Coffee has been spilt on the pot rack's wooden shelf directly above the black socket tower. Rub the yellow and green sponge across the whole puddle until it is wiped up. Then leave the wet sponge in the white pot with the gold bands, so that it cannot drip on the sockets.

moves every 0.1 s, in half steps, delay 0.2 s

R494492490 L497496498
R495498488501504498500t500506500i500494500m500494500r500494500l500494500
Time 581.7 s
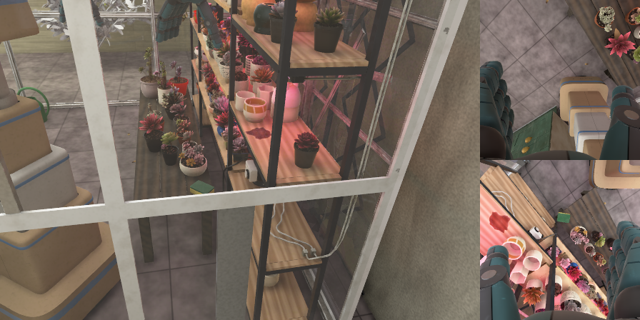C533 R467567536500600499409500542156t500404681i543593684m514593684r486593684l457593684e445476459 L320588684499600500591500459156t500597680i543407683m514407683r486407683l457407683e279544616

R499508486503508499500t500511500i500489500m500489500r500489500l500489500
R501522487504516500500t500511500i500489500m500489500r500489500l500489500
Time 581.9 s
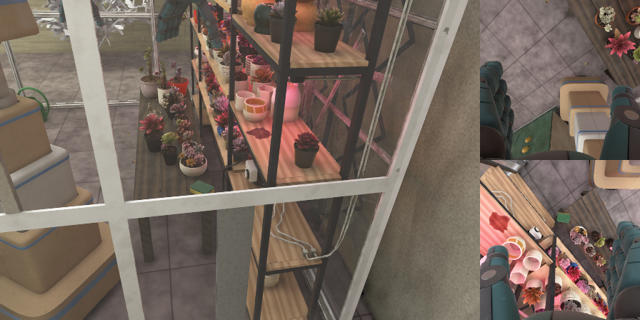C533 R467567537500600500410501543156t500405681i543592684m514592684r486592684l457592684e446477459 L320588684499600499591501459156t500597680i543407683m514407683r486407683l457407683e279544616

R504536489504526500500t500510499i500489500m500489500r500489500l500489500
R506548490506532501500t500509499i500489500m500489500r500489500l500489500 L498498496
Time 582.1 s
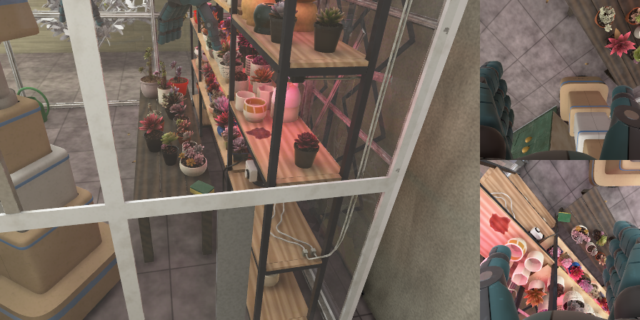C533 R467569536500600500411500546149t500410682i543586684m514586684r486586684l457586684e445477459 L320588684499600499591501459156t500597680i543407683m514407683r486407683l457407683e279544616

R504554493506536501500t500510499i500489500m500489500r500489500l500489500
R499556497506536501500t500510499i500490499m500490499r500490499l500490499
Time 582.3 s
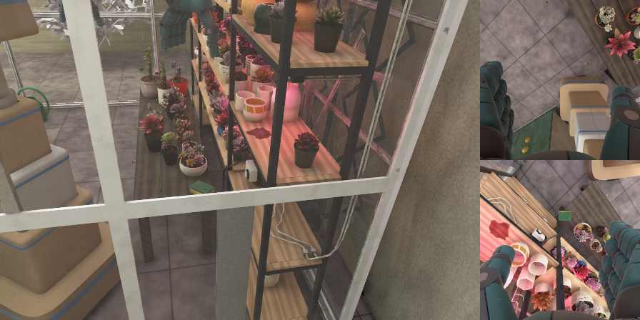C533 R468574536500600502417499555138t500416681i543580684m514580684r486580684l457580684e446484457 L320588684499600499591501459156t500597680i543407683m514407683r486407683l457407683e279544616

R495556501506536501500t500511499i500490499m500490499r500490499l500490499
R494556503505536503500t500511500i500489500m500489500r500489500l500489500
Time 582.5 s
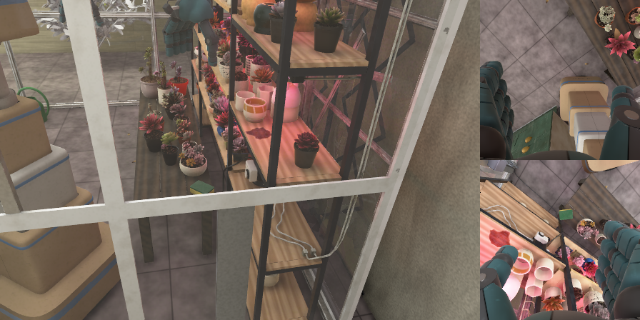C533 R469580536499600504425497566126t500421681i543573684m514573684r486573684l457573684e446494454 L320588683499600500591501459156t500597680i543407683m514407683r486407683l457407683e279544615

R492554505503536502500t500512500i500488500m500488500r500488500l500488500
R495556509503536502500t500512500i500494500m500494500r500494500l500494500
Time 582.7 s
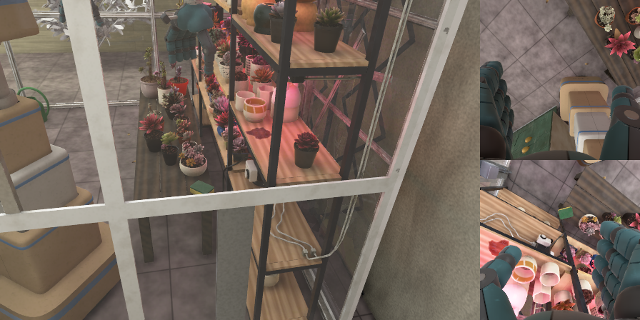C533 R469587536499600506435495576114t500427680i543567683m514567683r486567683l457567683e446504453 L320588684499600500591501459156t500597680i543407683m514407683r486407683l457407683e279544615

R497558510503536502500t500510500i500495500m500495500r500495500l500495500
R500558512504536500500t500505500i500496500m500496500r500496500l500496500
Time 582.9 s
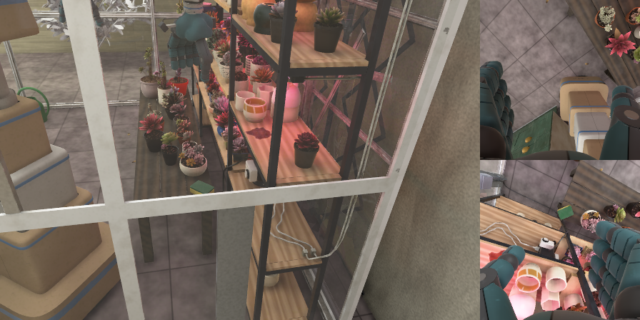C533 R468594537499600508446493584102t500433680i543560684m514560684r486560684l457560684e444514453 L320588684499600500591501459156t500597680i543407683m514407683r486407683l457407683e278544616

R501560510503536499500t500500499i500499500m500499500r500499500l500499500
R500564512503536499500t500506500i500497500m500497500r500497500l500497500
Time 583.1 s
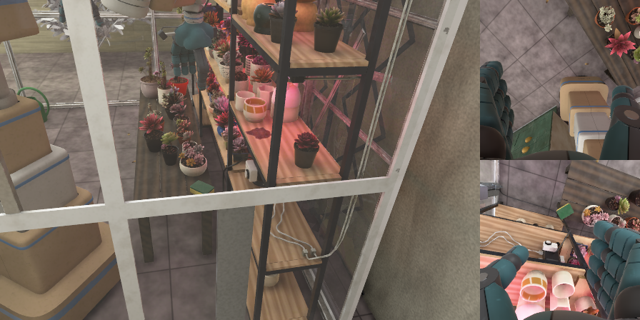C533 R469600538499600509458491590095t500438680i543559683m514559683r486559683l457559683e442524454 L320588684499600500591501459156t500597680i543407683m514407683r486407683l457407683e279544615

R502568513504536498500t500503500
R502572513502536497500t500507500i500497500m500497500r500497500l500497500
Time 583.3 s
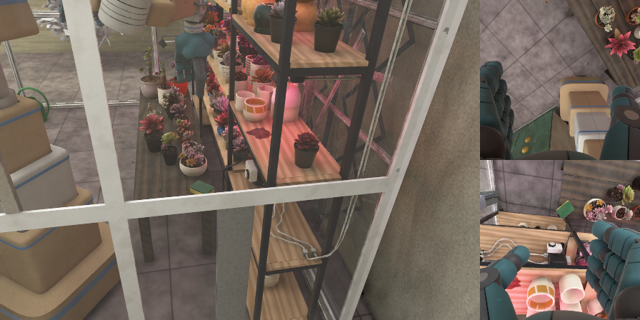C533 R469608540500600510471491595092t500439680i543557684m514557684r486557684l457557684e439533455 L320588684499600500591501459156t500597680i543407683m514407683r486407683l457407683e279544615

R502574513502536497500t500513500i500494500m500494500r500494500l500494500
R502576515502536497500t500500501i500499500m500499500r500499500l500499500
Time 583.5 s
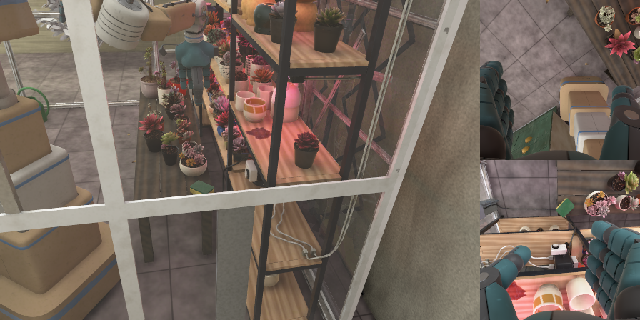C533 R470616541502599511484490598089t500441680i543556684m514556684r486556684l457556684e436541457 L320588684499600500591501459156t500597680i543407683m514407683r486407683l457407683e279544615

R501580517501538498500t500497500i500501500m500501500r500501500l500501500
R499580521501538498500
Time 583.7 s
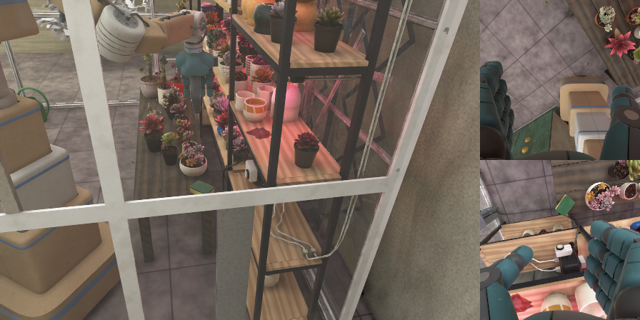C533 R470624543504599511498489599081t500446680i543553684m514553684r486553684l457553684e431550460 L320588684499600500591501459156t500597680i543407683m514407683r486407683l457407683e279544615

R498580522502536497500
R502578524502536497500t500498500
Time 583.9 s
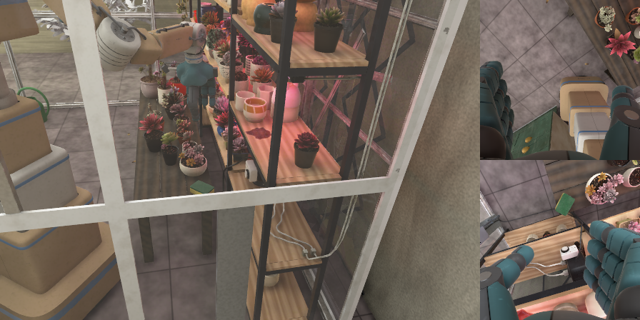C533 R471634545506599510512489599084t500444681i543554684m514554684r486554684l457554684e427557465 L320588684499600500591501459156t500597680i543407683m514407683r486407683l457407683e279544615

R503576527501536498500
R505570531501534498500
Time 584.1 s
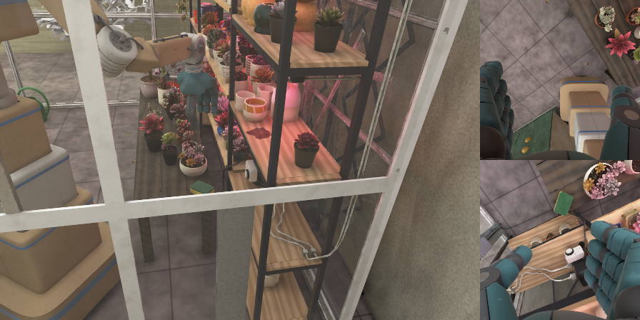C533 R471643547507599509526489596087t500442680i543555684m514555684r486555684l457555684e422563470 L320588684499600500591501459156t500597680i543407683m514407683r486407683l457407683e279544615

R507562532502534497500
R508546526502528497500
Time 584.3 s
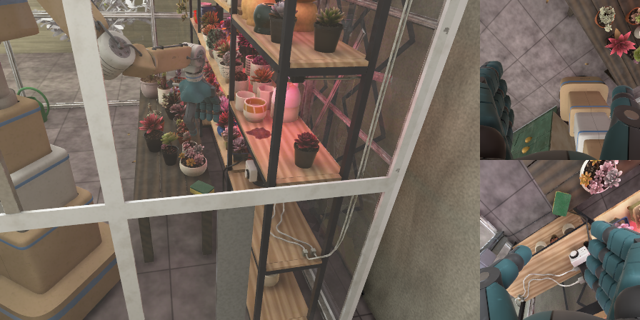C533 R471651551508599508538489592087t500442680i543555684m514555684r486555684l457555684e419568477 L320588684499600500591501459156t500597680i543407683m514407683r486407683l457407683e279544615

R509526517502518497500
R507510509502510497500
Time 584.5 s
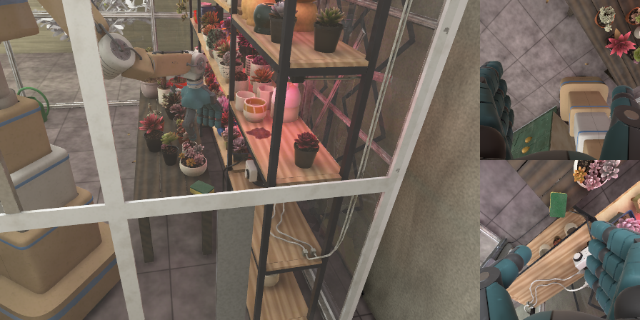C533 R472659554510599507550489586087t500442681i543555684m514555684r486555684l457555684e417570484 L320588684499600500591501459156t500597680i543407683m514407683r486407683l457407683e279544615

R501500503501504498500
R500496500
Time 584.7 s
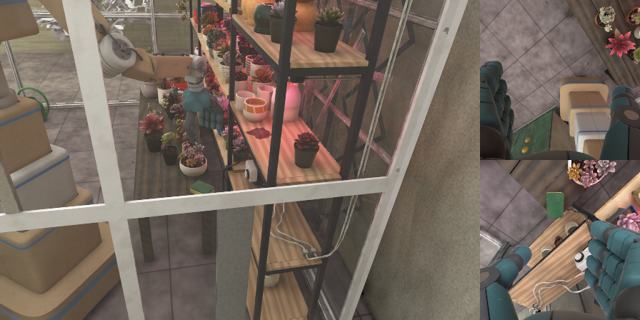C533 R473661556511599507554488583087t500442681i543555684m514555684r486555684l457555684e416571488 L320588684499600500591501459156t500597680i543407683m514407683r486407683l457407683e279544615

hold
hold
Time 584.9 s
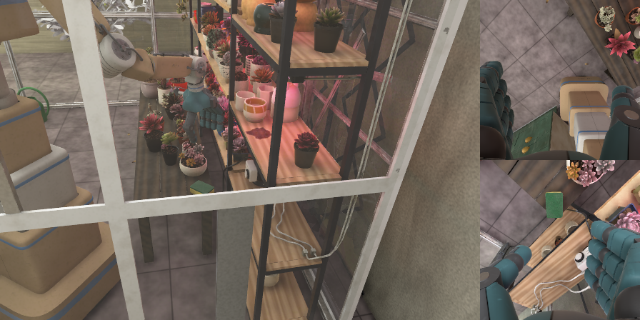C533 R473662556511599507555488583087t500442681i543555684m514555684r486555684l457555684e416571489 L320588684499600500591501459156t500597680i543407683m514407683r486407683l457407683e279544615

hold
R498494499
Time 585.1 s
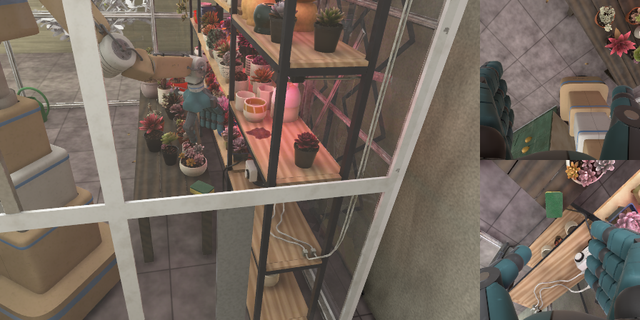C533 R473662556511599507555488583087t500442681i543555684m514555684r486555684l457555684e416571489 L320588684499600499591501459156t500597680i543407683m514407683r486407683l457407683e279544615

R497492498
R495490497
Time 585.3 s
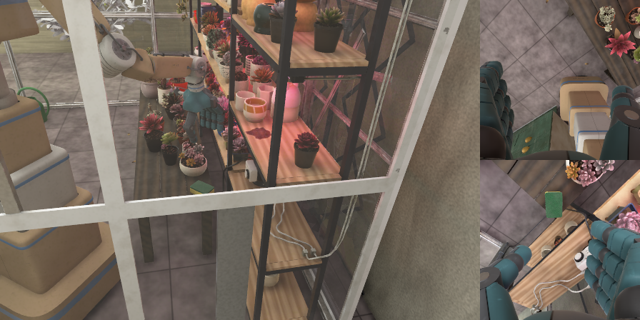C533 R473662556511599507555488583087t500442681i543555684m514555684r486555684l457555684e416571489 L320588684499600499591501459156t500597680i543407683m514407683r486407683l457407683e279544615

hold
hold
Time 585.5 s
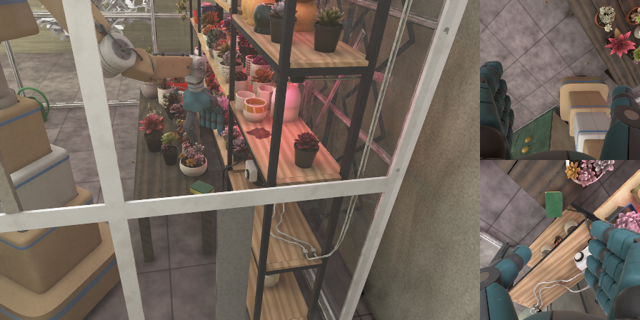C533 R473661556511599507555488583087t500442681i543555684m514555684r486555684l457555684e416571488 L320588684499600499591501459156t500597680i543407683m514407683r486407683l457407683e279544615

hold
R498498499 L497498498
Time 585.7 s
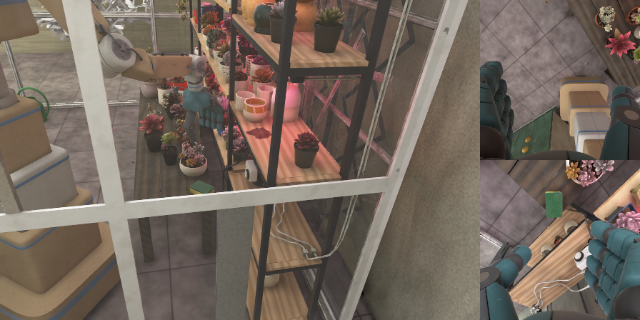C533 R473661556511599507555488583087t500442681i543555684m514555684r486555684l457555684e416571488 L320588684499600499591501459156t500597680i543407683m514407683r486407683l457407683e279544615

R498504499e504506514 L497504498e507498504
R498514499e503516511 L497516498e507508504
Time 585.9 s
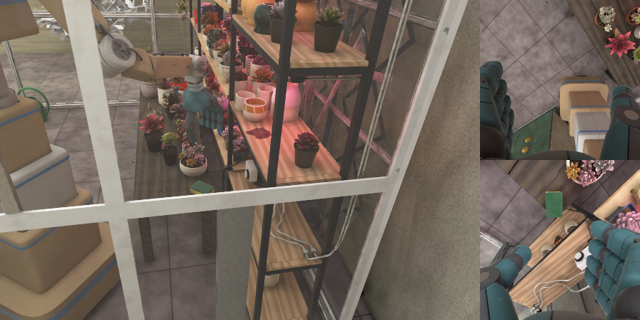C533 R473661556511599507555488583087t500442681i543555684m514555684r486555684l457555684e416571488 L320588684499600500591501459156t500597680i543407683m514407683r486407683l457407683e279544615

R497524498e503528511 L497526498e507520504
R498532499e503536511 L497534498e507528504
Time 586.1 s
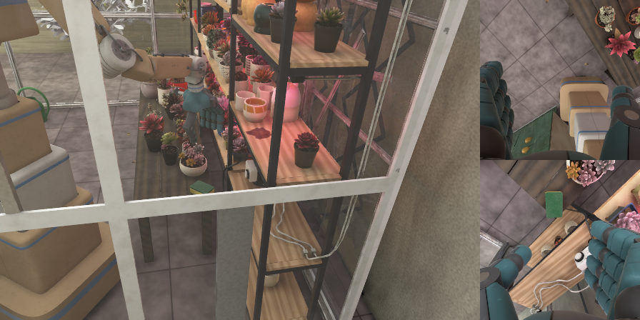C533 R473662556511599507555488583087t500442681i543555684m514555684r486555684l457555684e416572488 L320589684499600500591501459156t500597680i543407683m514407683r486407683l457407683e279544615

R498542499e502540515 L497542498e507534504
R498548499e501542517 L497548498e506536501
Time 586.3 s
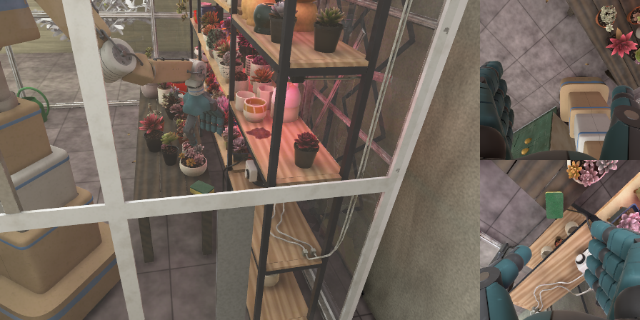C533 R473666556511599507555488583087t500442681i543555684m514555684r486555684l457555684e416575488 L320593684499600499591501459156t500597680i543407683m514407683r486407683l457407683e279547615

R496546500e501542514 L497548498e508536502
R497538498e502540513 L497542498e507534504
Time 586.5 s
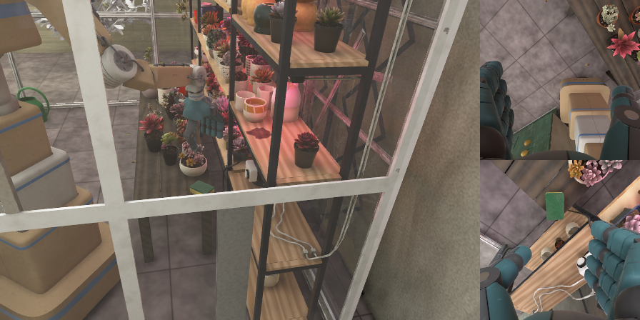C533 R473671556511599507555488583087t500442681i543555684m514555684r486555684l457555684e416579489 L320598684499600499591501459156t500597680i543407683m514407683r486407683l457407683e279552615

R498532499e504538509 L498534496e507532504
R499534497e503538511 L498534496e507532504
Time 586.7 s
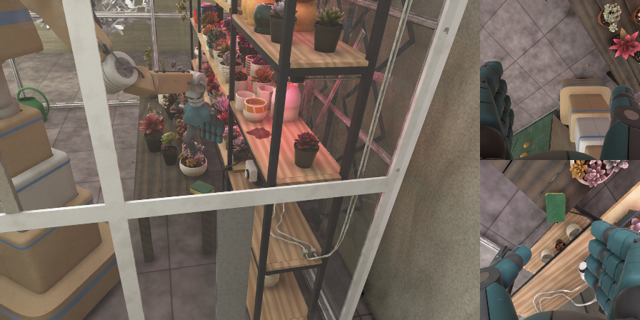C533 R473676556511599507555488583087t500442681i543555684m514555684r486555684l457555684e416584489 L320603684499600499591501459156t500597680i543407683m514407683r486407683l457407683e279557615

R498534499e503538511 L497536498e506532506
R498538499e503540511 L497540498e506534506
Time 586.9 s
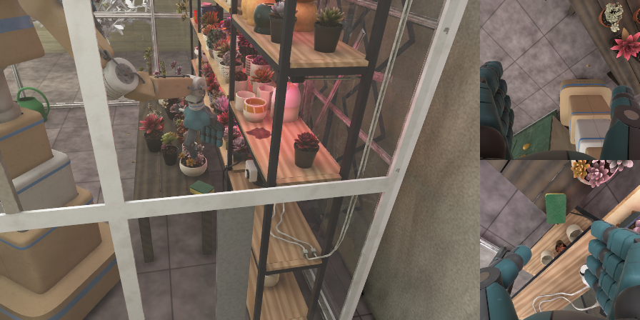C533 R473680556511599507555488583087t500442681i543555684m514555684r486555684l457555684e416588489 L320607684499600500591501459156t500597680i543407683m514407683r486407683l457407683e279561615

R497536501e503540511 L498538499e506534506
R497538498e503540511 L498538499e506534506
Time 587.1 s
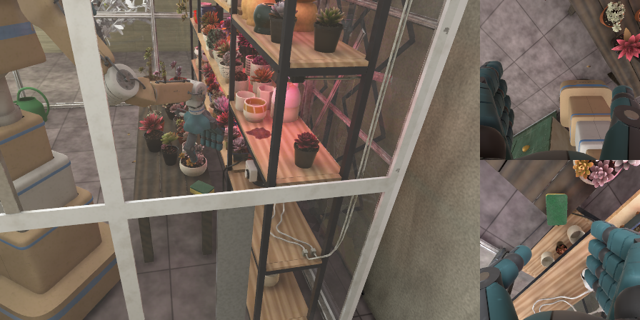C533 R473685556511599507555488583087t500442681i543555684m514555684r486555684l457555684e416592489 L320612684499600499591501459156t500597680i543407683m514407683r486407683l457407683e279566615

R498534499e504540509 L497536498e506534506
R499536497e504540509 L497538498e506536506
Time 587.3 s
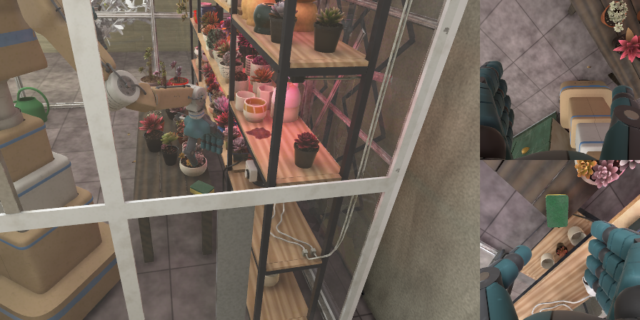C533 R473689556511599507555488583087t500442681i543555684m514555684r486555684l457555684e416597489 L320616684499600499591501459156t500597680i543407683m514407683r486407683l457407683e279571615

R498538499e503542511 L497540498e506536506
R497540498e503542511 L497540498e506536506
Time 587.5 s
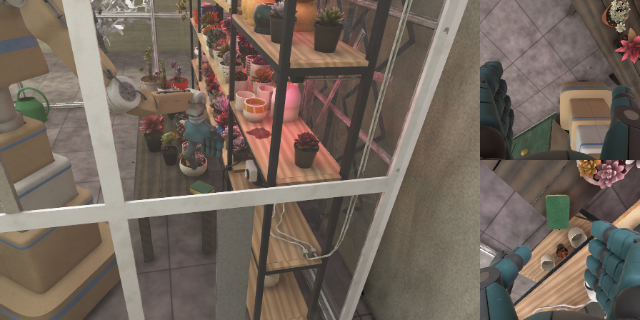C533 R473694556511599507555488583087t500442681i543555684m514555684r486555684l457555684e416601489 L320621684499600500591501459156t500597680i543407683m514407683r486407683l457407683e279575615

R497536501e503540511 L497538498e506536506
R498534499e504540509 L497536498e506534506
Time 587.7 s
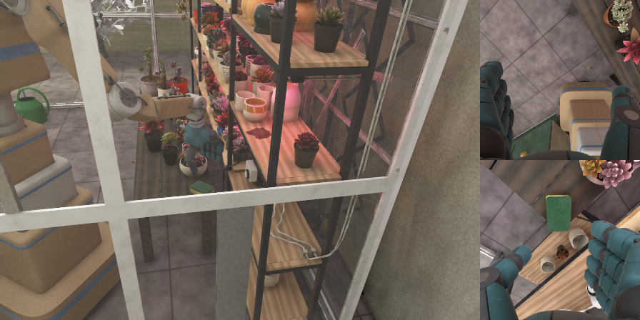C533 R473699555511599507555488583087t500442681i543555684m514555684r486555684l457555684e416606489 L320626684499600499591501459156t500597680i543407683m514407683r486407683l457407683e278580616

R498534499e504540509 L497536498e506536506
R497534498e504540509 L498536499e506536506
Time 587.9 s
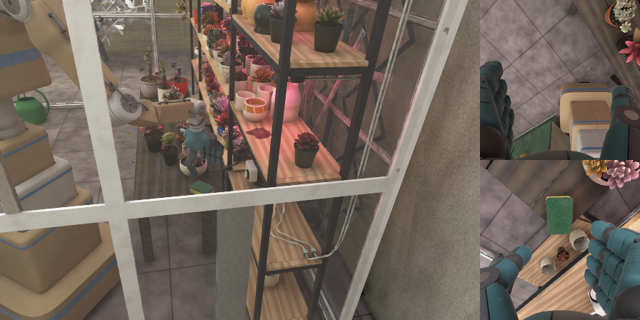C533 R473704556511599507555488583087t500442681i543555684m514555684r486555684l457555684e416612489 L320631684499600499591501459156t500597680i543407683m514407683r486407683l457407683e278587616

R498534499e504540509 L498536499e506534506
R498534499e504540509 L497534498e506536506
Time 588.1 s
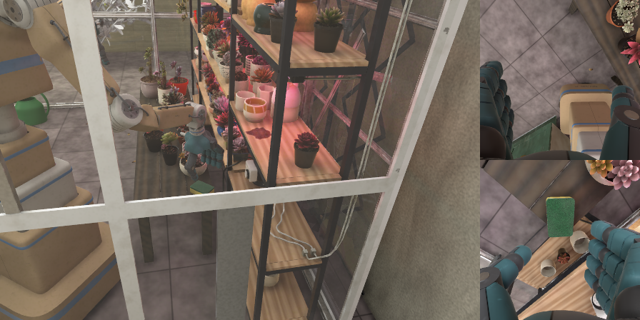C533 R473707556511599507555488583087t500442681i543555684m514555684r486555684l457555684e416615489 L320634684499600500591501459156t500597680i543407683m514407683r486407683l457407683e278590616

R498530499e505540508 L497530498e505536508
R498522499e507536504 L497522498e506532510
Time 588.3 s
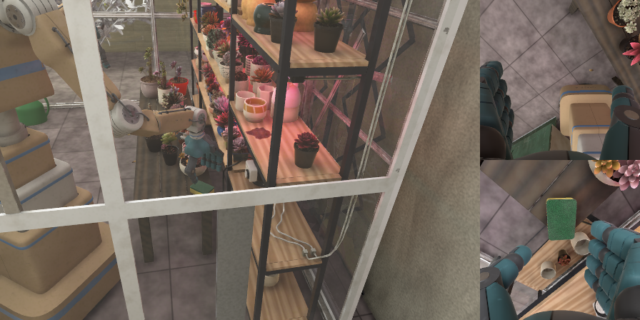C533 R473712556511599507555488583087t500442681i543555684m514555684r486555684l457555684e417621488 L320639684499600500591501459156t500597680i543407683m514407683r486407683l457407683e278596616

R500510500e506524506 L498512499e507518509
R500500500
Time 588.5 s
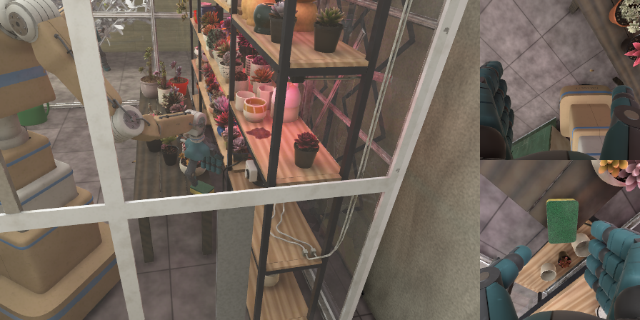C533 R473715556511599507555488583087t500442681i543555684m514555684r486555684l457555684e417623488 L320642684499600500591501459156t500597680i543407683m514407683r486407683l457407683e278599617

L497496498
hold
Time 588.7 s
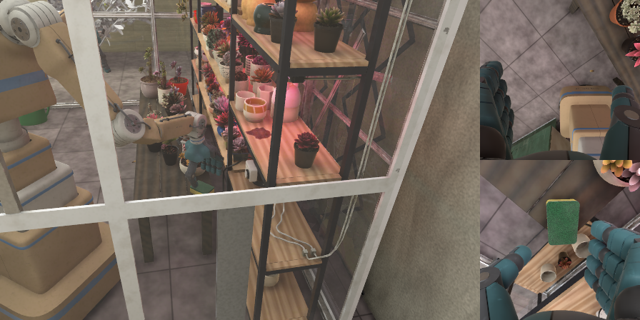C533 R473716556511599507555488583087t500442681i543555684m514555684r486555684l457555684e417626487 L320643684499600500591501459156t500597680i543407683m514407683r486407683l457407683e278602617

hold
hold
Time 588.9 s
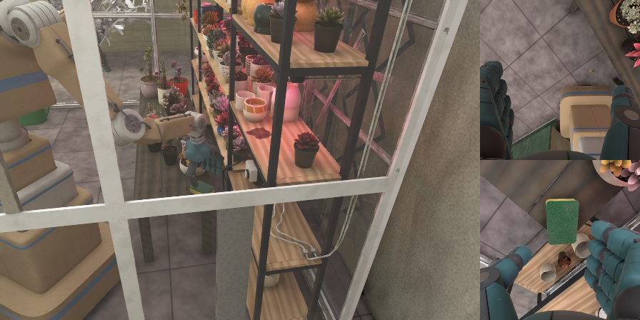C533 R473716556511599507555488583087t500442681i543555684m514555684r486555684l457555684e417626487 L320642684499600500591501459156t500597680i543407683m514407683r486407683l457407683e278602617

R499508502t500504500i500497500m500497500r500497500l500497500
R501518503501500503500t500503500i500499500m500499500r500499500l500499500
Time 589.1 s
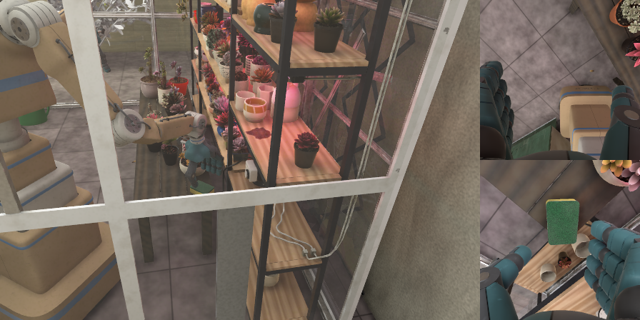C533 R473716556511599507555488583087t500442681i543555684m514555684r486555684l457555684e417626487 L320643684499600500591501459156t500597680i543407683m514407683r486407683l457407683e278602617

R502532504t500510499i500496500m500496500r500496500l500496500
R507542504499500502500t500501500i500499500m500499500r500499500l500499500
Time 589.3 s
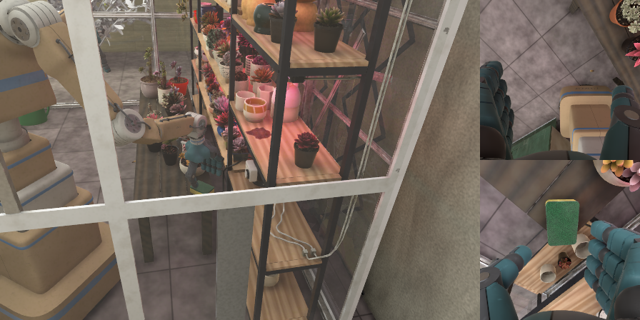C533 R473717556511599507555488583086t500442681i543554684m514554684r486554684l457554684e417626488 L320643684499600500591501459156t500597680i543407683m514407683r486407683l457407683e278602617

R506548506499500502500t500508500i500496500m500496500r500496500l500496500
R505548508499498502500t500499500i500499500m500499500r500499500l500499500
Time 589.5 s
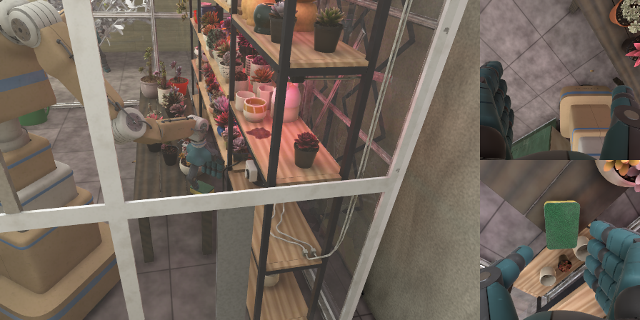C533 R474723556509599507555489583080t500447680i543552684m514552684r486552684l457552684e417627493 L320643684499600500591501459156t500597680i543407683m514407683r486407683l457407683e278602617

R506548506499498502500
R504546505
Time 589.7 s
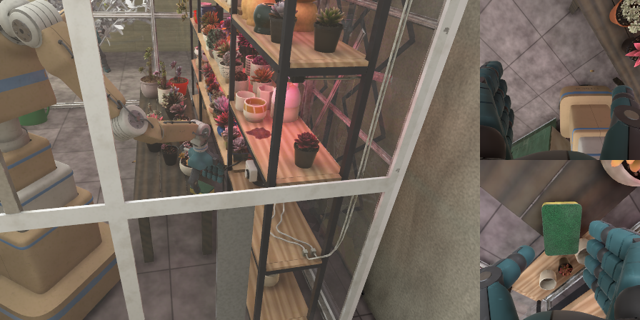C533 R475727557508599507555490583078t500448680i543552684m514552684r486552684l457552684e417626496 L320643684499600500591501459156t500597680i543407683m514407683r486407683l457407683e278602617

R502534504500500500500
R502520501500500500500
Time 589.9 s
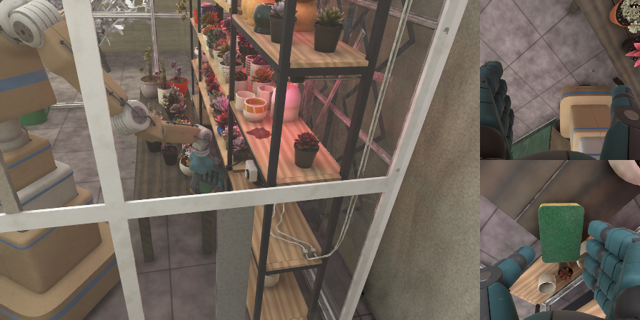C533 R476733558507600506555491583078t500447680i543551684m514551684r486551684l457551684e418626503 L320643684499600500591501459156t500597680i543407683m514407683r486407683l457407683e278602617

R500506500
hold
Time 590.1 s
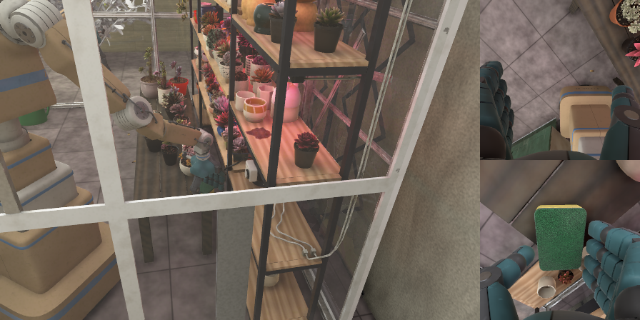C533 R477738558507600506555491583079t500446680i543551684m514551684r486551684l457551684e419623512 L320643684499600500591501459156t500597680i543407683m514407683r486407683l457407683e278602617

hold
R497494498500500500500t500503500i500497500m500497500r500497500l500497500
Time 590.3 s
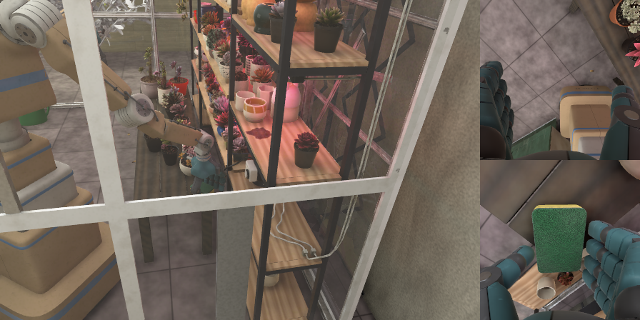C533 R477738559507600506555491583079t500446680i543551684m514551684r486551684l457551684e419623513 L320643684499600500591501459156t500597680i543407683m514407683r486407683l457407683e278602617

Rt500509500i500492500m500492500r500492500l500492500
Rt500512500i500488500m500488500r500488500l500488500
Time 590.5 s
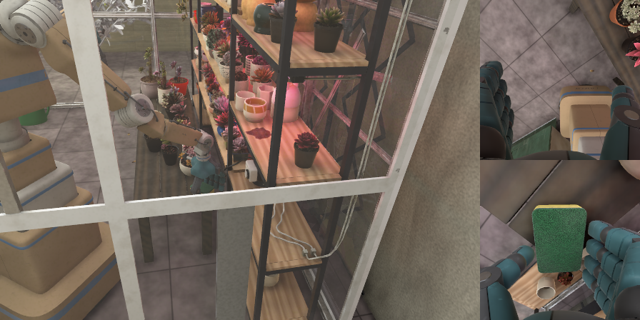C533 R477738558507600506555491583079t500446680i543551684m514551684r486551684l457551684e419623512 L320643684499600500591501459156t500597680i543407683m514407683r486407683l457407683e278602617

Rt500512500i500488500m500488500r500488500l500488500
Rt500512500i500488500m500488500r500488500l500488500
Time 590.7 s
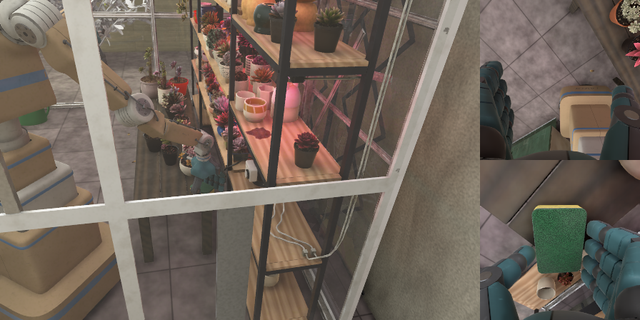C533 R477738559506600506555491583072t500450680i543547684m514547684r486547684l457547684e419623513 L320643684499600499591501459156t500597680i543407683m514407683r486407683l457407683e278602617

Rt500512500i500489500m500489500r500489500l500489500
Rt500509498i500497499m500497499r500497499l500497499
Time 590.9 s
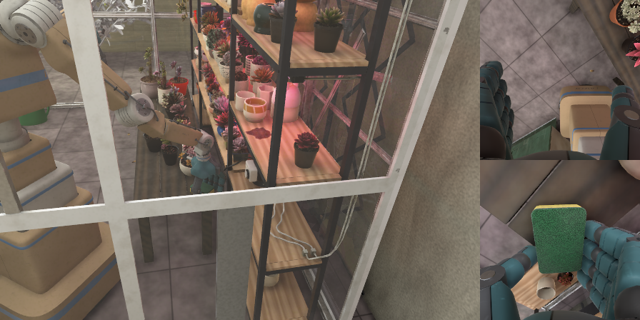C533 R477738559506600506555491583059t500455680i543540684m514540684r486540684l457540684e419623513 L320643684499600499591501459156t500597680i543407683m514407683r486407683l457407683e278602617

Rt500518496i500493498m500493498r500493498l500493498
Rt500525492i500490497m500490497r500490497l500490497
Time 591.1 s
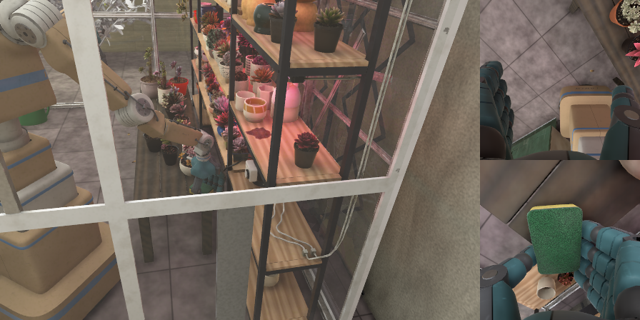C533 R477738558506600506555491583050t500459681i543535684m514535684r486535684l457535684e419623513 L320643684499600500591501459156t500597680i543407683m514407683r486407683l457407683e278602617

Rt500523494
Rt500521494
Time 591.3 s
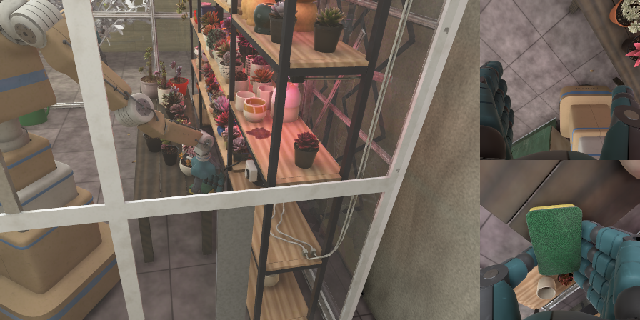C533 R477738558506600506555492583043t500464679i543533683m514533683r486533683l457533683e419623513 L320643684499600500591501459156t500597680i543407683m514407683r486407683l457407683e278602617

Rt500519495i500493499m500493499r500493499l500493499
L498498499
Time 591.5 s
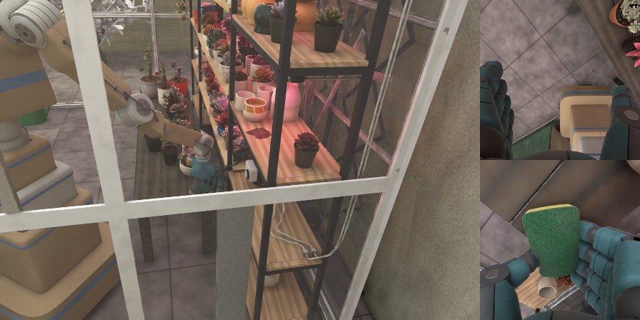C533 R477739557506600505555492583036t500467678i543529682m514529682r486529682l457529682e419623513 L320643684499600500591501459156t500597680i543407683m514407683r486407683l457407683e278602617

R497490510t500516496
Rt500513497i500496500m500496500r500496500l500496500
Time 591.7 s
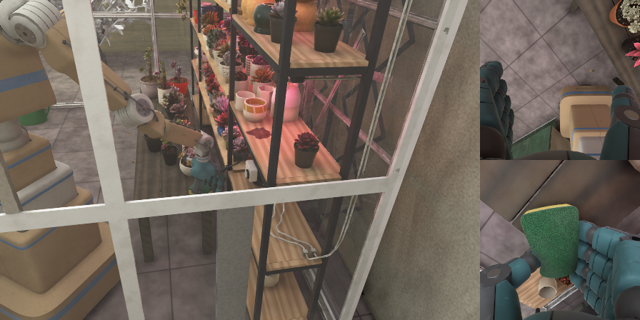C533 R477739557506600505555492583033t500469678i543527682m514527682r486527682l457527682e419623513 L320643684499600500591501459156t500597680i543407683m514407683r486407683l457407683e278602617

Rt500511498i500497500m500497500r500497500l500497500
R498486511t500507499i500499500m500499500r500499500l500499500e503486523 L497492498
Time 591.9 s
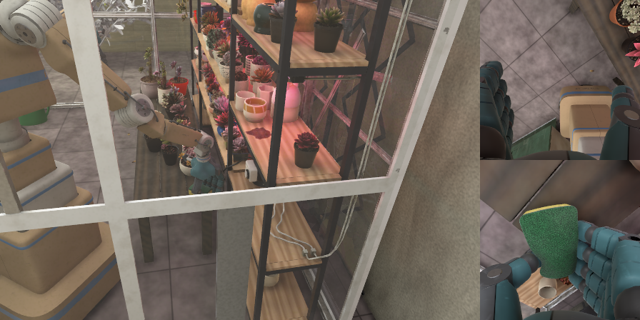C533 R477739557506600505554492584031t500469678i543526682m514526682r486526682l457526682e419623513 L320643684499600500591501459156t500597680i543407683m514407683r486407683l457407683e278602617

R498476511t500505499e503476523 L497482498e505478503
R497464510t500504499i500500501m500500501r500500501l500500501e503464523 L498470499e506464501
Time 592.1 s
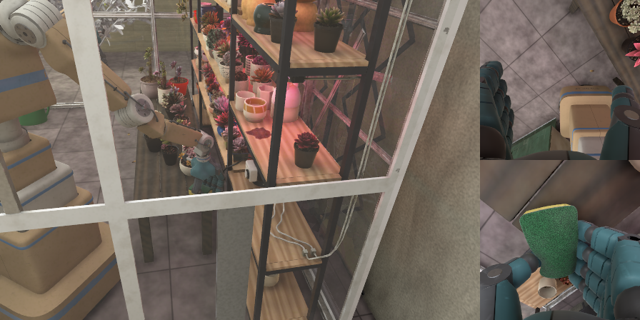C533 R477738557506600505554492584032t500468679i543527683m514527683r486527683l457527683e419623512 L320643684499600500591501459156t500597680i543407683m514407683r486407683l457407683e278602617

R495452509t500503500i500500501m500500501r500500501l500500501e500454519 L497458498e506452501
R495446497t500502500i500501500m500501500r500501500l500501500e499452509 L497448498e508444502
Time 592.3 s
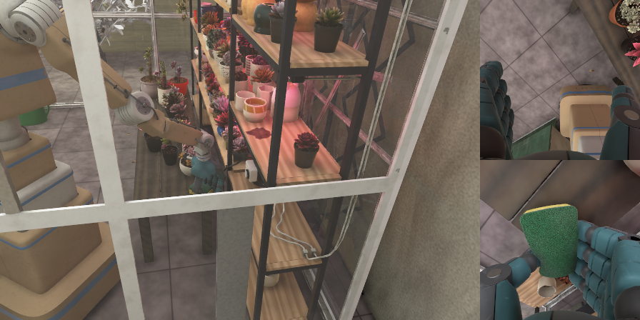C533 R477736558507600506554491583034t500467679i543527683m514527683r486527683l457527683e419621513 L320641684499600500591501459156t500597680i543407683m514407683r486407683l457407683e278601617

R495440497t500501501e500456500 L497444498e507444504
R496446495t500502500e500454507 L498450499e508446502
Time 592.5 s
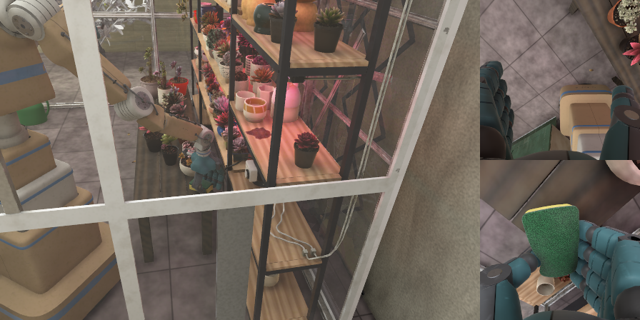C533 R477731559507600506555491583037t500467680i543529684m514529684r486529684l457529684e419617513 L320636684499600500591501459156t500597680i543407683m514407683r486407683l457407683e278596617

R497452498e503450518 L498458499e506448501
R496454500t500504499i500497500m500497500r500497500l500497500e501450522 L498458499e506450501
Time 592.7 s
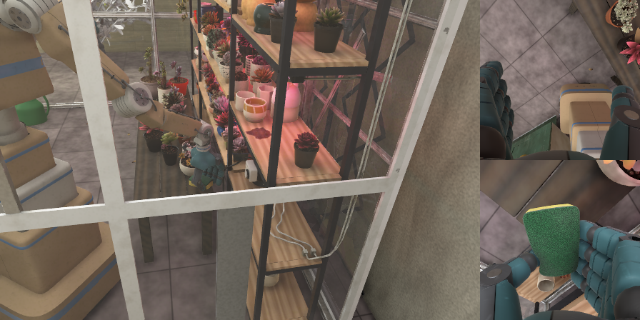C533 R477726559507600506555491583040t500465681i543531684m514531684r486531684l457531684e419613512 L320630684499600500591501459156t500597680i543407683m514407683r486407683l457407683e278591617

R497454501e503450523 L497458498e506450501
R497458498e502450524 L498462496e506452501
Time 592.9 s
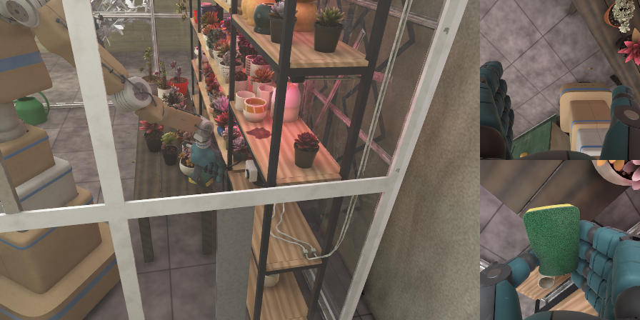C533 R477721559507600506555491583041t500464681i543531683m514531683r486531683l457531683e419609512 L320626684499600500591501459156t500597680i543407683m514407683r486407683l457407683e278586617

R495454497e502452520 L498460496e506452501
R495454497e501448522 L497460498e506450501
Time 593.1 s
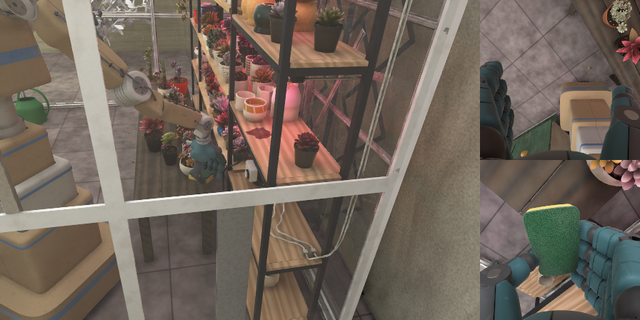C533 R477717559507600506555491583040t500464681i543530684m514530684r486530684l457530684e419604512 L320622684499600500591501459156t500597680i543407683m514407683r486407683l457407683e278581617

R496454495e503448523 L497458498e506448501
R495454497e503448523 L497458498e506448501
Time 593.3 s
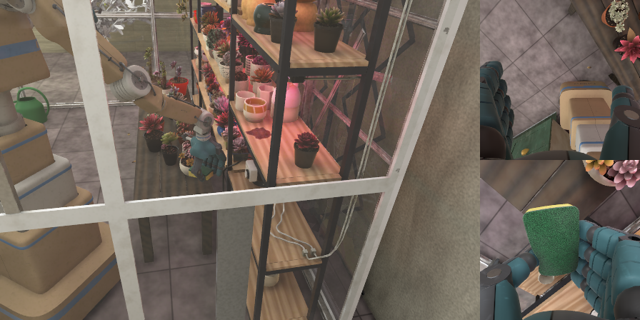C533 R477713559507600506555491583040t500464681i543530684m514530684r486530684l457530684e419600512 L320617684499600500591501459156t500597680i543407683m514407683r486407683l457407683e279577617

R495452497e503450518 L498454499e508448502
R495454497e503448523 L498458499e508450502
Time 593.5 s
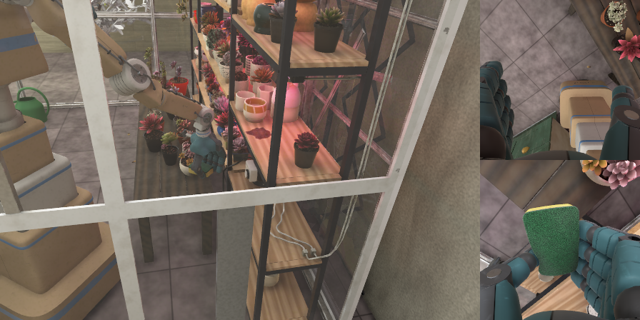C533 R477709559507600506555491583040t500464681i543530684m514530684r486530684l457530684e419595513 L320613684499600499591501459156t500597680i543407683m514407683r486407683l457407683e278573616

R495452497e503448523 L497458498e508448502
R495452497e503446523 L497458498e506448501
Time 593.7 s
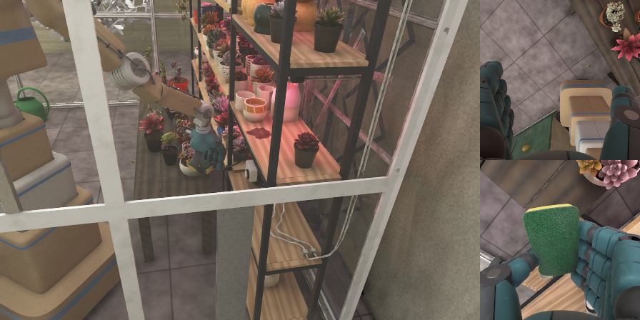C533 R477704559506600506555491583040t500464681i543530684m514530684r486530684l457530684e419590513 L320609684499600500591501459156t500597680i543407683m514407683r486407683l457407683e278568616

R495452497t500504499i500498499m500498499r500498499l500498499e504444528 L497458498e508448502
R495460497e510426562 L498466496e507450500
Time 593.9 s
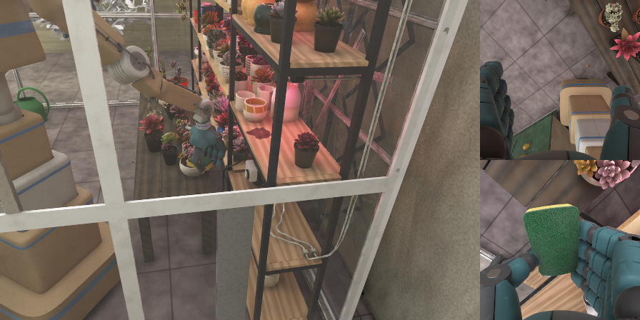C533 R477700559506600506555491583040t500464681i543530684m514530684r486530684l457530684e419585514 L320605684499600500591501459156t500597680i543407683m514407683r486407683l457407683e279563616

R494472499e509438559 L498478496e506464501
Rt500505499
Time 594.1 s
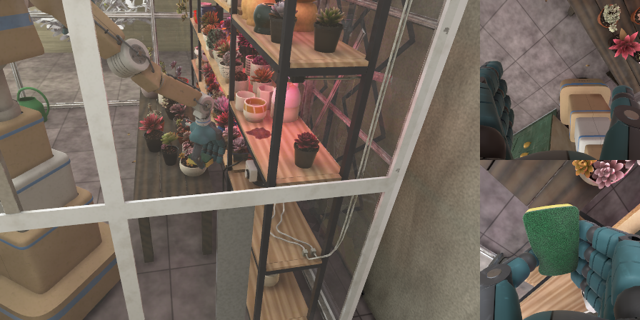C533 R477696559506600507555491583041t500464681i543530684m514530684r486530684l457530684e420576518 L320600684499600500591501459156t500597680i543407683m514407683r486407683l457407683e279557616

hold
R496488495
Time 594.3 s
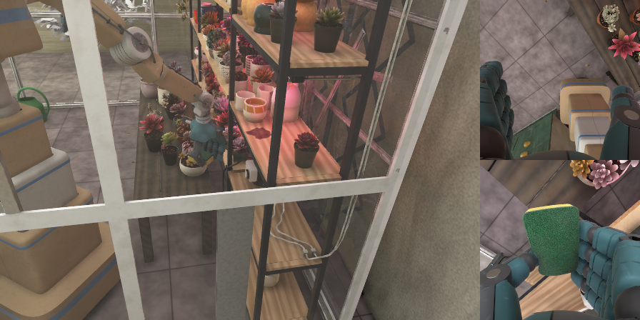C533 R477695559506600507555491583041t500464681i543530684m514530684r486530684l457530684e420573521 L320599684499600500591501459156t500597680i543407683m514407683r486407683l457407683e279555615

Rt500506499
L497494498
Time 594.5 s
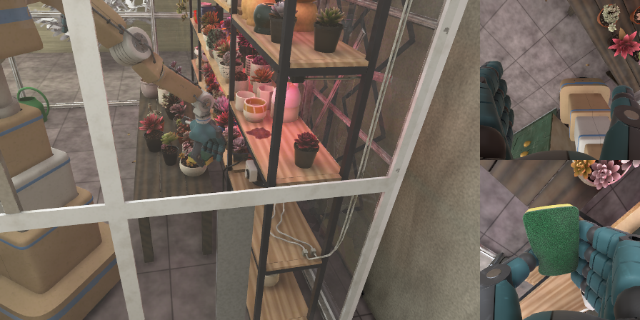C533 R477695559506600506555491583041t500464681i543530684m514530684r486530684l457530684e420573521 L320600684499600499591501459156t500597680i543407683m514407683r486407683l457407683e279556615

hold
R493490496500498500500
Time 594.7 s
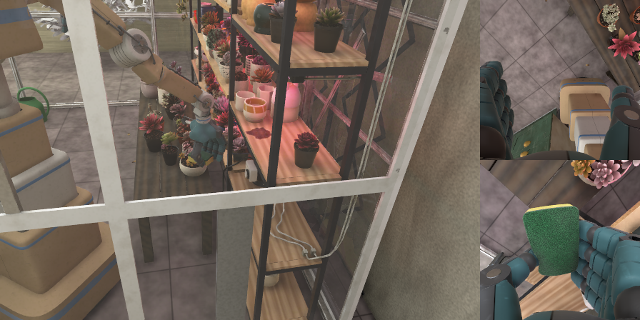C533 R477695558506600506555491583041t500464681i543530684m514530684r486530684l457530684e420574520 L320599683499600500591501459156t500597680i543407683m514407683r486407683l457407683e279556615

R491496492499494497500
R489498487498488492500
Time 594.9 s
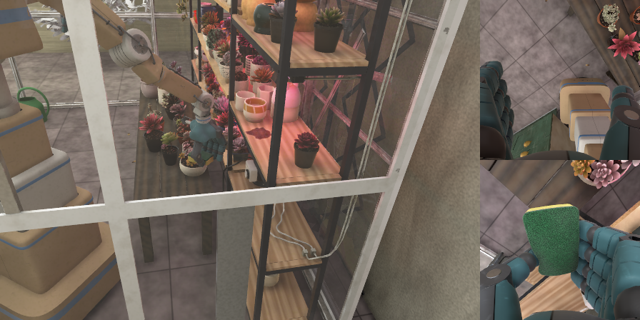C533 R477695559506600506555491583041t500464681i543530684m514530684r486530684l457530684e420574520 L320599684499600499591501459156t500597680i543407683m514407683r486407683l457407683e279555615

R486502473498482485500
R487500467499478478500
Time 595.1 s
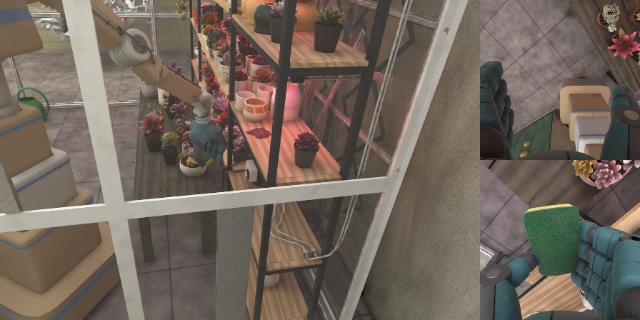C533 R477696558508600506552491585041t500464681i543530684m514530684r486530684l457530684e420574520 L320599684499600499591501459156t500597680i543407683m514407683r486407683l457407683e279555615

R488490461501478475500t500506499i500497500m500497500r500497500l500497500
R493474461503478472500t500507498
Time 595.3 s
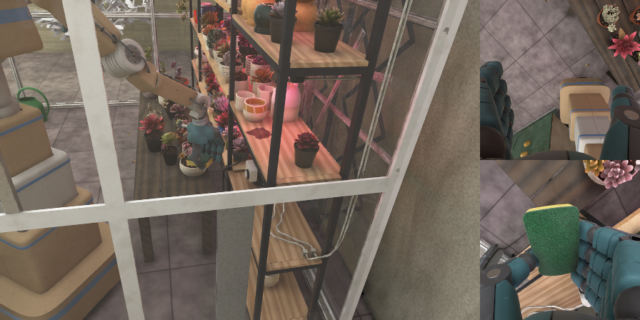C533 R476696555513599505545489589041t500464681i543530684m514530684r486530684l457530684e416580511 L320599684499600499591501459156t500597680i543407683m514407683r486407683l457407683e279555615

R500456456507482469500t500508498
R506438459510486467500
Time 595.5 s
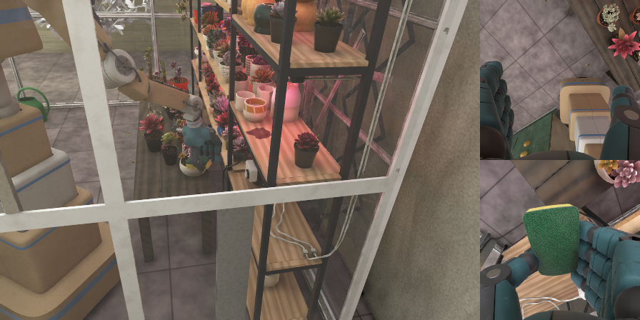C533 R475694550525597508534484593040t500464681i543530684m514530684r486530684l457530684e409587494 L320599684499600499591500459156t500597680i543407683m514407683r486407683l457407683e279555615

R511422458511488465500t500507499i500497499m500497499r500497499l500497499
R513410459511490465500t500505499
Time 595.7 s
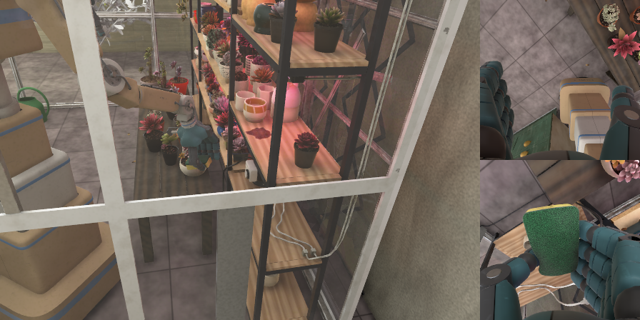C533 R476690547533594511528479594040t500465680i543530684m514530684r486530684l457530684e407588487 L320599684499600499591500459156t500597680i543407683m514407683r486407683l457407683e279555616

R513404462513490466500t500504499i500498499m500498499r500498499l500498499
R514398464510488467500
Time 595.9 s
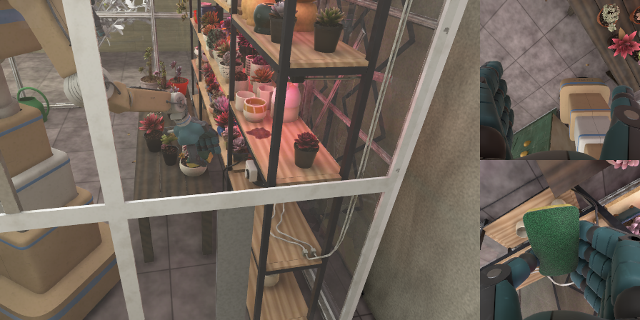C533 R477681543544588517520472594039t500465680i543530684m514530684r486530684l457530684e402589474 L320599684499600499591500459156t500597680i543407683m514407683r486407683l457407683e279555616

R512396468506486466500t500503500
R509396468502486466500
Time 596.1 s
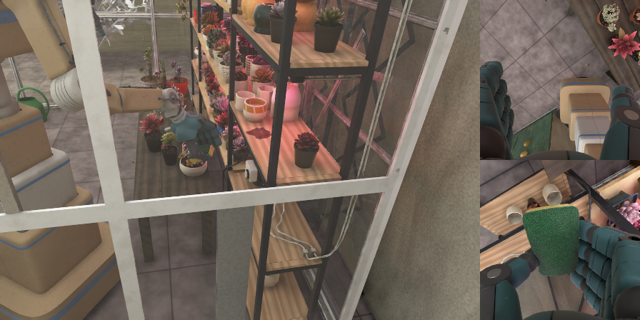C533 R478671539553582523513466593039t500465680i543530684m514530684r486530684l457530684e400587463 L320599684499600499591501459156t500597680i543407683m514407683r486407683l457407683e279555616

R508396467500486465500t500506499i500497499m500497499r500497499l500497499
R509394468500488465500t500507498
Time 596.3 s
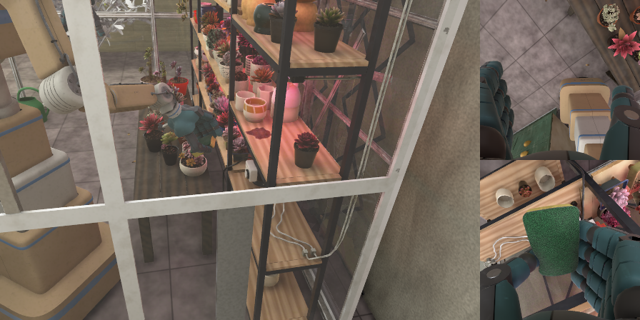C533 R480660536561575527504463593040t500464680i543530684m514530684r486530684l457530684e398584453 L320599684499600499591501459156t500597680i543407683m514407683r486407683l457407683e279555616

R514398469502488466500
R520400466503488464500
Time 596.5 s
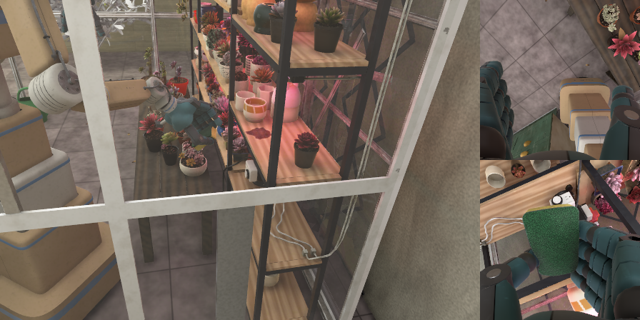C533 R480649533568567531494463593040t500464681i543530683m514530683r486530683l457530683e397580445 L320599684499600499591501459156t500597680i543407683m514407683r486407683l457407683e279555616

R532406461501488463500t500507499
R544414461499486462500t500508499i500497500m500497500r500497500l500497500
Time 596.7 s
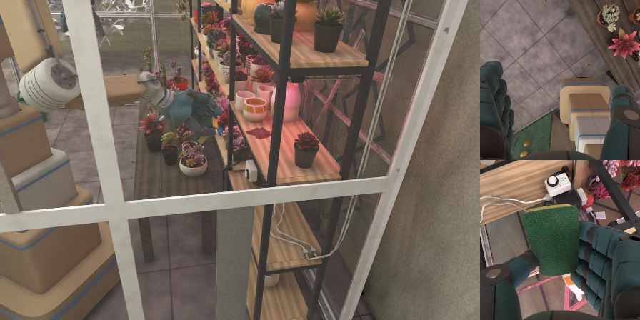C533 R482638529574558534486464592039t500465680i543530683m514530683r486530683l457530683e397575438 L320599684499600499591500459156t500597680i543407683m514407683r486407683l457407683e279555616

R557428462495482465500
R568440456492482467500
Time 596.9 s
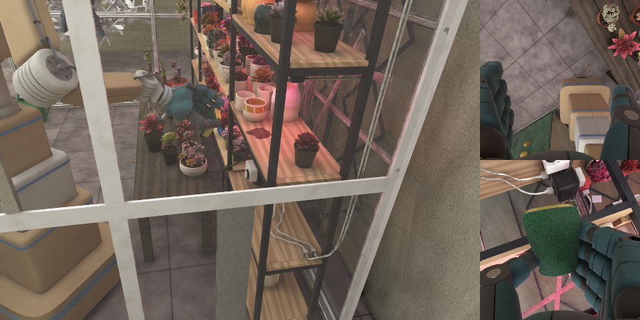C533 R486629526579548538477466591039t500465680i543530683m514530683r486530683l457530683e399568432 L320599683499600499591500459156t500597680i543407683m514407683r486407683l457407683e279555616

R574452453488482470500t500505499
R573462455485484475500t500504499i500498499m500498499r500498499l500498499
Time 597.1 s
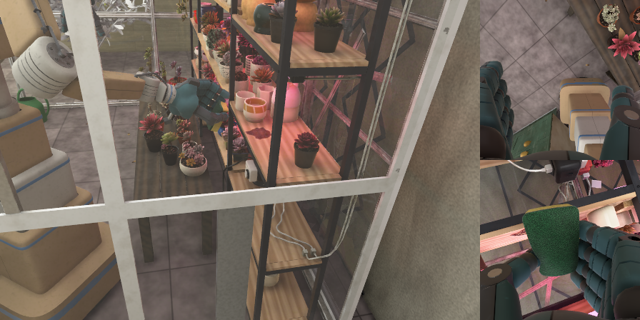C533 R492621522581540543466471590037t500466680i543530684m514530684r486530684l457530684e403561427 L320599684499600499591500459156t500597680i543407683m514407683r486407683l457407683e279555616

R560472466485490482500t500503499
R539480477489494487500t500502499
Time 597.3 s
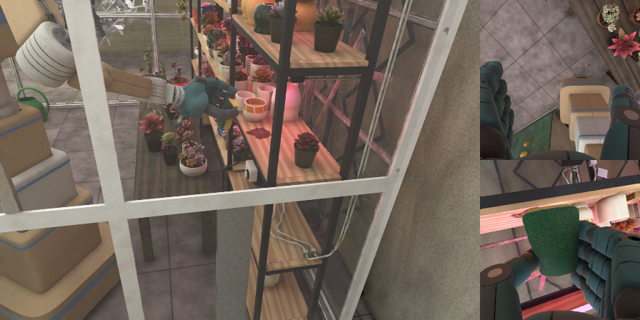C533 R500617517582534547458479588037t500467680i543530684m514530684r486530684l457530684e409553425 L320599684499600499591501459156t500597680i543407683m514407683r486407683l457407683e279555616

R518488485t500502500
Ri500498500m500498500r500498500l500498500
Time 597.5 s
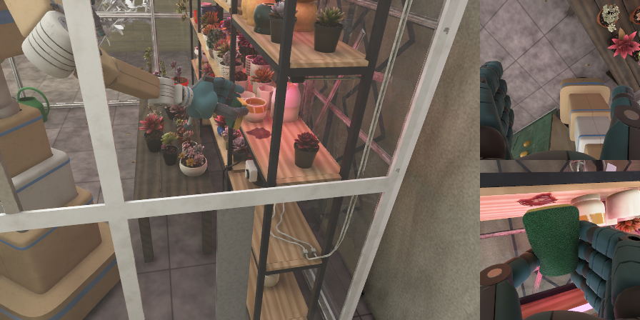C533 R506615514582532548453486587038t500466680i543530684m514530684r486530684l457530684e413548425 L320599684499600499591501459156t500597680i543407683m514407683r486407683l457407683e279555616

Rt500505500
Rt500505499
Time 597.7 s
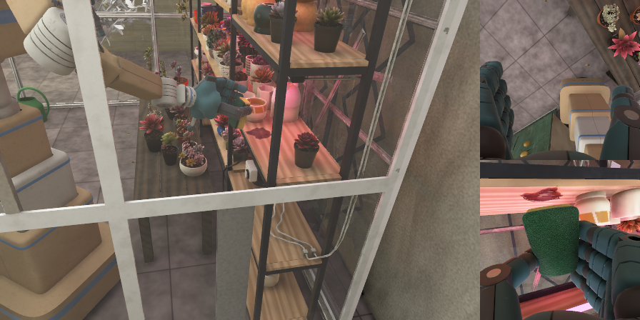C533 R508614513582531549452488587040t500464680i543530683m514530683r486530683l457530683e414546425 L320599684499600499591501459156t500597680i543407683m514407683r486407683l457407683e279555616

hold
hold
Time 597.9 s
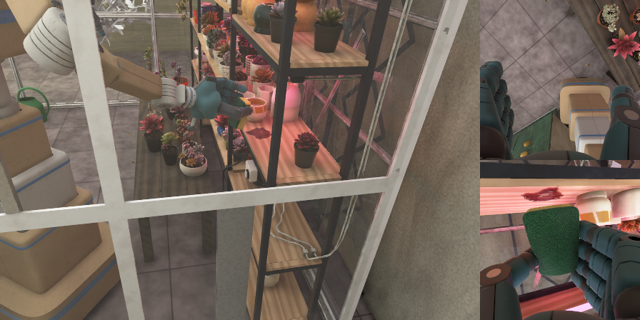C533 R508614513582531549453488587041t500464681i543530684m514530684r486530684l457530684e414546425 L320599684499600499591501459156t500597680i543407683m514407683r486407683l457407683e279555616

R502502501
R508512507
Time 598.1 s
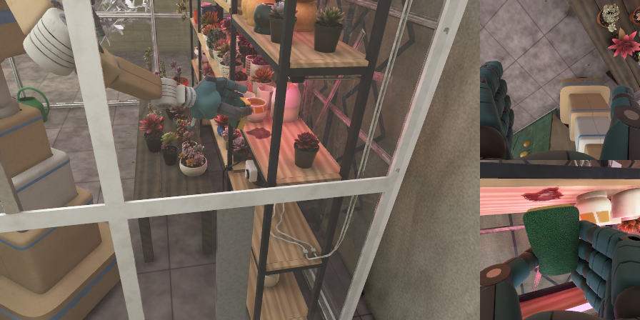C533 R508614513582531548453488587041t500464681i543530684m514530684r486530684l457530684e414547425 L320599684499600499591501459156t500597680i543407683m514407683r486407683l457407683e279555616

R514524511
R521534515
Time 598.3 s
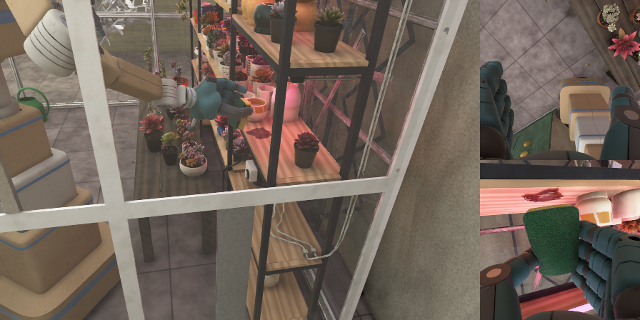C533 R508615513582530548453488587041t500464681i543530684m514530684r486530684l457530684e414547425 L320599683499600500591501459156t500597680i543407683m514407683r486407683l457407683e279555616

R523534516
R524526514
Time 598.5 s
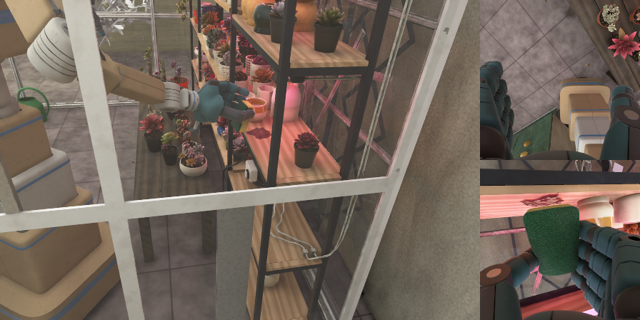C533 R510618515582530548453488587041t500464681i543530684m514530684r486530684l457530684e413551427 L320599684499600500591501459156t500597680i543407683m514407683r486407683l457407683e279555616

R528514516
R534504520
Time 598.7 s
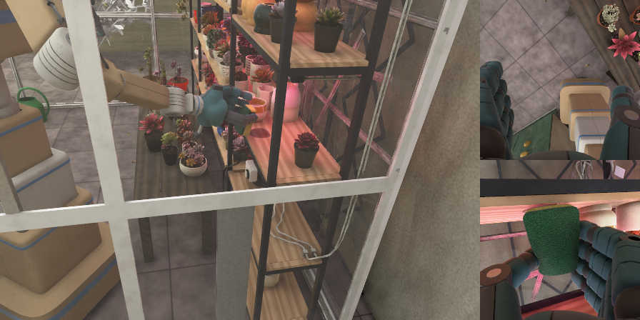C533 R514623517582530548453488587041t500464681i543530684m514530684r486530684l457530684e413559433 L320599684499600500591501459156t500597680i543407683m514407683r486407683l457407683e279555616

R541498522
R544496524
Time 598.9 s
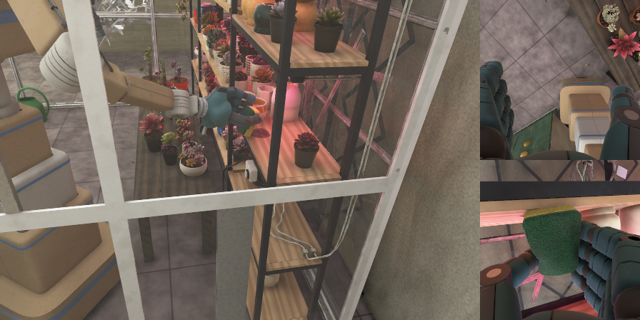C533 R517624519582530548453488587040t500464681i543530684m514530684r486530684l457530684e413560434 L320599684499600500591501459156t500597680i543407683m514407683r486407683l457407683e279555616

R545496522t500504499
R546496516
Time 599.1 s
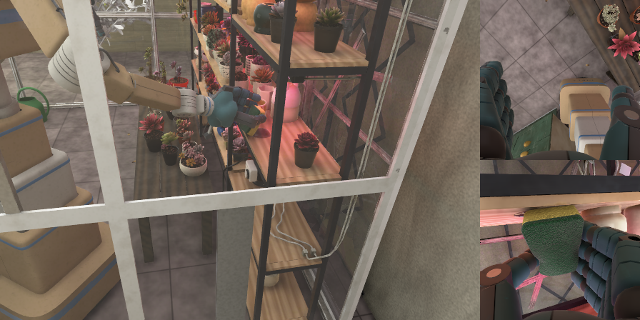C533 R522624521582530548453488587040t500464681i543530684m514530684r486530684l457530684e416561438 L320599684499600500591501459156t500597680i543407683m514407683r486407683l457407683e279555616

R546496509
R547496507
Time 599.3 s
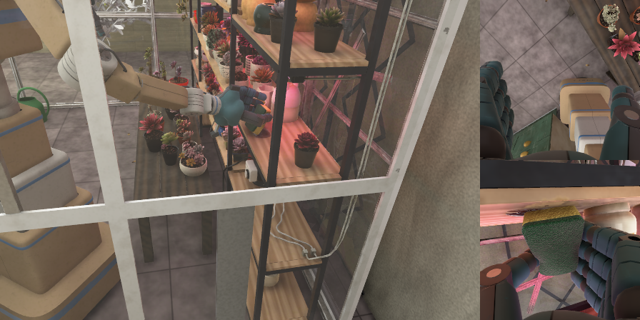C533 R527624524582530548453488587040t500464681i543530684m514530684r486530684l457530684e418563442 L320599684499600500591501459156t500597680i543407683m514407683r486407683l457407683e279555616

R545494499t500505499
R542492492500500500500t500506499
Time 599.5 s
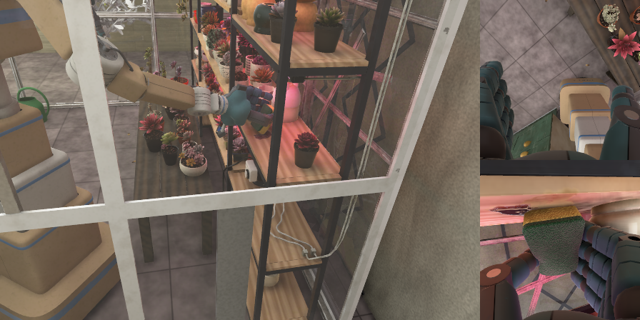C533 R532624525582530548453488587041t500464681i543530684m514530684r486530684l457530684e421563446 L320599684499600500591501459156t500597680i543407683m514407683r486407683l457407683e279555616

R530484485
R511474481
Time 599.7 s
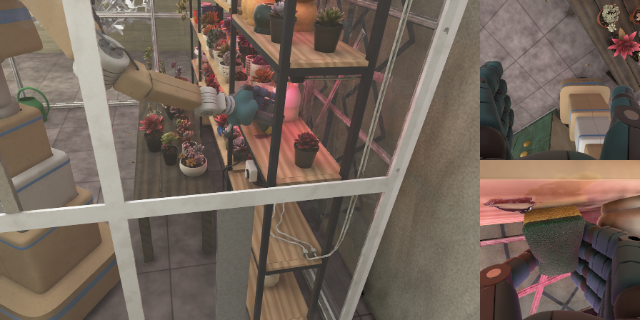C533 R538624525582530548453488587041t500464681i543530684m514530684r486530684l457530684e423564450 L320599684499600500591501459156t500597680i543407683m514407683r486407683l457407683e279555616

R489470479500504500500
R467476478499506502500
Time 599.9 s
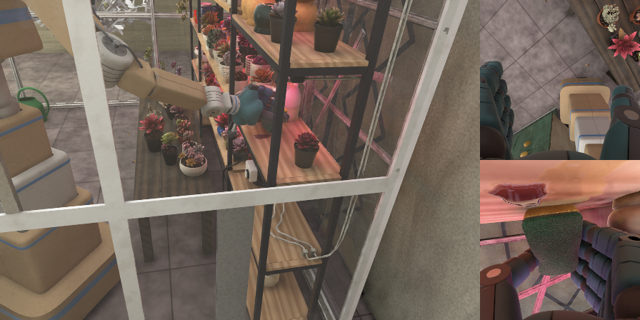C533 R541622523582531549453488587041t500464681i543530684m514530684r486530684l457530684e425563451 L320599684499600499591501459156t500597680i543407683m514407683r486407683l457407683e279555616

R442484473498510503500t500505499
R425488465498514503500
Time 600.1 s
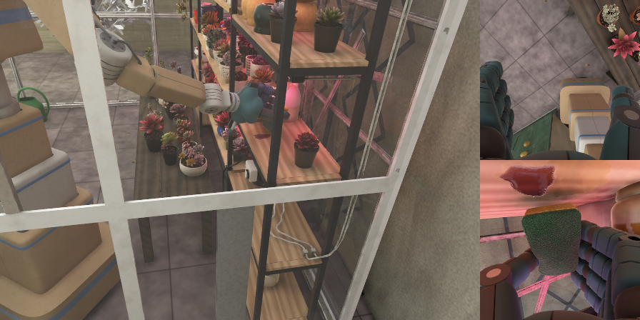C533 R539620521582531547454487588041t500464681i543530684m514530684r486530684l457530684e425560448 L320599684499600499591501459156t500597680i543407683m514407683r486407683l457407683e278555616

R418492461497516505500
R420492462497514505500
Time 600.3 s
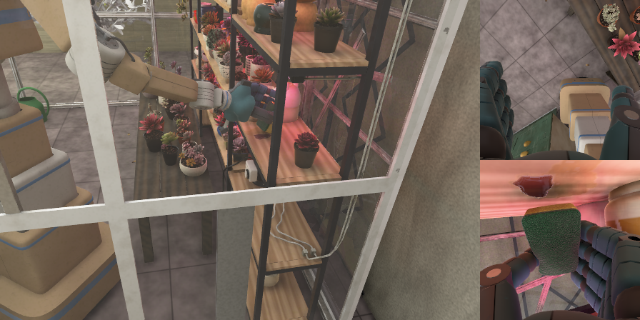C533 R532619518584533543458488590041t500464681i543530684m514530684r486530684l457530684e423557442 L320599684499600499591501459156t500597680i543407683m514407683r486407683l457407683e278555616

R436492471498512503500
R457492479499508502500
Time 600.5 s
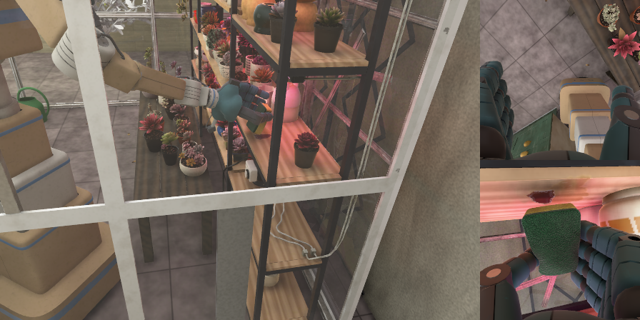C533 R524619514585535538464488592041t500464681i543530684m514530684r486530684l457530684e420554436 L320599684499600499591501459156t500597680i543407683m514407683r486407683l457407683e278555616

R478494489
R491496495
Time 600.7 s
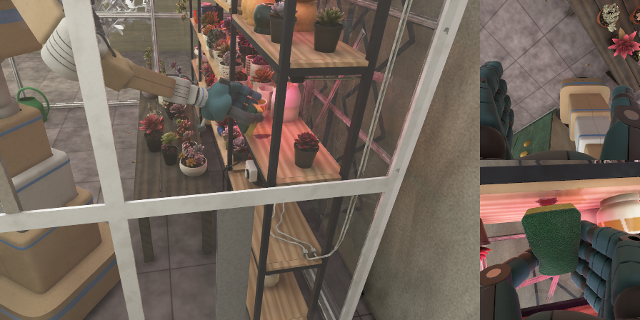C533 R517618511586537534468488594041t500464681i543530684m514530684r486530684l457530684e418552431 L320599684499600499591501459156t500597680i543407683m514407683r486407683l457407683e279555616

hold
hold
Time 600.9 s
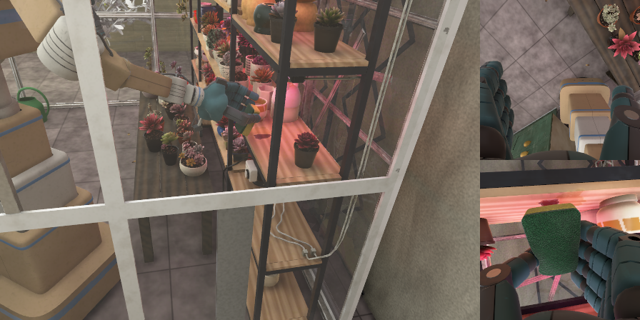C533 R516618510587537534468489594041t500464681i543530684m514530684r486530684l457530684e417551430 L320599684499600499591501459156t500597680i543407683m514407683r486407683l457407683e279555616

R498496499
R504504500
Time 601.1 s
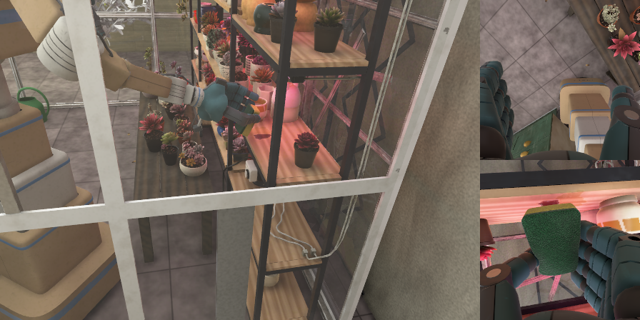C533 R516618510587537534468488594041t500464681i543530684m514530684r486530684l457530684e416551430 L320599684499600500591501459156t500597680i543407683m514407683r486407683l457407683e279555616

R512514500
R517522499
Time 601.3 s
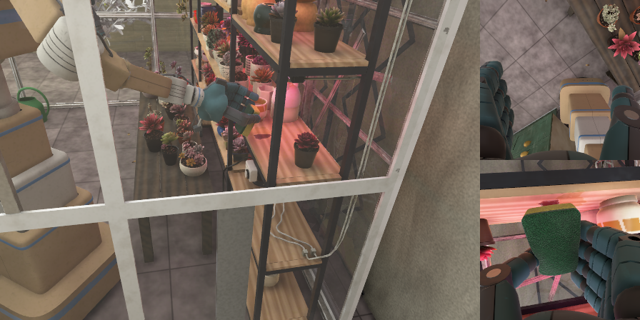C533 R516618510587537534468488594041t500464681i543530684m514530684r486530684l457530684e416551430 L320599684499600499591501459156t500597680i543407683m514407683r486407683l457407683e279555616

R523526500
R534516502
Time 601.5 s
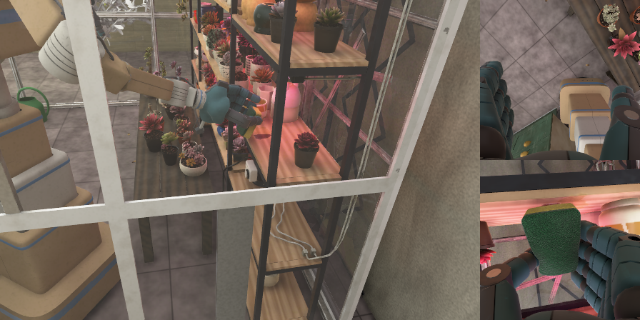C533 R518621510587537534468488594041t500464681i543530684m514530684r486530684l457530684e416553431 L320599684499600500591501459156t500597680i543407683m514407683r486407683l457407683e279555616

R541504506
R548498510
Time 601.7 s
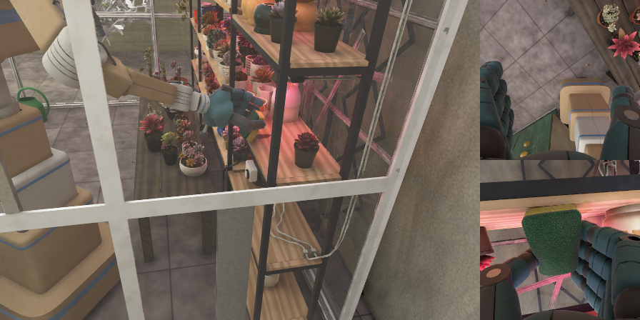C533 R521624510587537534468488594041t500464681i543530684m514530684r486530684l457530684e416556434 L320599684499600500591501459156t500597680i543407683m514407683r486407683l457407683e279555616

R548498512
R548496512
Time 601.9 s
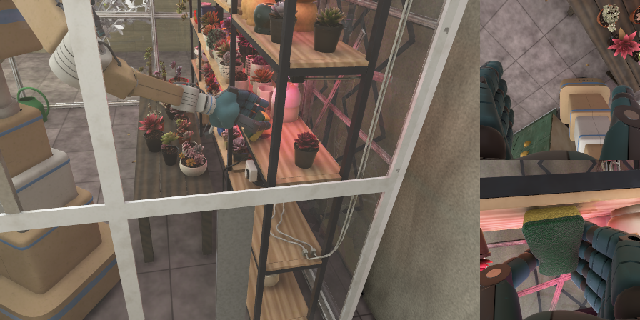C533 R526624511587537534468488594041t500464681i543530684m514530684r486530684l457530684e418558437 L320599684499600500591501459156t500597680i543407683m514407683r486407683l457407683e279555616

R547494511
R546494513
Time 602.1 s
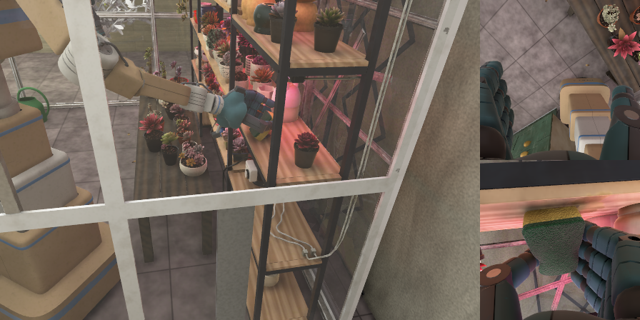C533 R532625513587537534468488594041t500464681i543530684m514530684r486530684l457530684e420559440 L320599684499600500591501459156t500597680i543407683m514407683r486407683l457407683e279555616

R543496514
R535494511
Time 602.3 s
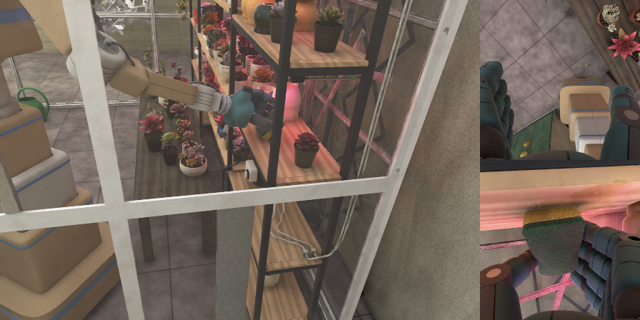C533 R537624514587537534468488594041t500464681i543530684m514530684r486530684l457530684e422560444 L320599684499600500591501459156t500597680i543407683m514407683r486407683l457407683e279555616

R524488507
R499476502
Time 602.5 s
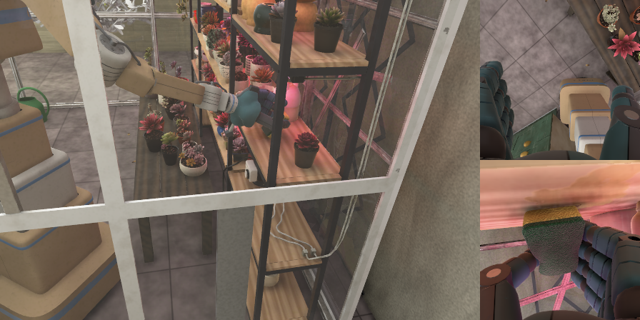C533 R542624516587537534468488594041t500464681i543530684m514530684r486530684l457530684e425561449 L320599684499600500591501459156t500597680i543407683m514407683r486407683l457407683e279555616

R473466495502502497500
R447462492501502491500
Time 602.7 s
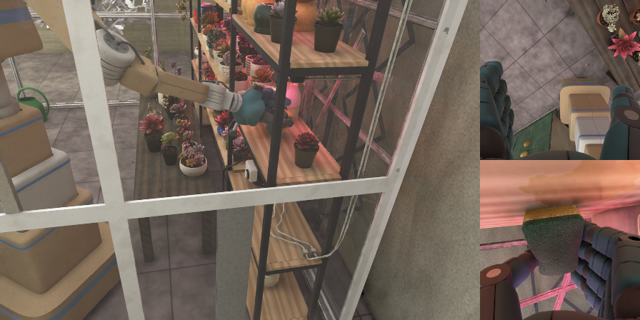C533 R544623517587537534469488594041t500464681i543530684m514530684r486530684l457530684e426561451 L320599684499600500591501459156t500597680i543407683m514407683r486407683l457407683e279555616

R433460495502502485500
R437456512505504480500
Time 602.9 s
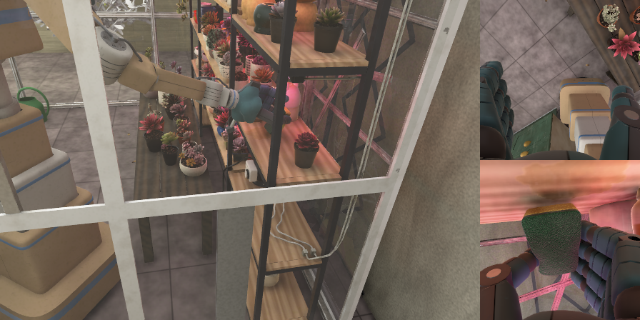C533 R541620516587536533469488594041t500464681i543530684m514530684r486530684l457530684e426559448 L320599684499600499591501459156t500597680i543407683m514407683r486407683l457407683e278555616

R452452530504504477500
R462444552503504472500
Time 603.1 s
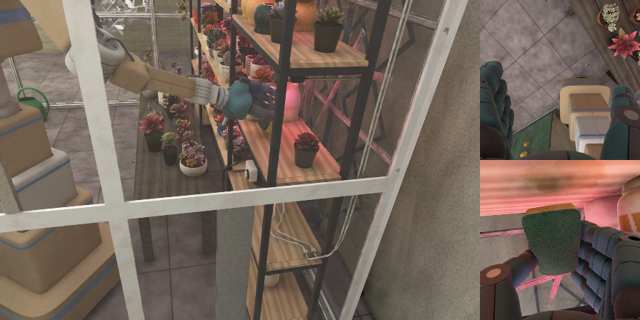C533 R533616516589530533469489595041t500464681i543530684m514530684r486530684l457530684e423558442 L320599683499600499591501459156t500597680i543407683m514407683r486407683l457407683e278555616

R469440568505506468500
R471448580506506471500
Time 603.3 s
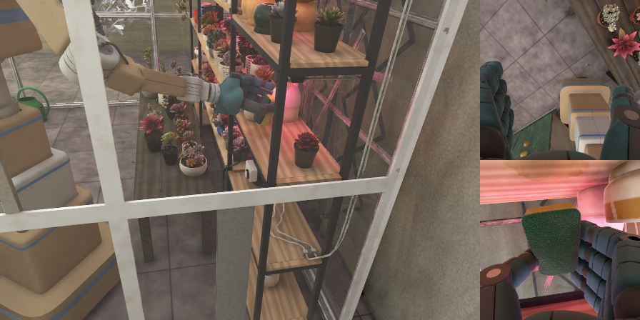C533 R529611520592522532470491595041t500464681i543530684m514530684r486530684l457530684e420559441 L320599684499600499591501459156t500597680i543407683m514407683r486407683l457407683e279555616

R472462590504504474500
R475480590503502479500
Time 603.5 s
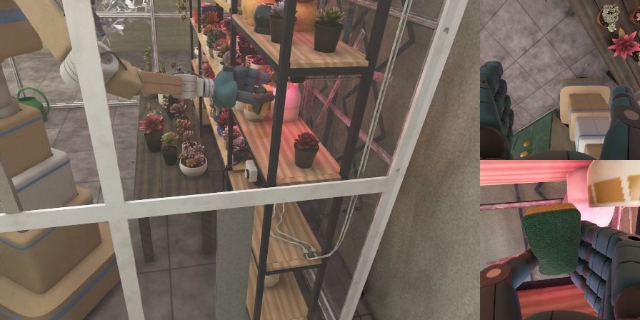C533 R526605528595511530471493595041t500464681i543530684m514530684r486530684l457530684e418565444 L320599684499600499591501459156t500597680i543407683m514407683r486407683l457407683e279555616

R480492581502502485500
R484498558501502491500
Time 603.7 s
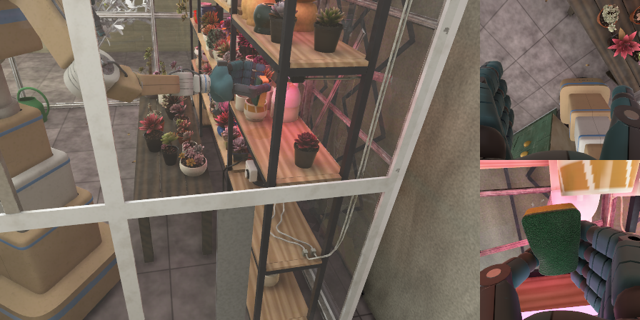C533 R524602538596503529471494596041t500464681i543530684m514530684r486530684l457530684e415572452 L320599684499600500591501459156t500597680i543407683m514407683r486407683l457407683e279555616

R490498536501500494500
R494498515
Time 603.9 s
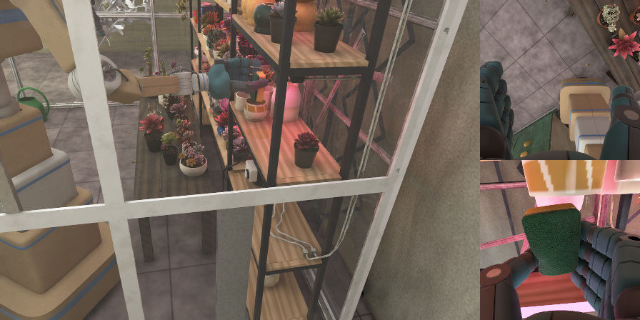C533 R522602546596498528472495596041t500464681i543530684m514530684r486530684l457530684e413578460 L320599684499600500591501459156t500597680i543407683m514407683r486407683l457407683e279555616

hold
hold
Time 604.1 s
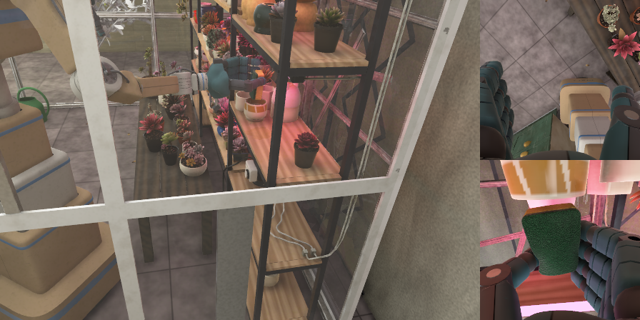C533 R521603549596496527472495596041t500464681i543530684m514530684r486530684l457530684e412581465 L320599684499600500591501459156t500597680i543407683m514407683r486407683l457407683e279555616

hold
R493502496504500498500
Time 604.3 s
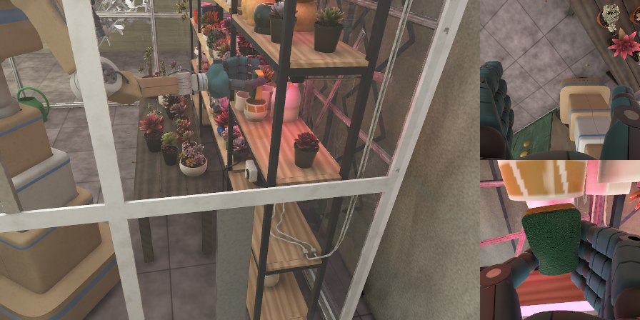C533 R521603549596496528472495596041t500464681i543530684m514530684r486530684l457530684e412581465 L320599684499600500591501459156t500597680i543407683m514407683r486407683l457407683e279555616

R491508492506500497500
R490514489506500497500
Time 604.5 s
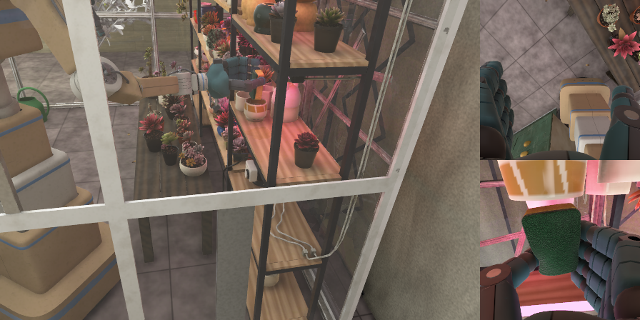C533 R521603549596496528472495596041t500464681i543530684m514530684r486530684l457530684e412581465 L320599684499600499591501459156t500597680i543407683m514407683r486407683l457407683e279555616

R493516491
R495516497501500498500
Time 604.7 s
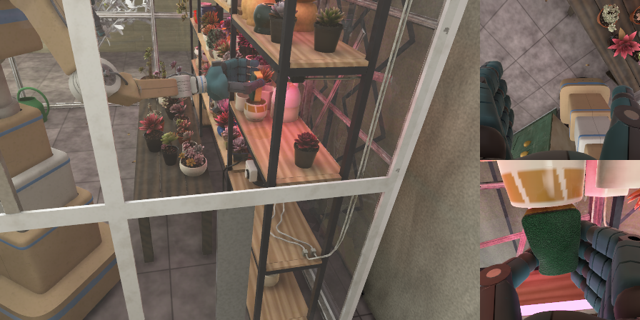C533 R520604548596494528472492596041t500464681i543530684m514530684r486530684l457530684e411582466 L320599684499600499591501459156t500597680i543407683m514407683r486407683l457407683e279555616

R496514500
R496512500
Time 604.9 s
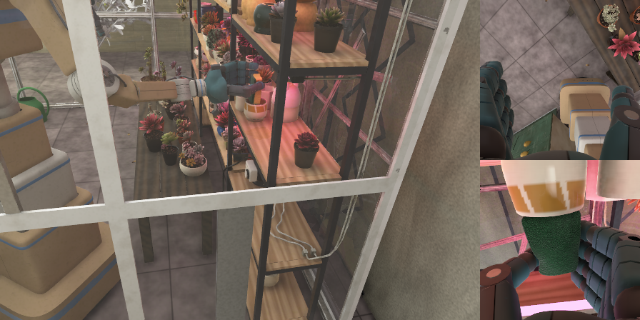C533 R520607548596493528472492596041t500464681i543530684m514530684r486530684l457530684e409583466 L320599684499600500591501459156t500597680i543407683m514407683r486407683l457407683e279555616

R498510499
R498504499t500499500i500503500m500503500r500503500l500503500
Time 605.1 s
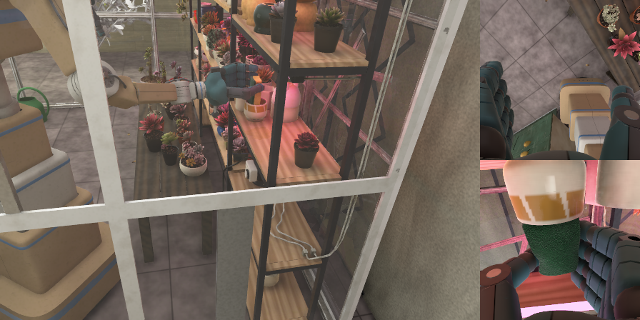C533 R520608548596493528472492596041t500464681i543530684m514530684r486530684l457530684e409583467 L320599684499600500591501459156t500597680i543407683m514407683r486407683l457407683e279555616

Rt500491500i500512500m500512500r500512500l500512500
Rt500485500i500518500m500518500r500518500l500518500
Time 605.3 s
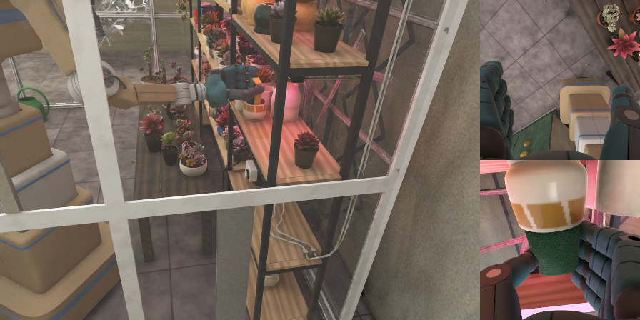C533 R520610548596493528472492596041t500464681i543530684m514530684r486530684l457530684e408584468 L320599684499600500591501459156t500597680i543407683m514407683r486407683l457407683e279555616

Rt500485499i500516499m500516499r500516499l500515499
Rt500487499m500512499r500512499
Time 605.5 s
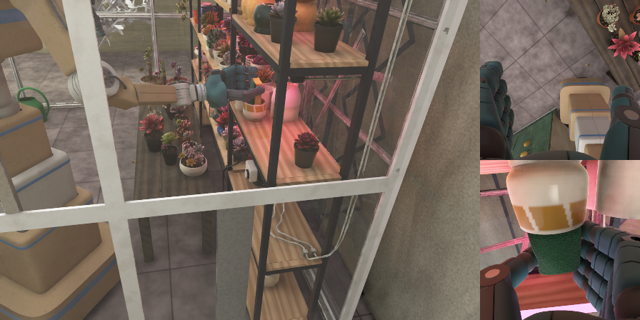C533 R520610548596493528472492596052t500459681i543537684m514537684r486537684l457537684e408584468 L320599684499600500591501459156t500597680i543407683m514407683r486407683l457407683e279555616

Rt500493499m500505499r500505499
Rt500497500i500501500m500501500r500501500l500501500
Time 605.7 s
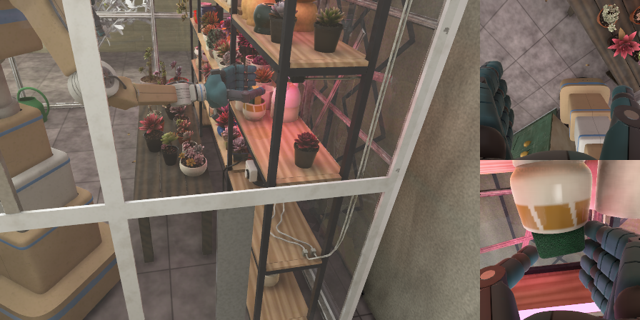C533 R520610548596493528472492596070t500452681i543547684m514547684r486547684l457547684e408584468 L320599684499600500591501459156t500597680i543407683m514407683r486407683l457407683e279555616

hold
hold
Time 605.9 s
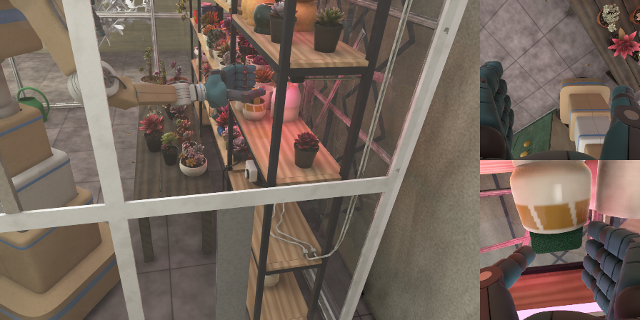C533 R520610548596493528472492596077t500447680i543550683m514550683r486550683l457550683e408584468 L320599684499600499591501459156t500597680i543407683m514407683r486407683l457407683e279555616

R487494495t500501500
R475490492
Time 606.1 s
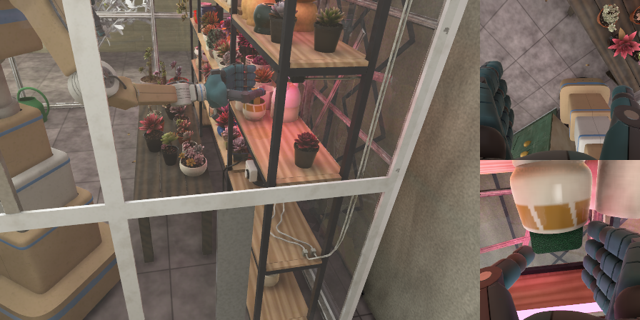C533 R520610548596493528472492596077t500447680i543550683m514550683r486550683l457550683e408584468 L320599684499600499591501459156t500597680i543407683m514407683r486407683l457407683e279555616

R459488487
R446484485
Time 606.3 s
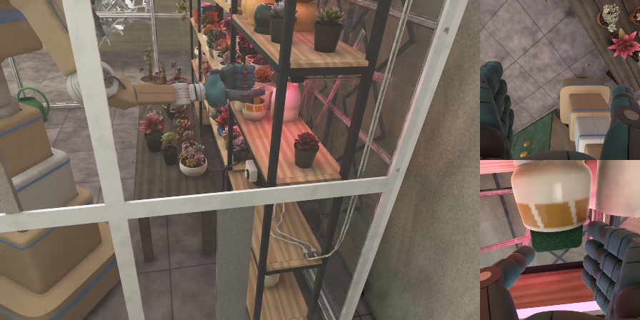C533 R518610547596493528472492596077t500447680i543549683m514549683r486549683l457549683e408584468 L320599684499600499591501459156t500597680i543407683m514407683r486407683l457407683e279555616

R433480479
R427476478
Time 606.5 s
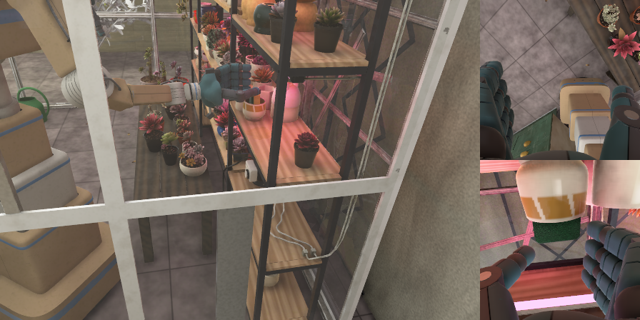C533 R514609546596493528472492596076t500447680i543549683m514549683r486549683l457549683e406584465 L320599684499600499591501459156t500597680i543407683m514407683r486407683l457407683e279555616

R419476475
R415474475
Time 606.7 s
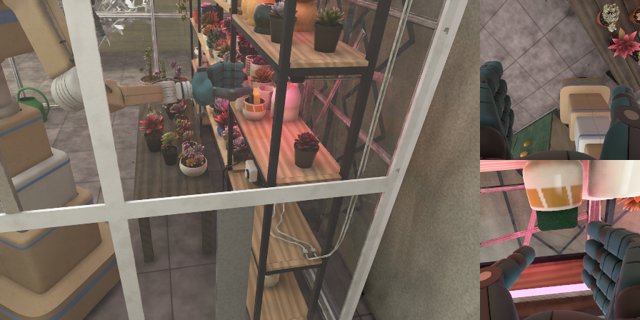C533 R507607544596494528472492596076t500447680i543549683m514549683r486549683l457549683e401585460 L320599684499600499591501459156t500597680i543407683m514407683r486407683l457407683e279555616

R419474475
R429476479
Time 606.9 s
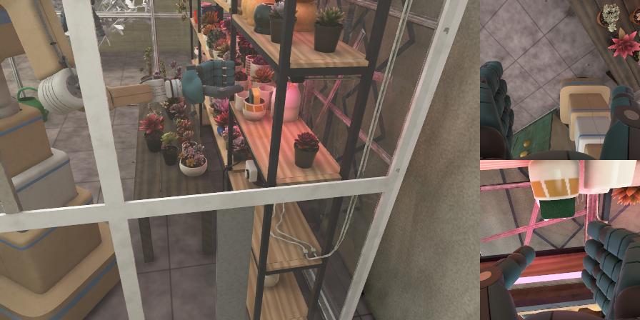C533 R498605541596494528472492596076t500447680i543549683m514549683r486549683l457549683e396585455 L320599684499600499591501459156t500597680i543407683m514407683r486407683l457407683e279555616

R449484484
R468488491
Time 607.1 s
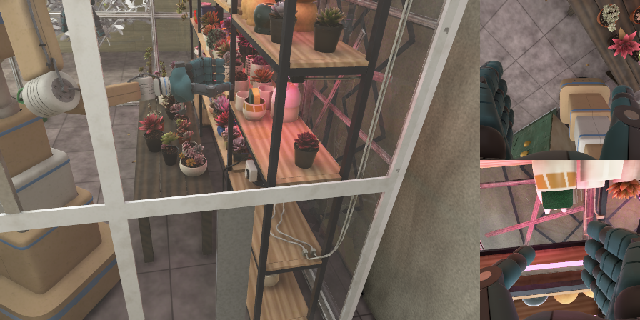C533 R489603539596494528472492596076t500447680i543549683m514549683r486549683l457549683e389586451 L320599684499600499591501459156t500597680i543407683m514407683r486407683l457407683e279555616

R486492496
hold
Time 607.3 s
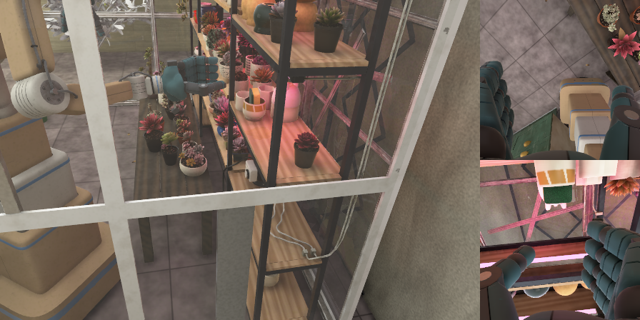C533 R485601538596494528472492596076t500447680i543549683m514549683r486549683l457549683e384586448 L320599684499600499591501459156t500597680i543407683m514407683r486407683l457407683e279555616

R498496499
hold
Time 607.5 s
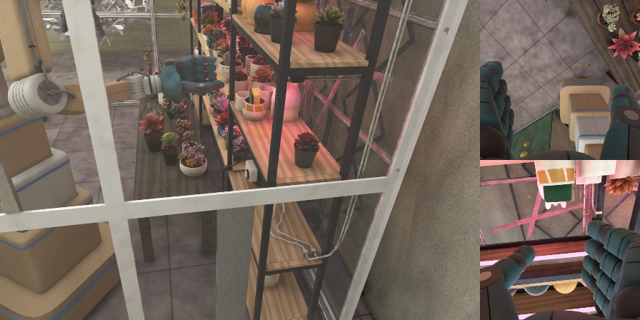C533 R484601537596494528472492596076t500447680i543549683m514549683r486549683l457549683e382586448 L320599684499600499591501459156t500597680i543407683m514407683r486407683l457407683e279555616

hold
hold
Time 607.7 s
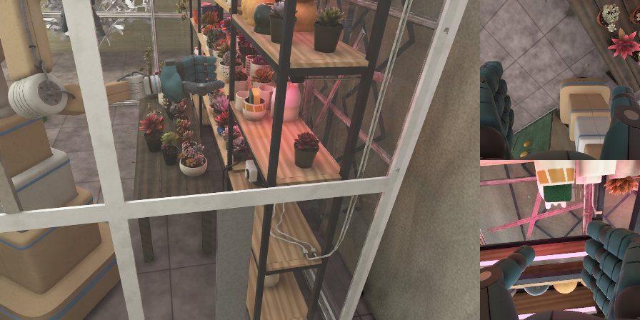C533 R484601537596493528471492596076t500447680i543549683m514549683r486549683l457549683e382586448 L320599684499600499591501459156t500597680i543407683m514407683r486407683l457407683e279555616

R496498500
hold
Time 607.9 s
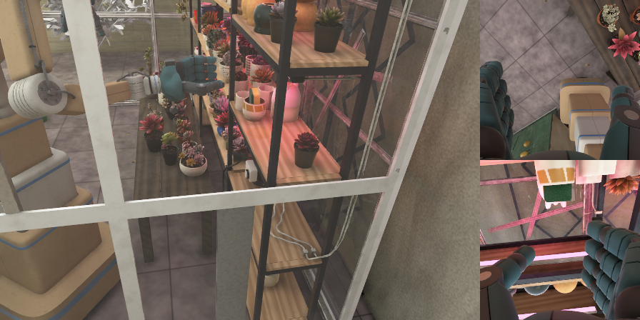C533 R484601537596493528471492596076t500447680i543549683m514549683r486549683l457549683e382586448 L320599684499600499591501459156t500597680i543407683m514407683r486407683l457407683e279555616

hold
hold
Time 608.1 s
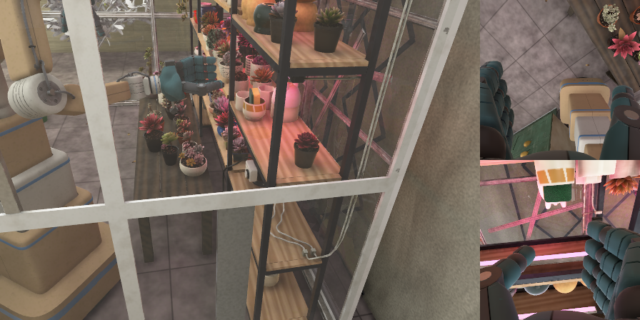C533 R484601537596493528471492596076t500447680i543549683m514549683r486549683l457549683e382586448 L320599684499600499591501459156t500597680i543407683m514407683r486407683l457407683e279555616

hold
hold
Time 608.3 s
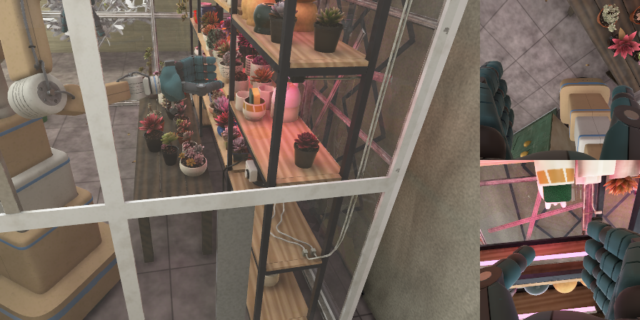C533 R484601537596493528471492596076t500447680i543549683m514549683r486549683l457549683e382586448 L320599684499600499591501459156t500597680i543407683m514407683r486407683l457407683e279555616

hold
hold
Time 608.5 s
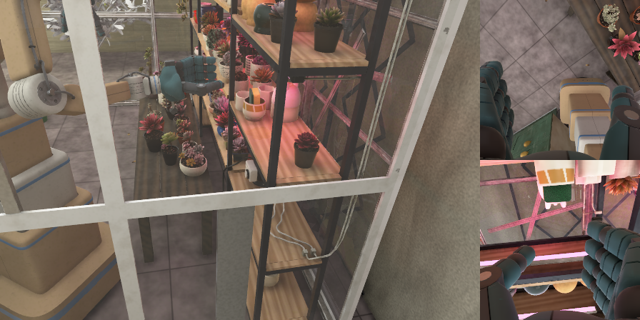C533 R484601537596493528471492595076t500447680i543549683m514549683r486549683l457549683e382586448 L320599684499600499591501459156t500597680i543407683m514407683r486407683l457407683e279555616

hold
hold
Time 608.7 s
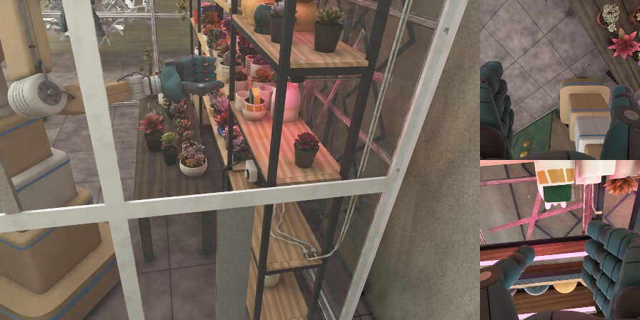C533 R484601537596493528471492595076t500447680i543549683m514549683r486549683l457549683e382586448 L320599684499600499591501459156t500597680i543407683m514407683r486407683l457407683e279555616

hold
hold
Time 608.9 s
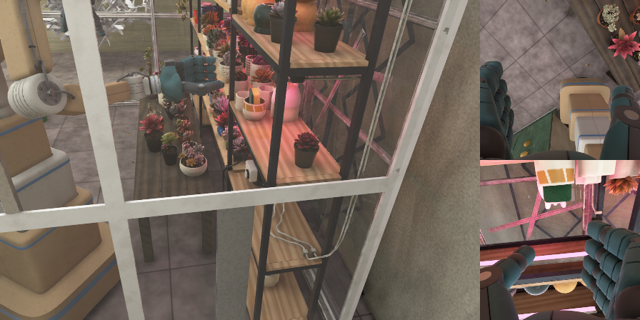C533 R484601537596493528471492595076t500447680i543549683m514549683r486549683l457549683e382586448 L320599684499600499591501459156t500597680i543407683m514407683r486407683l457407683e279555616

hold
hold
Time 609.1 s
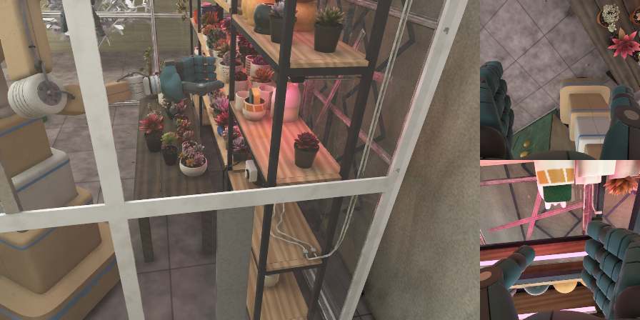C533 R484601537596493528471492595076t500447680i543549683m514549683r486549683l457549683e382586448 L320599684499600499591501459156t500597680i543407683m514407683r486407683l457407683e279555616

hold
hold
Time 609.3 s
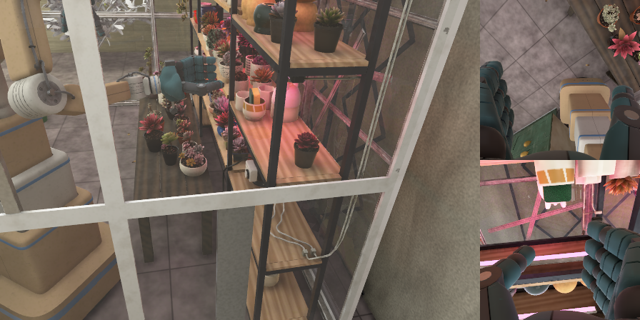C533 R484601537596493528471492595076t500447680i543549683m514549683r486549683l457549683e382586448 L320599684499600499591501459156t500597680i543407683m514407683r486407683l457407683e279555616

hold
hold
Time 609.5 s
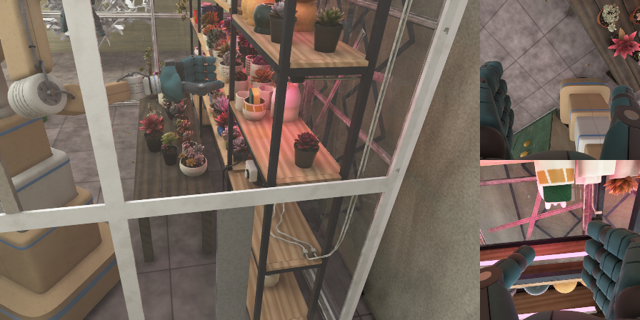C533 R484601537596493528471492595076t500447680i543549683m514549683r486549683l457549683e382586448 L320599684499600499591501459156t500597680i543407683m514407683r486407683l457407683e279555616

done
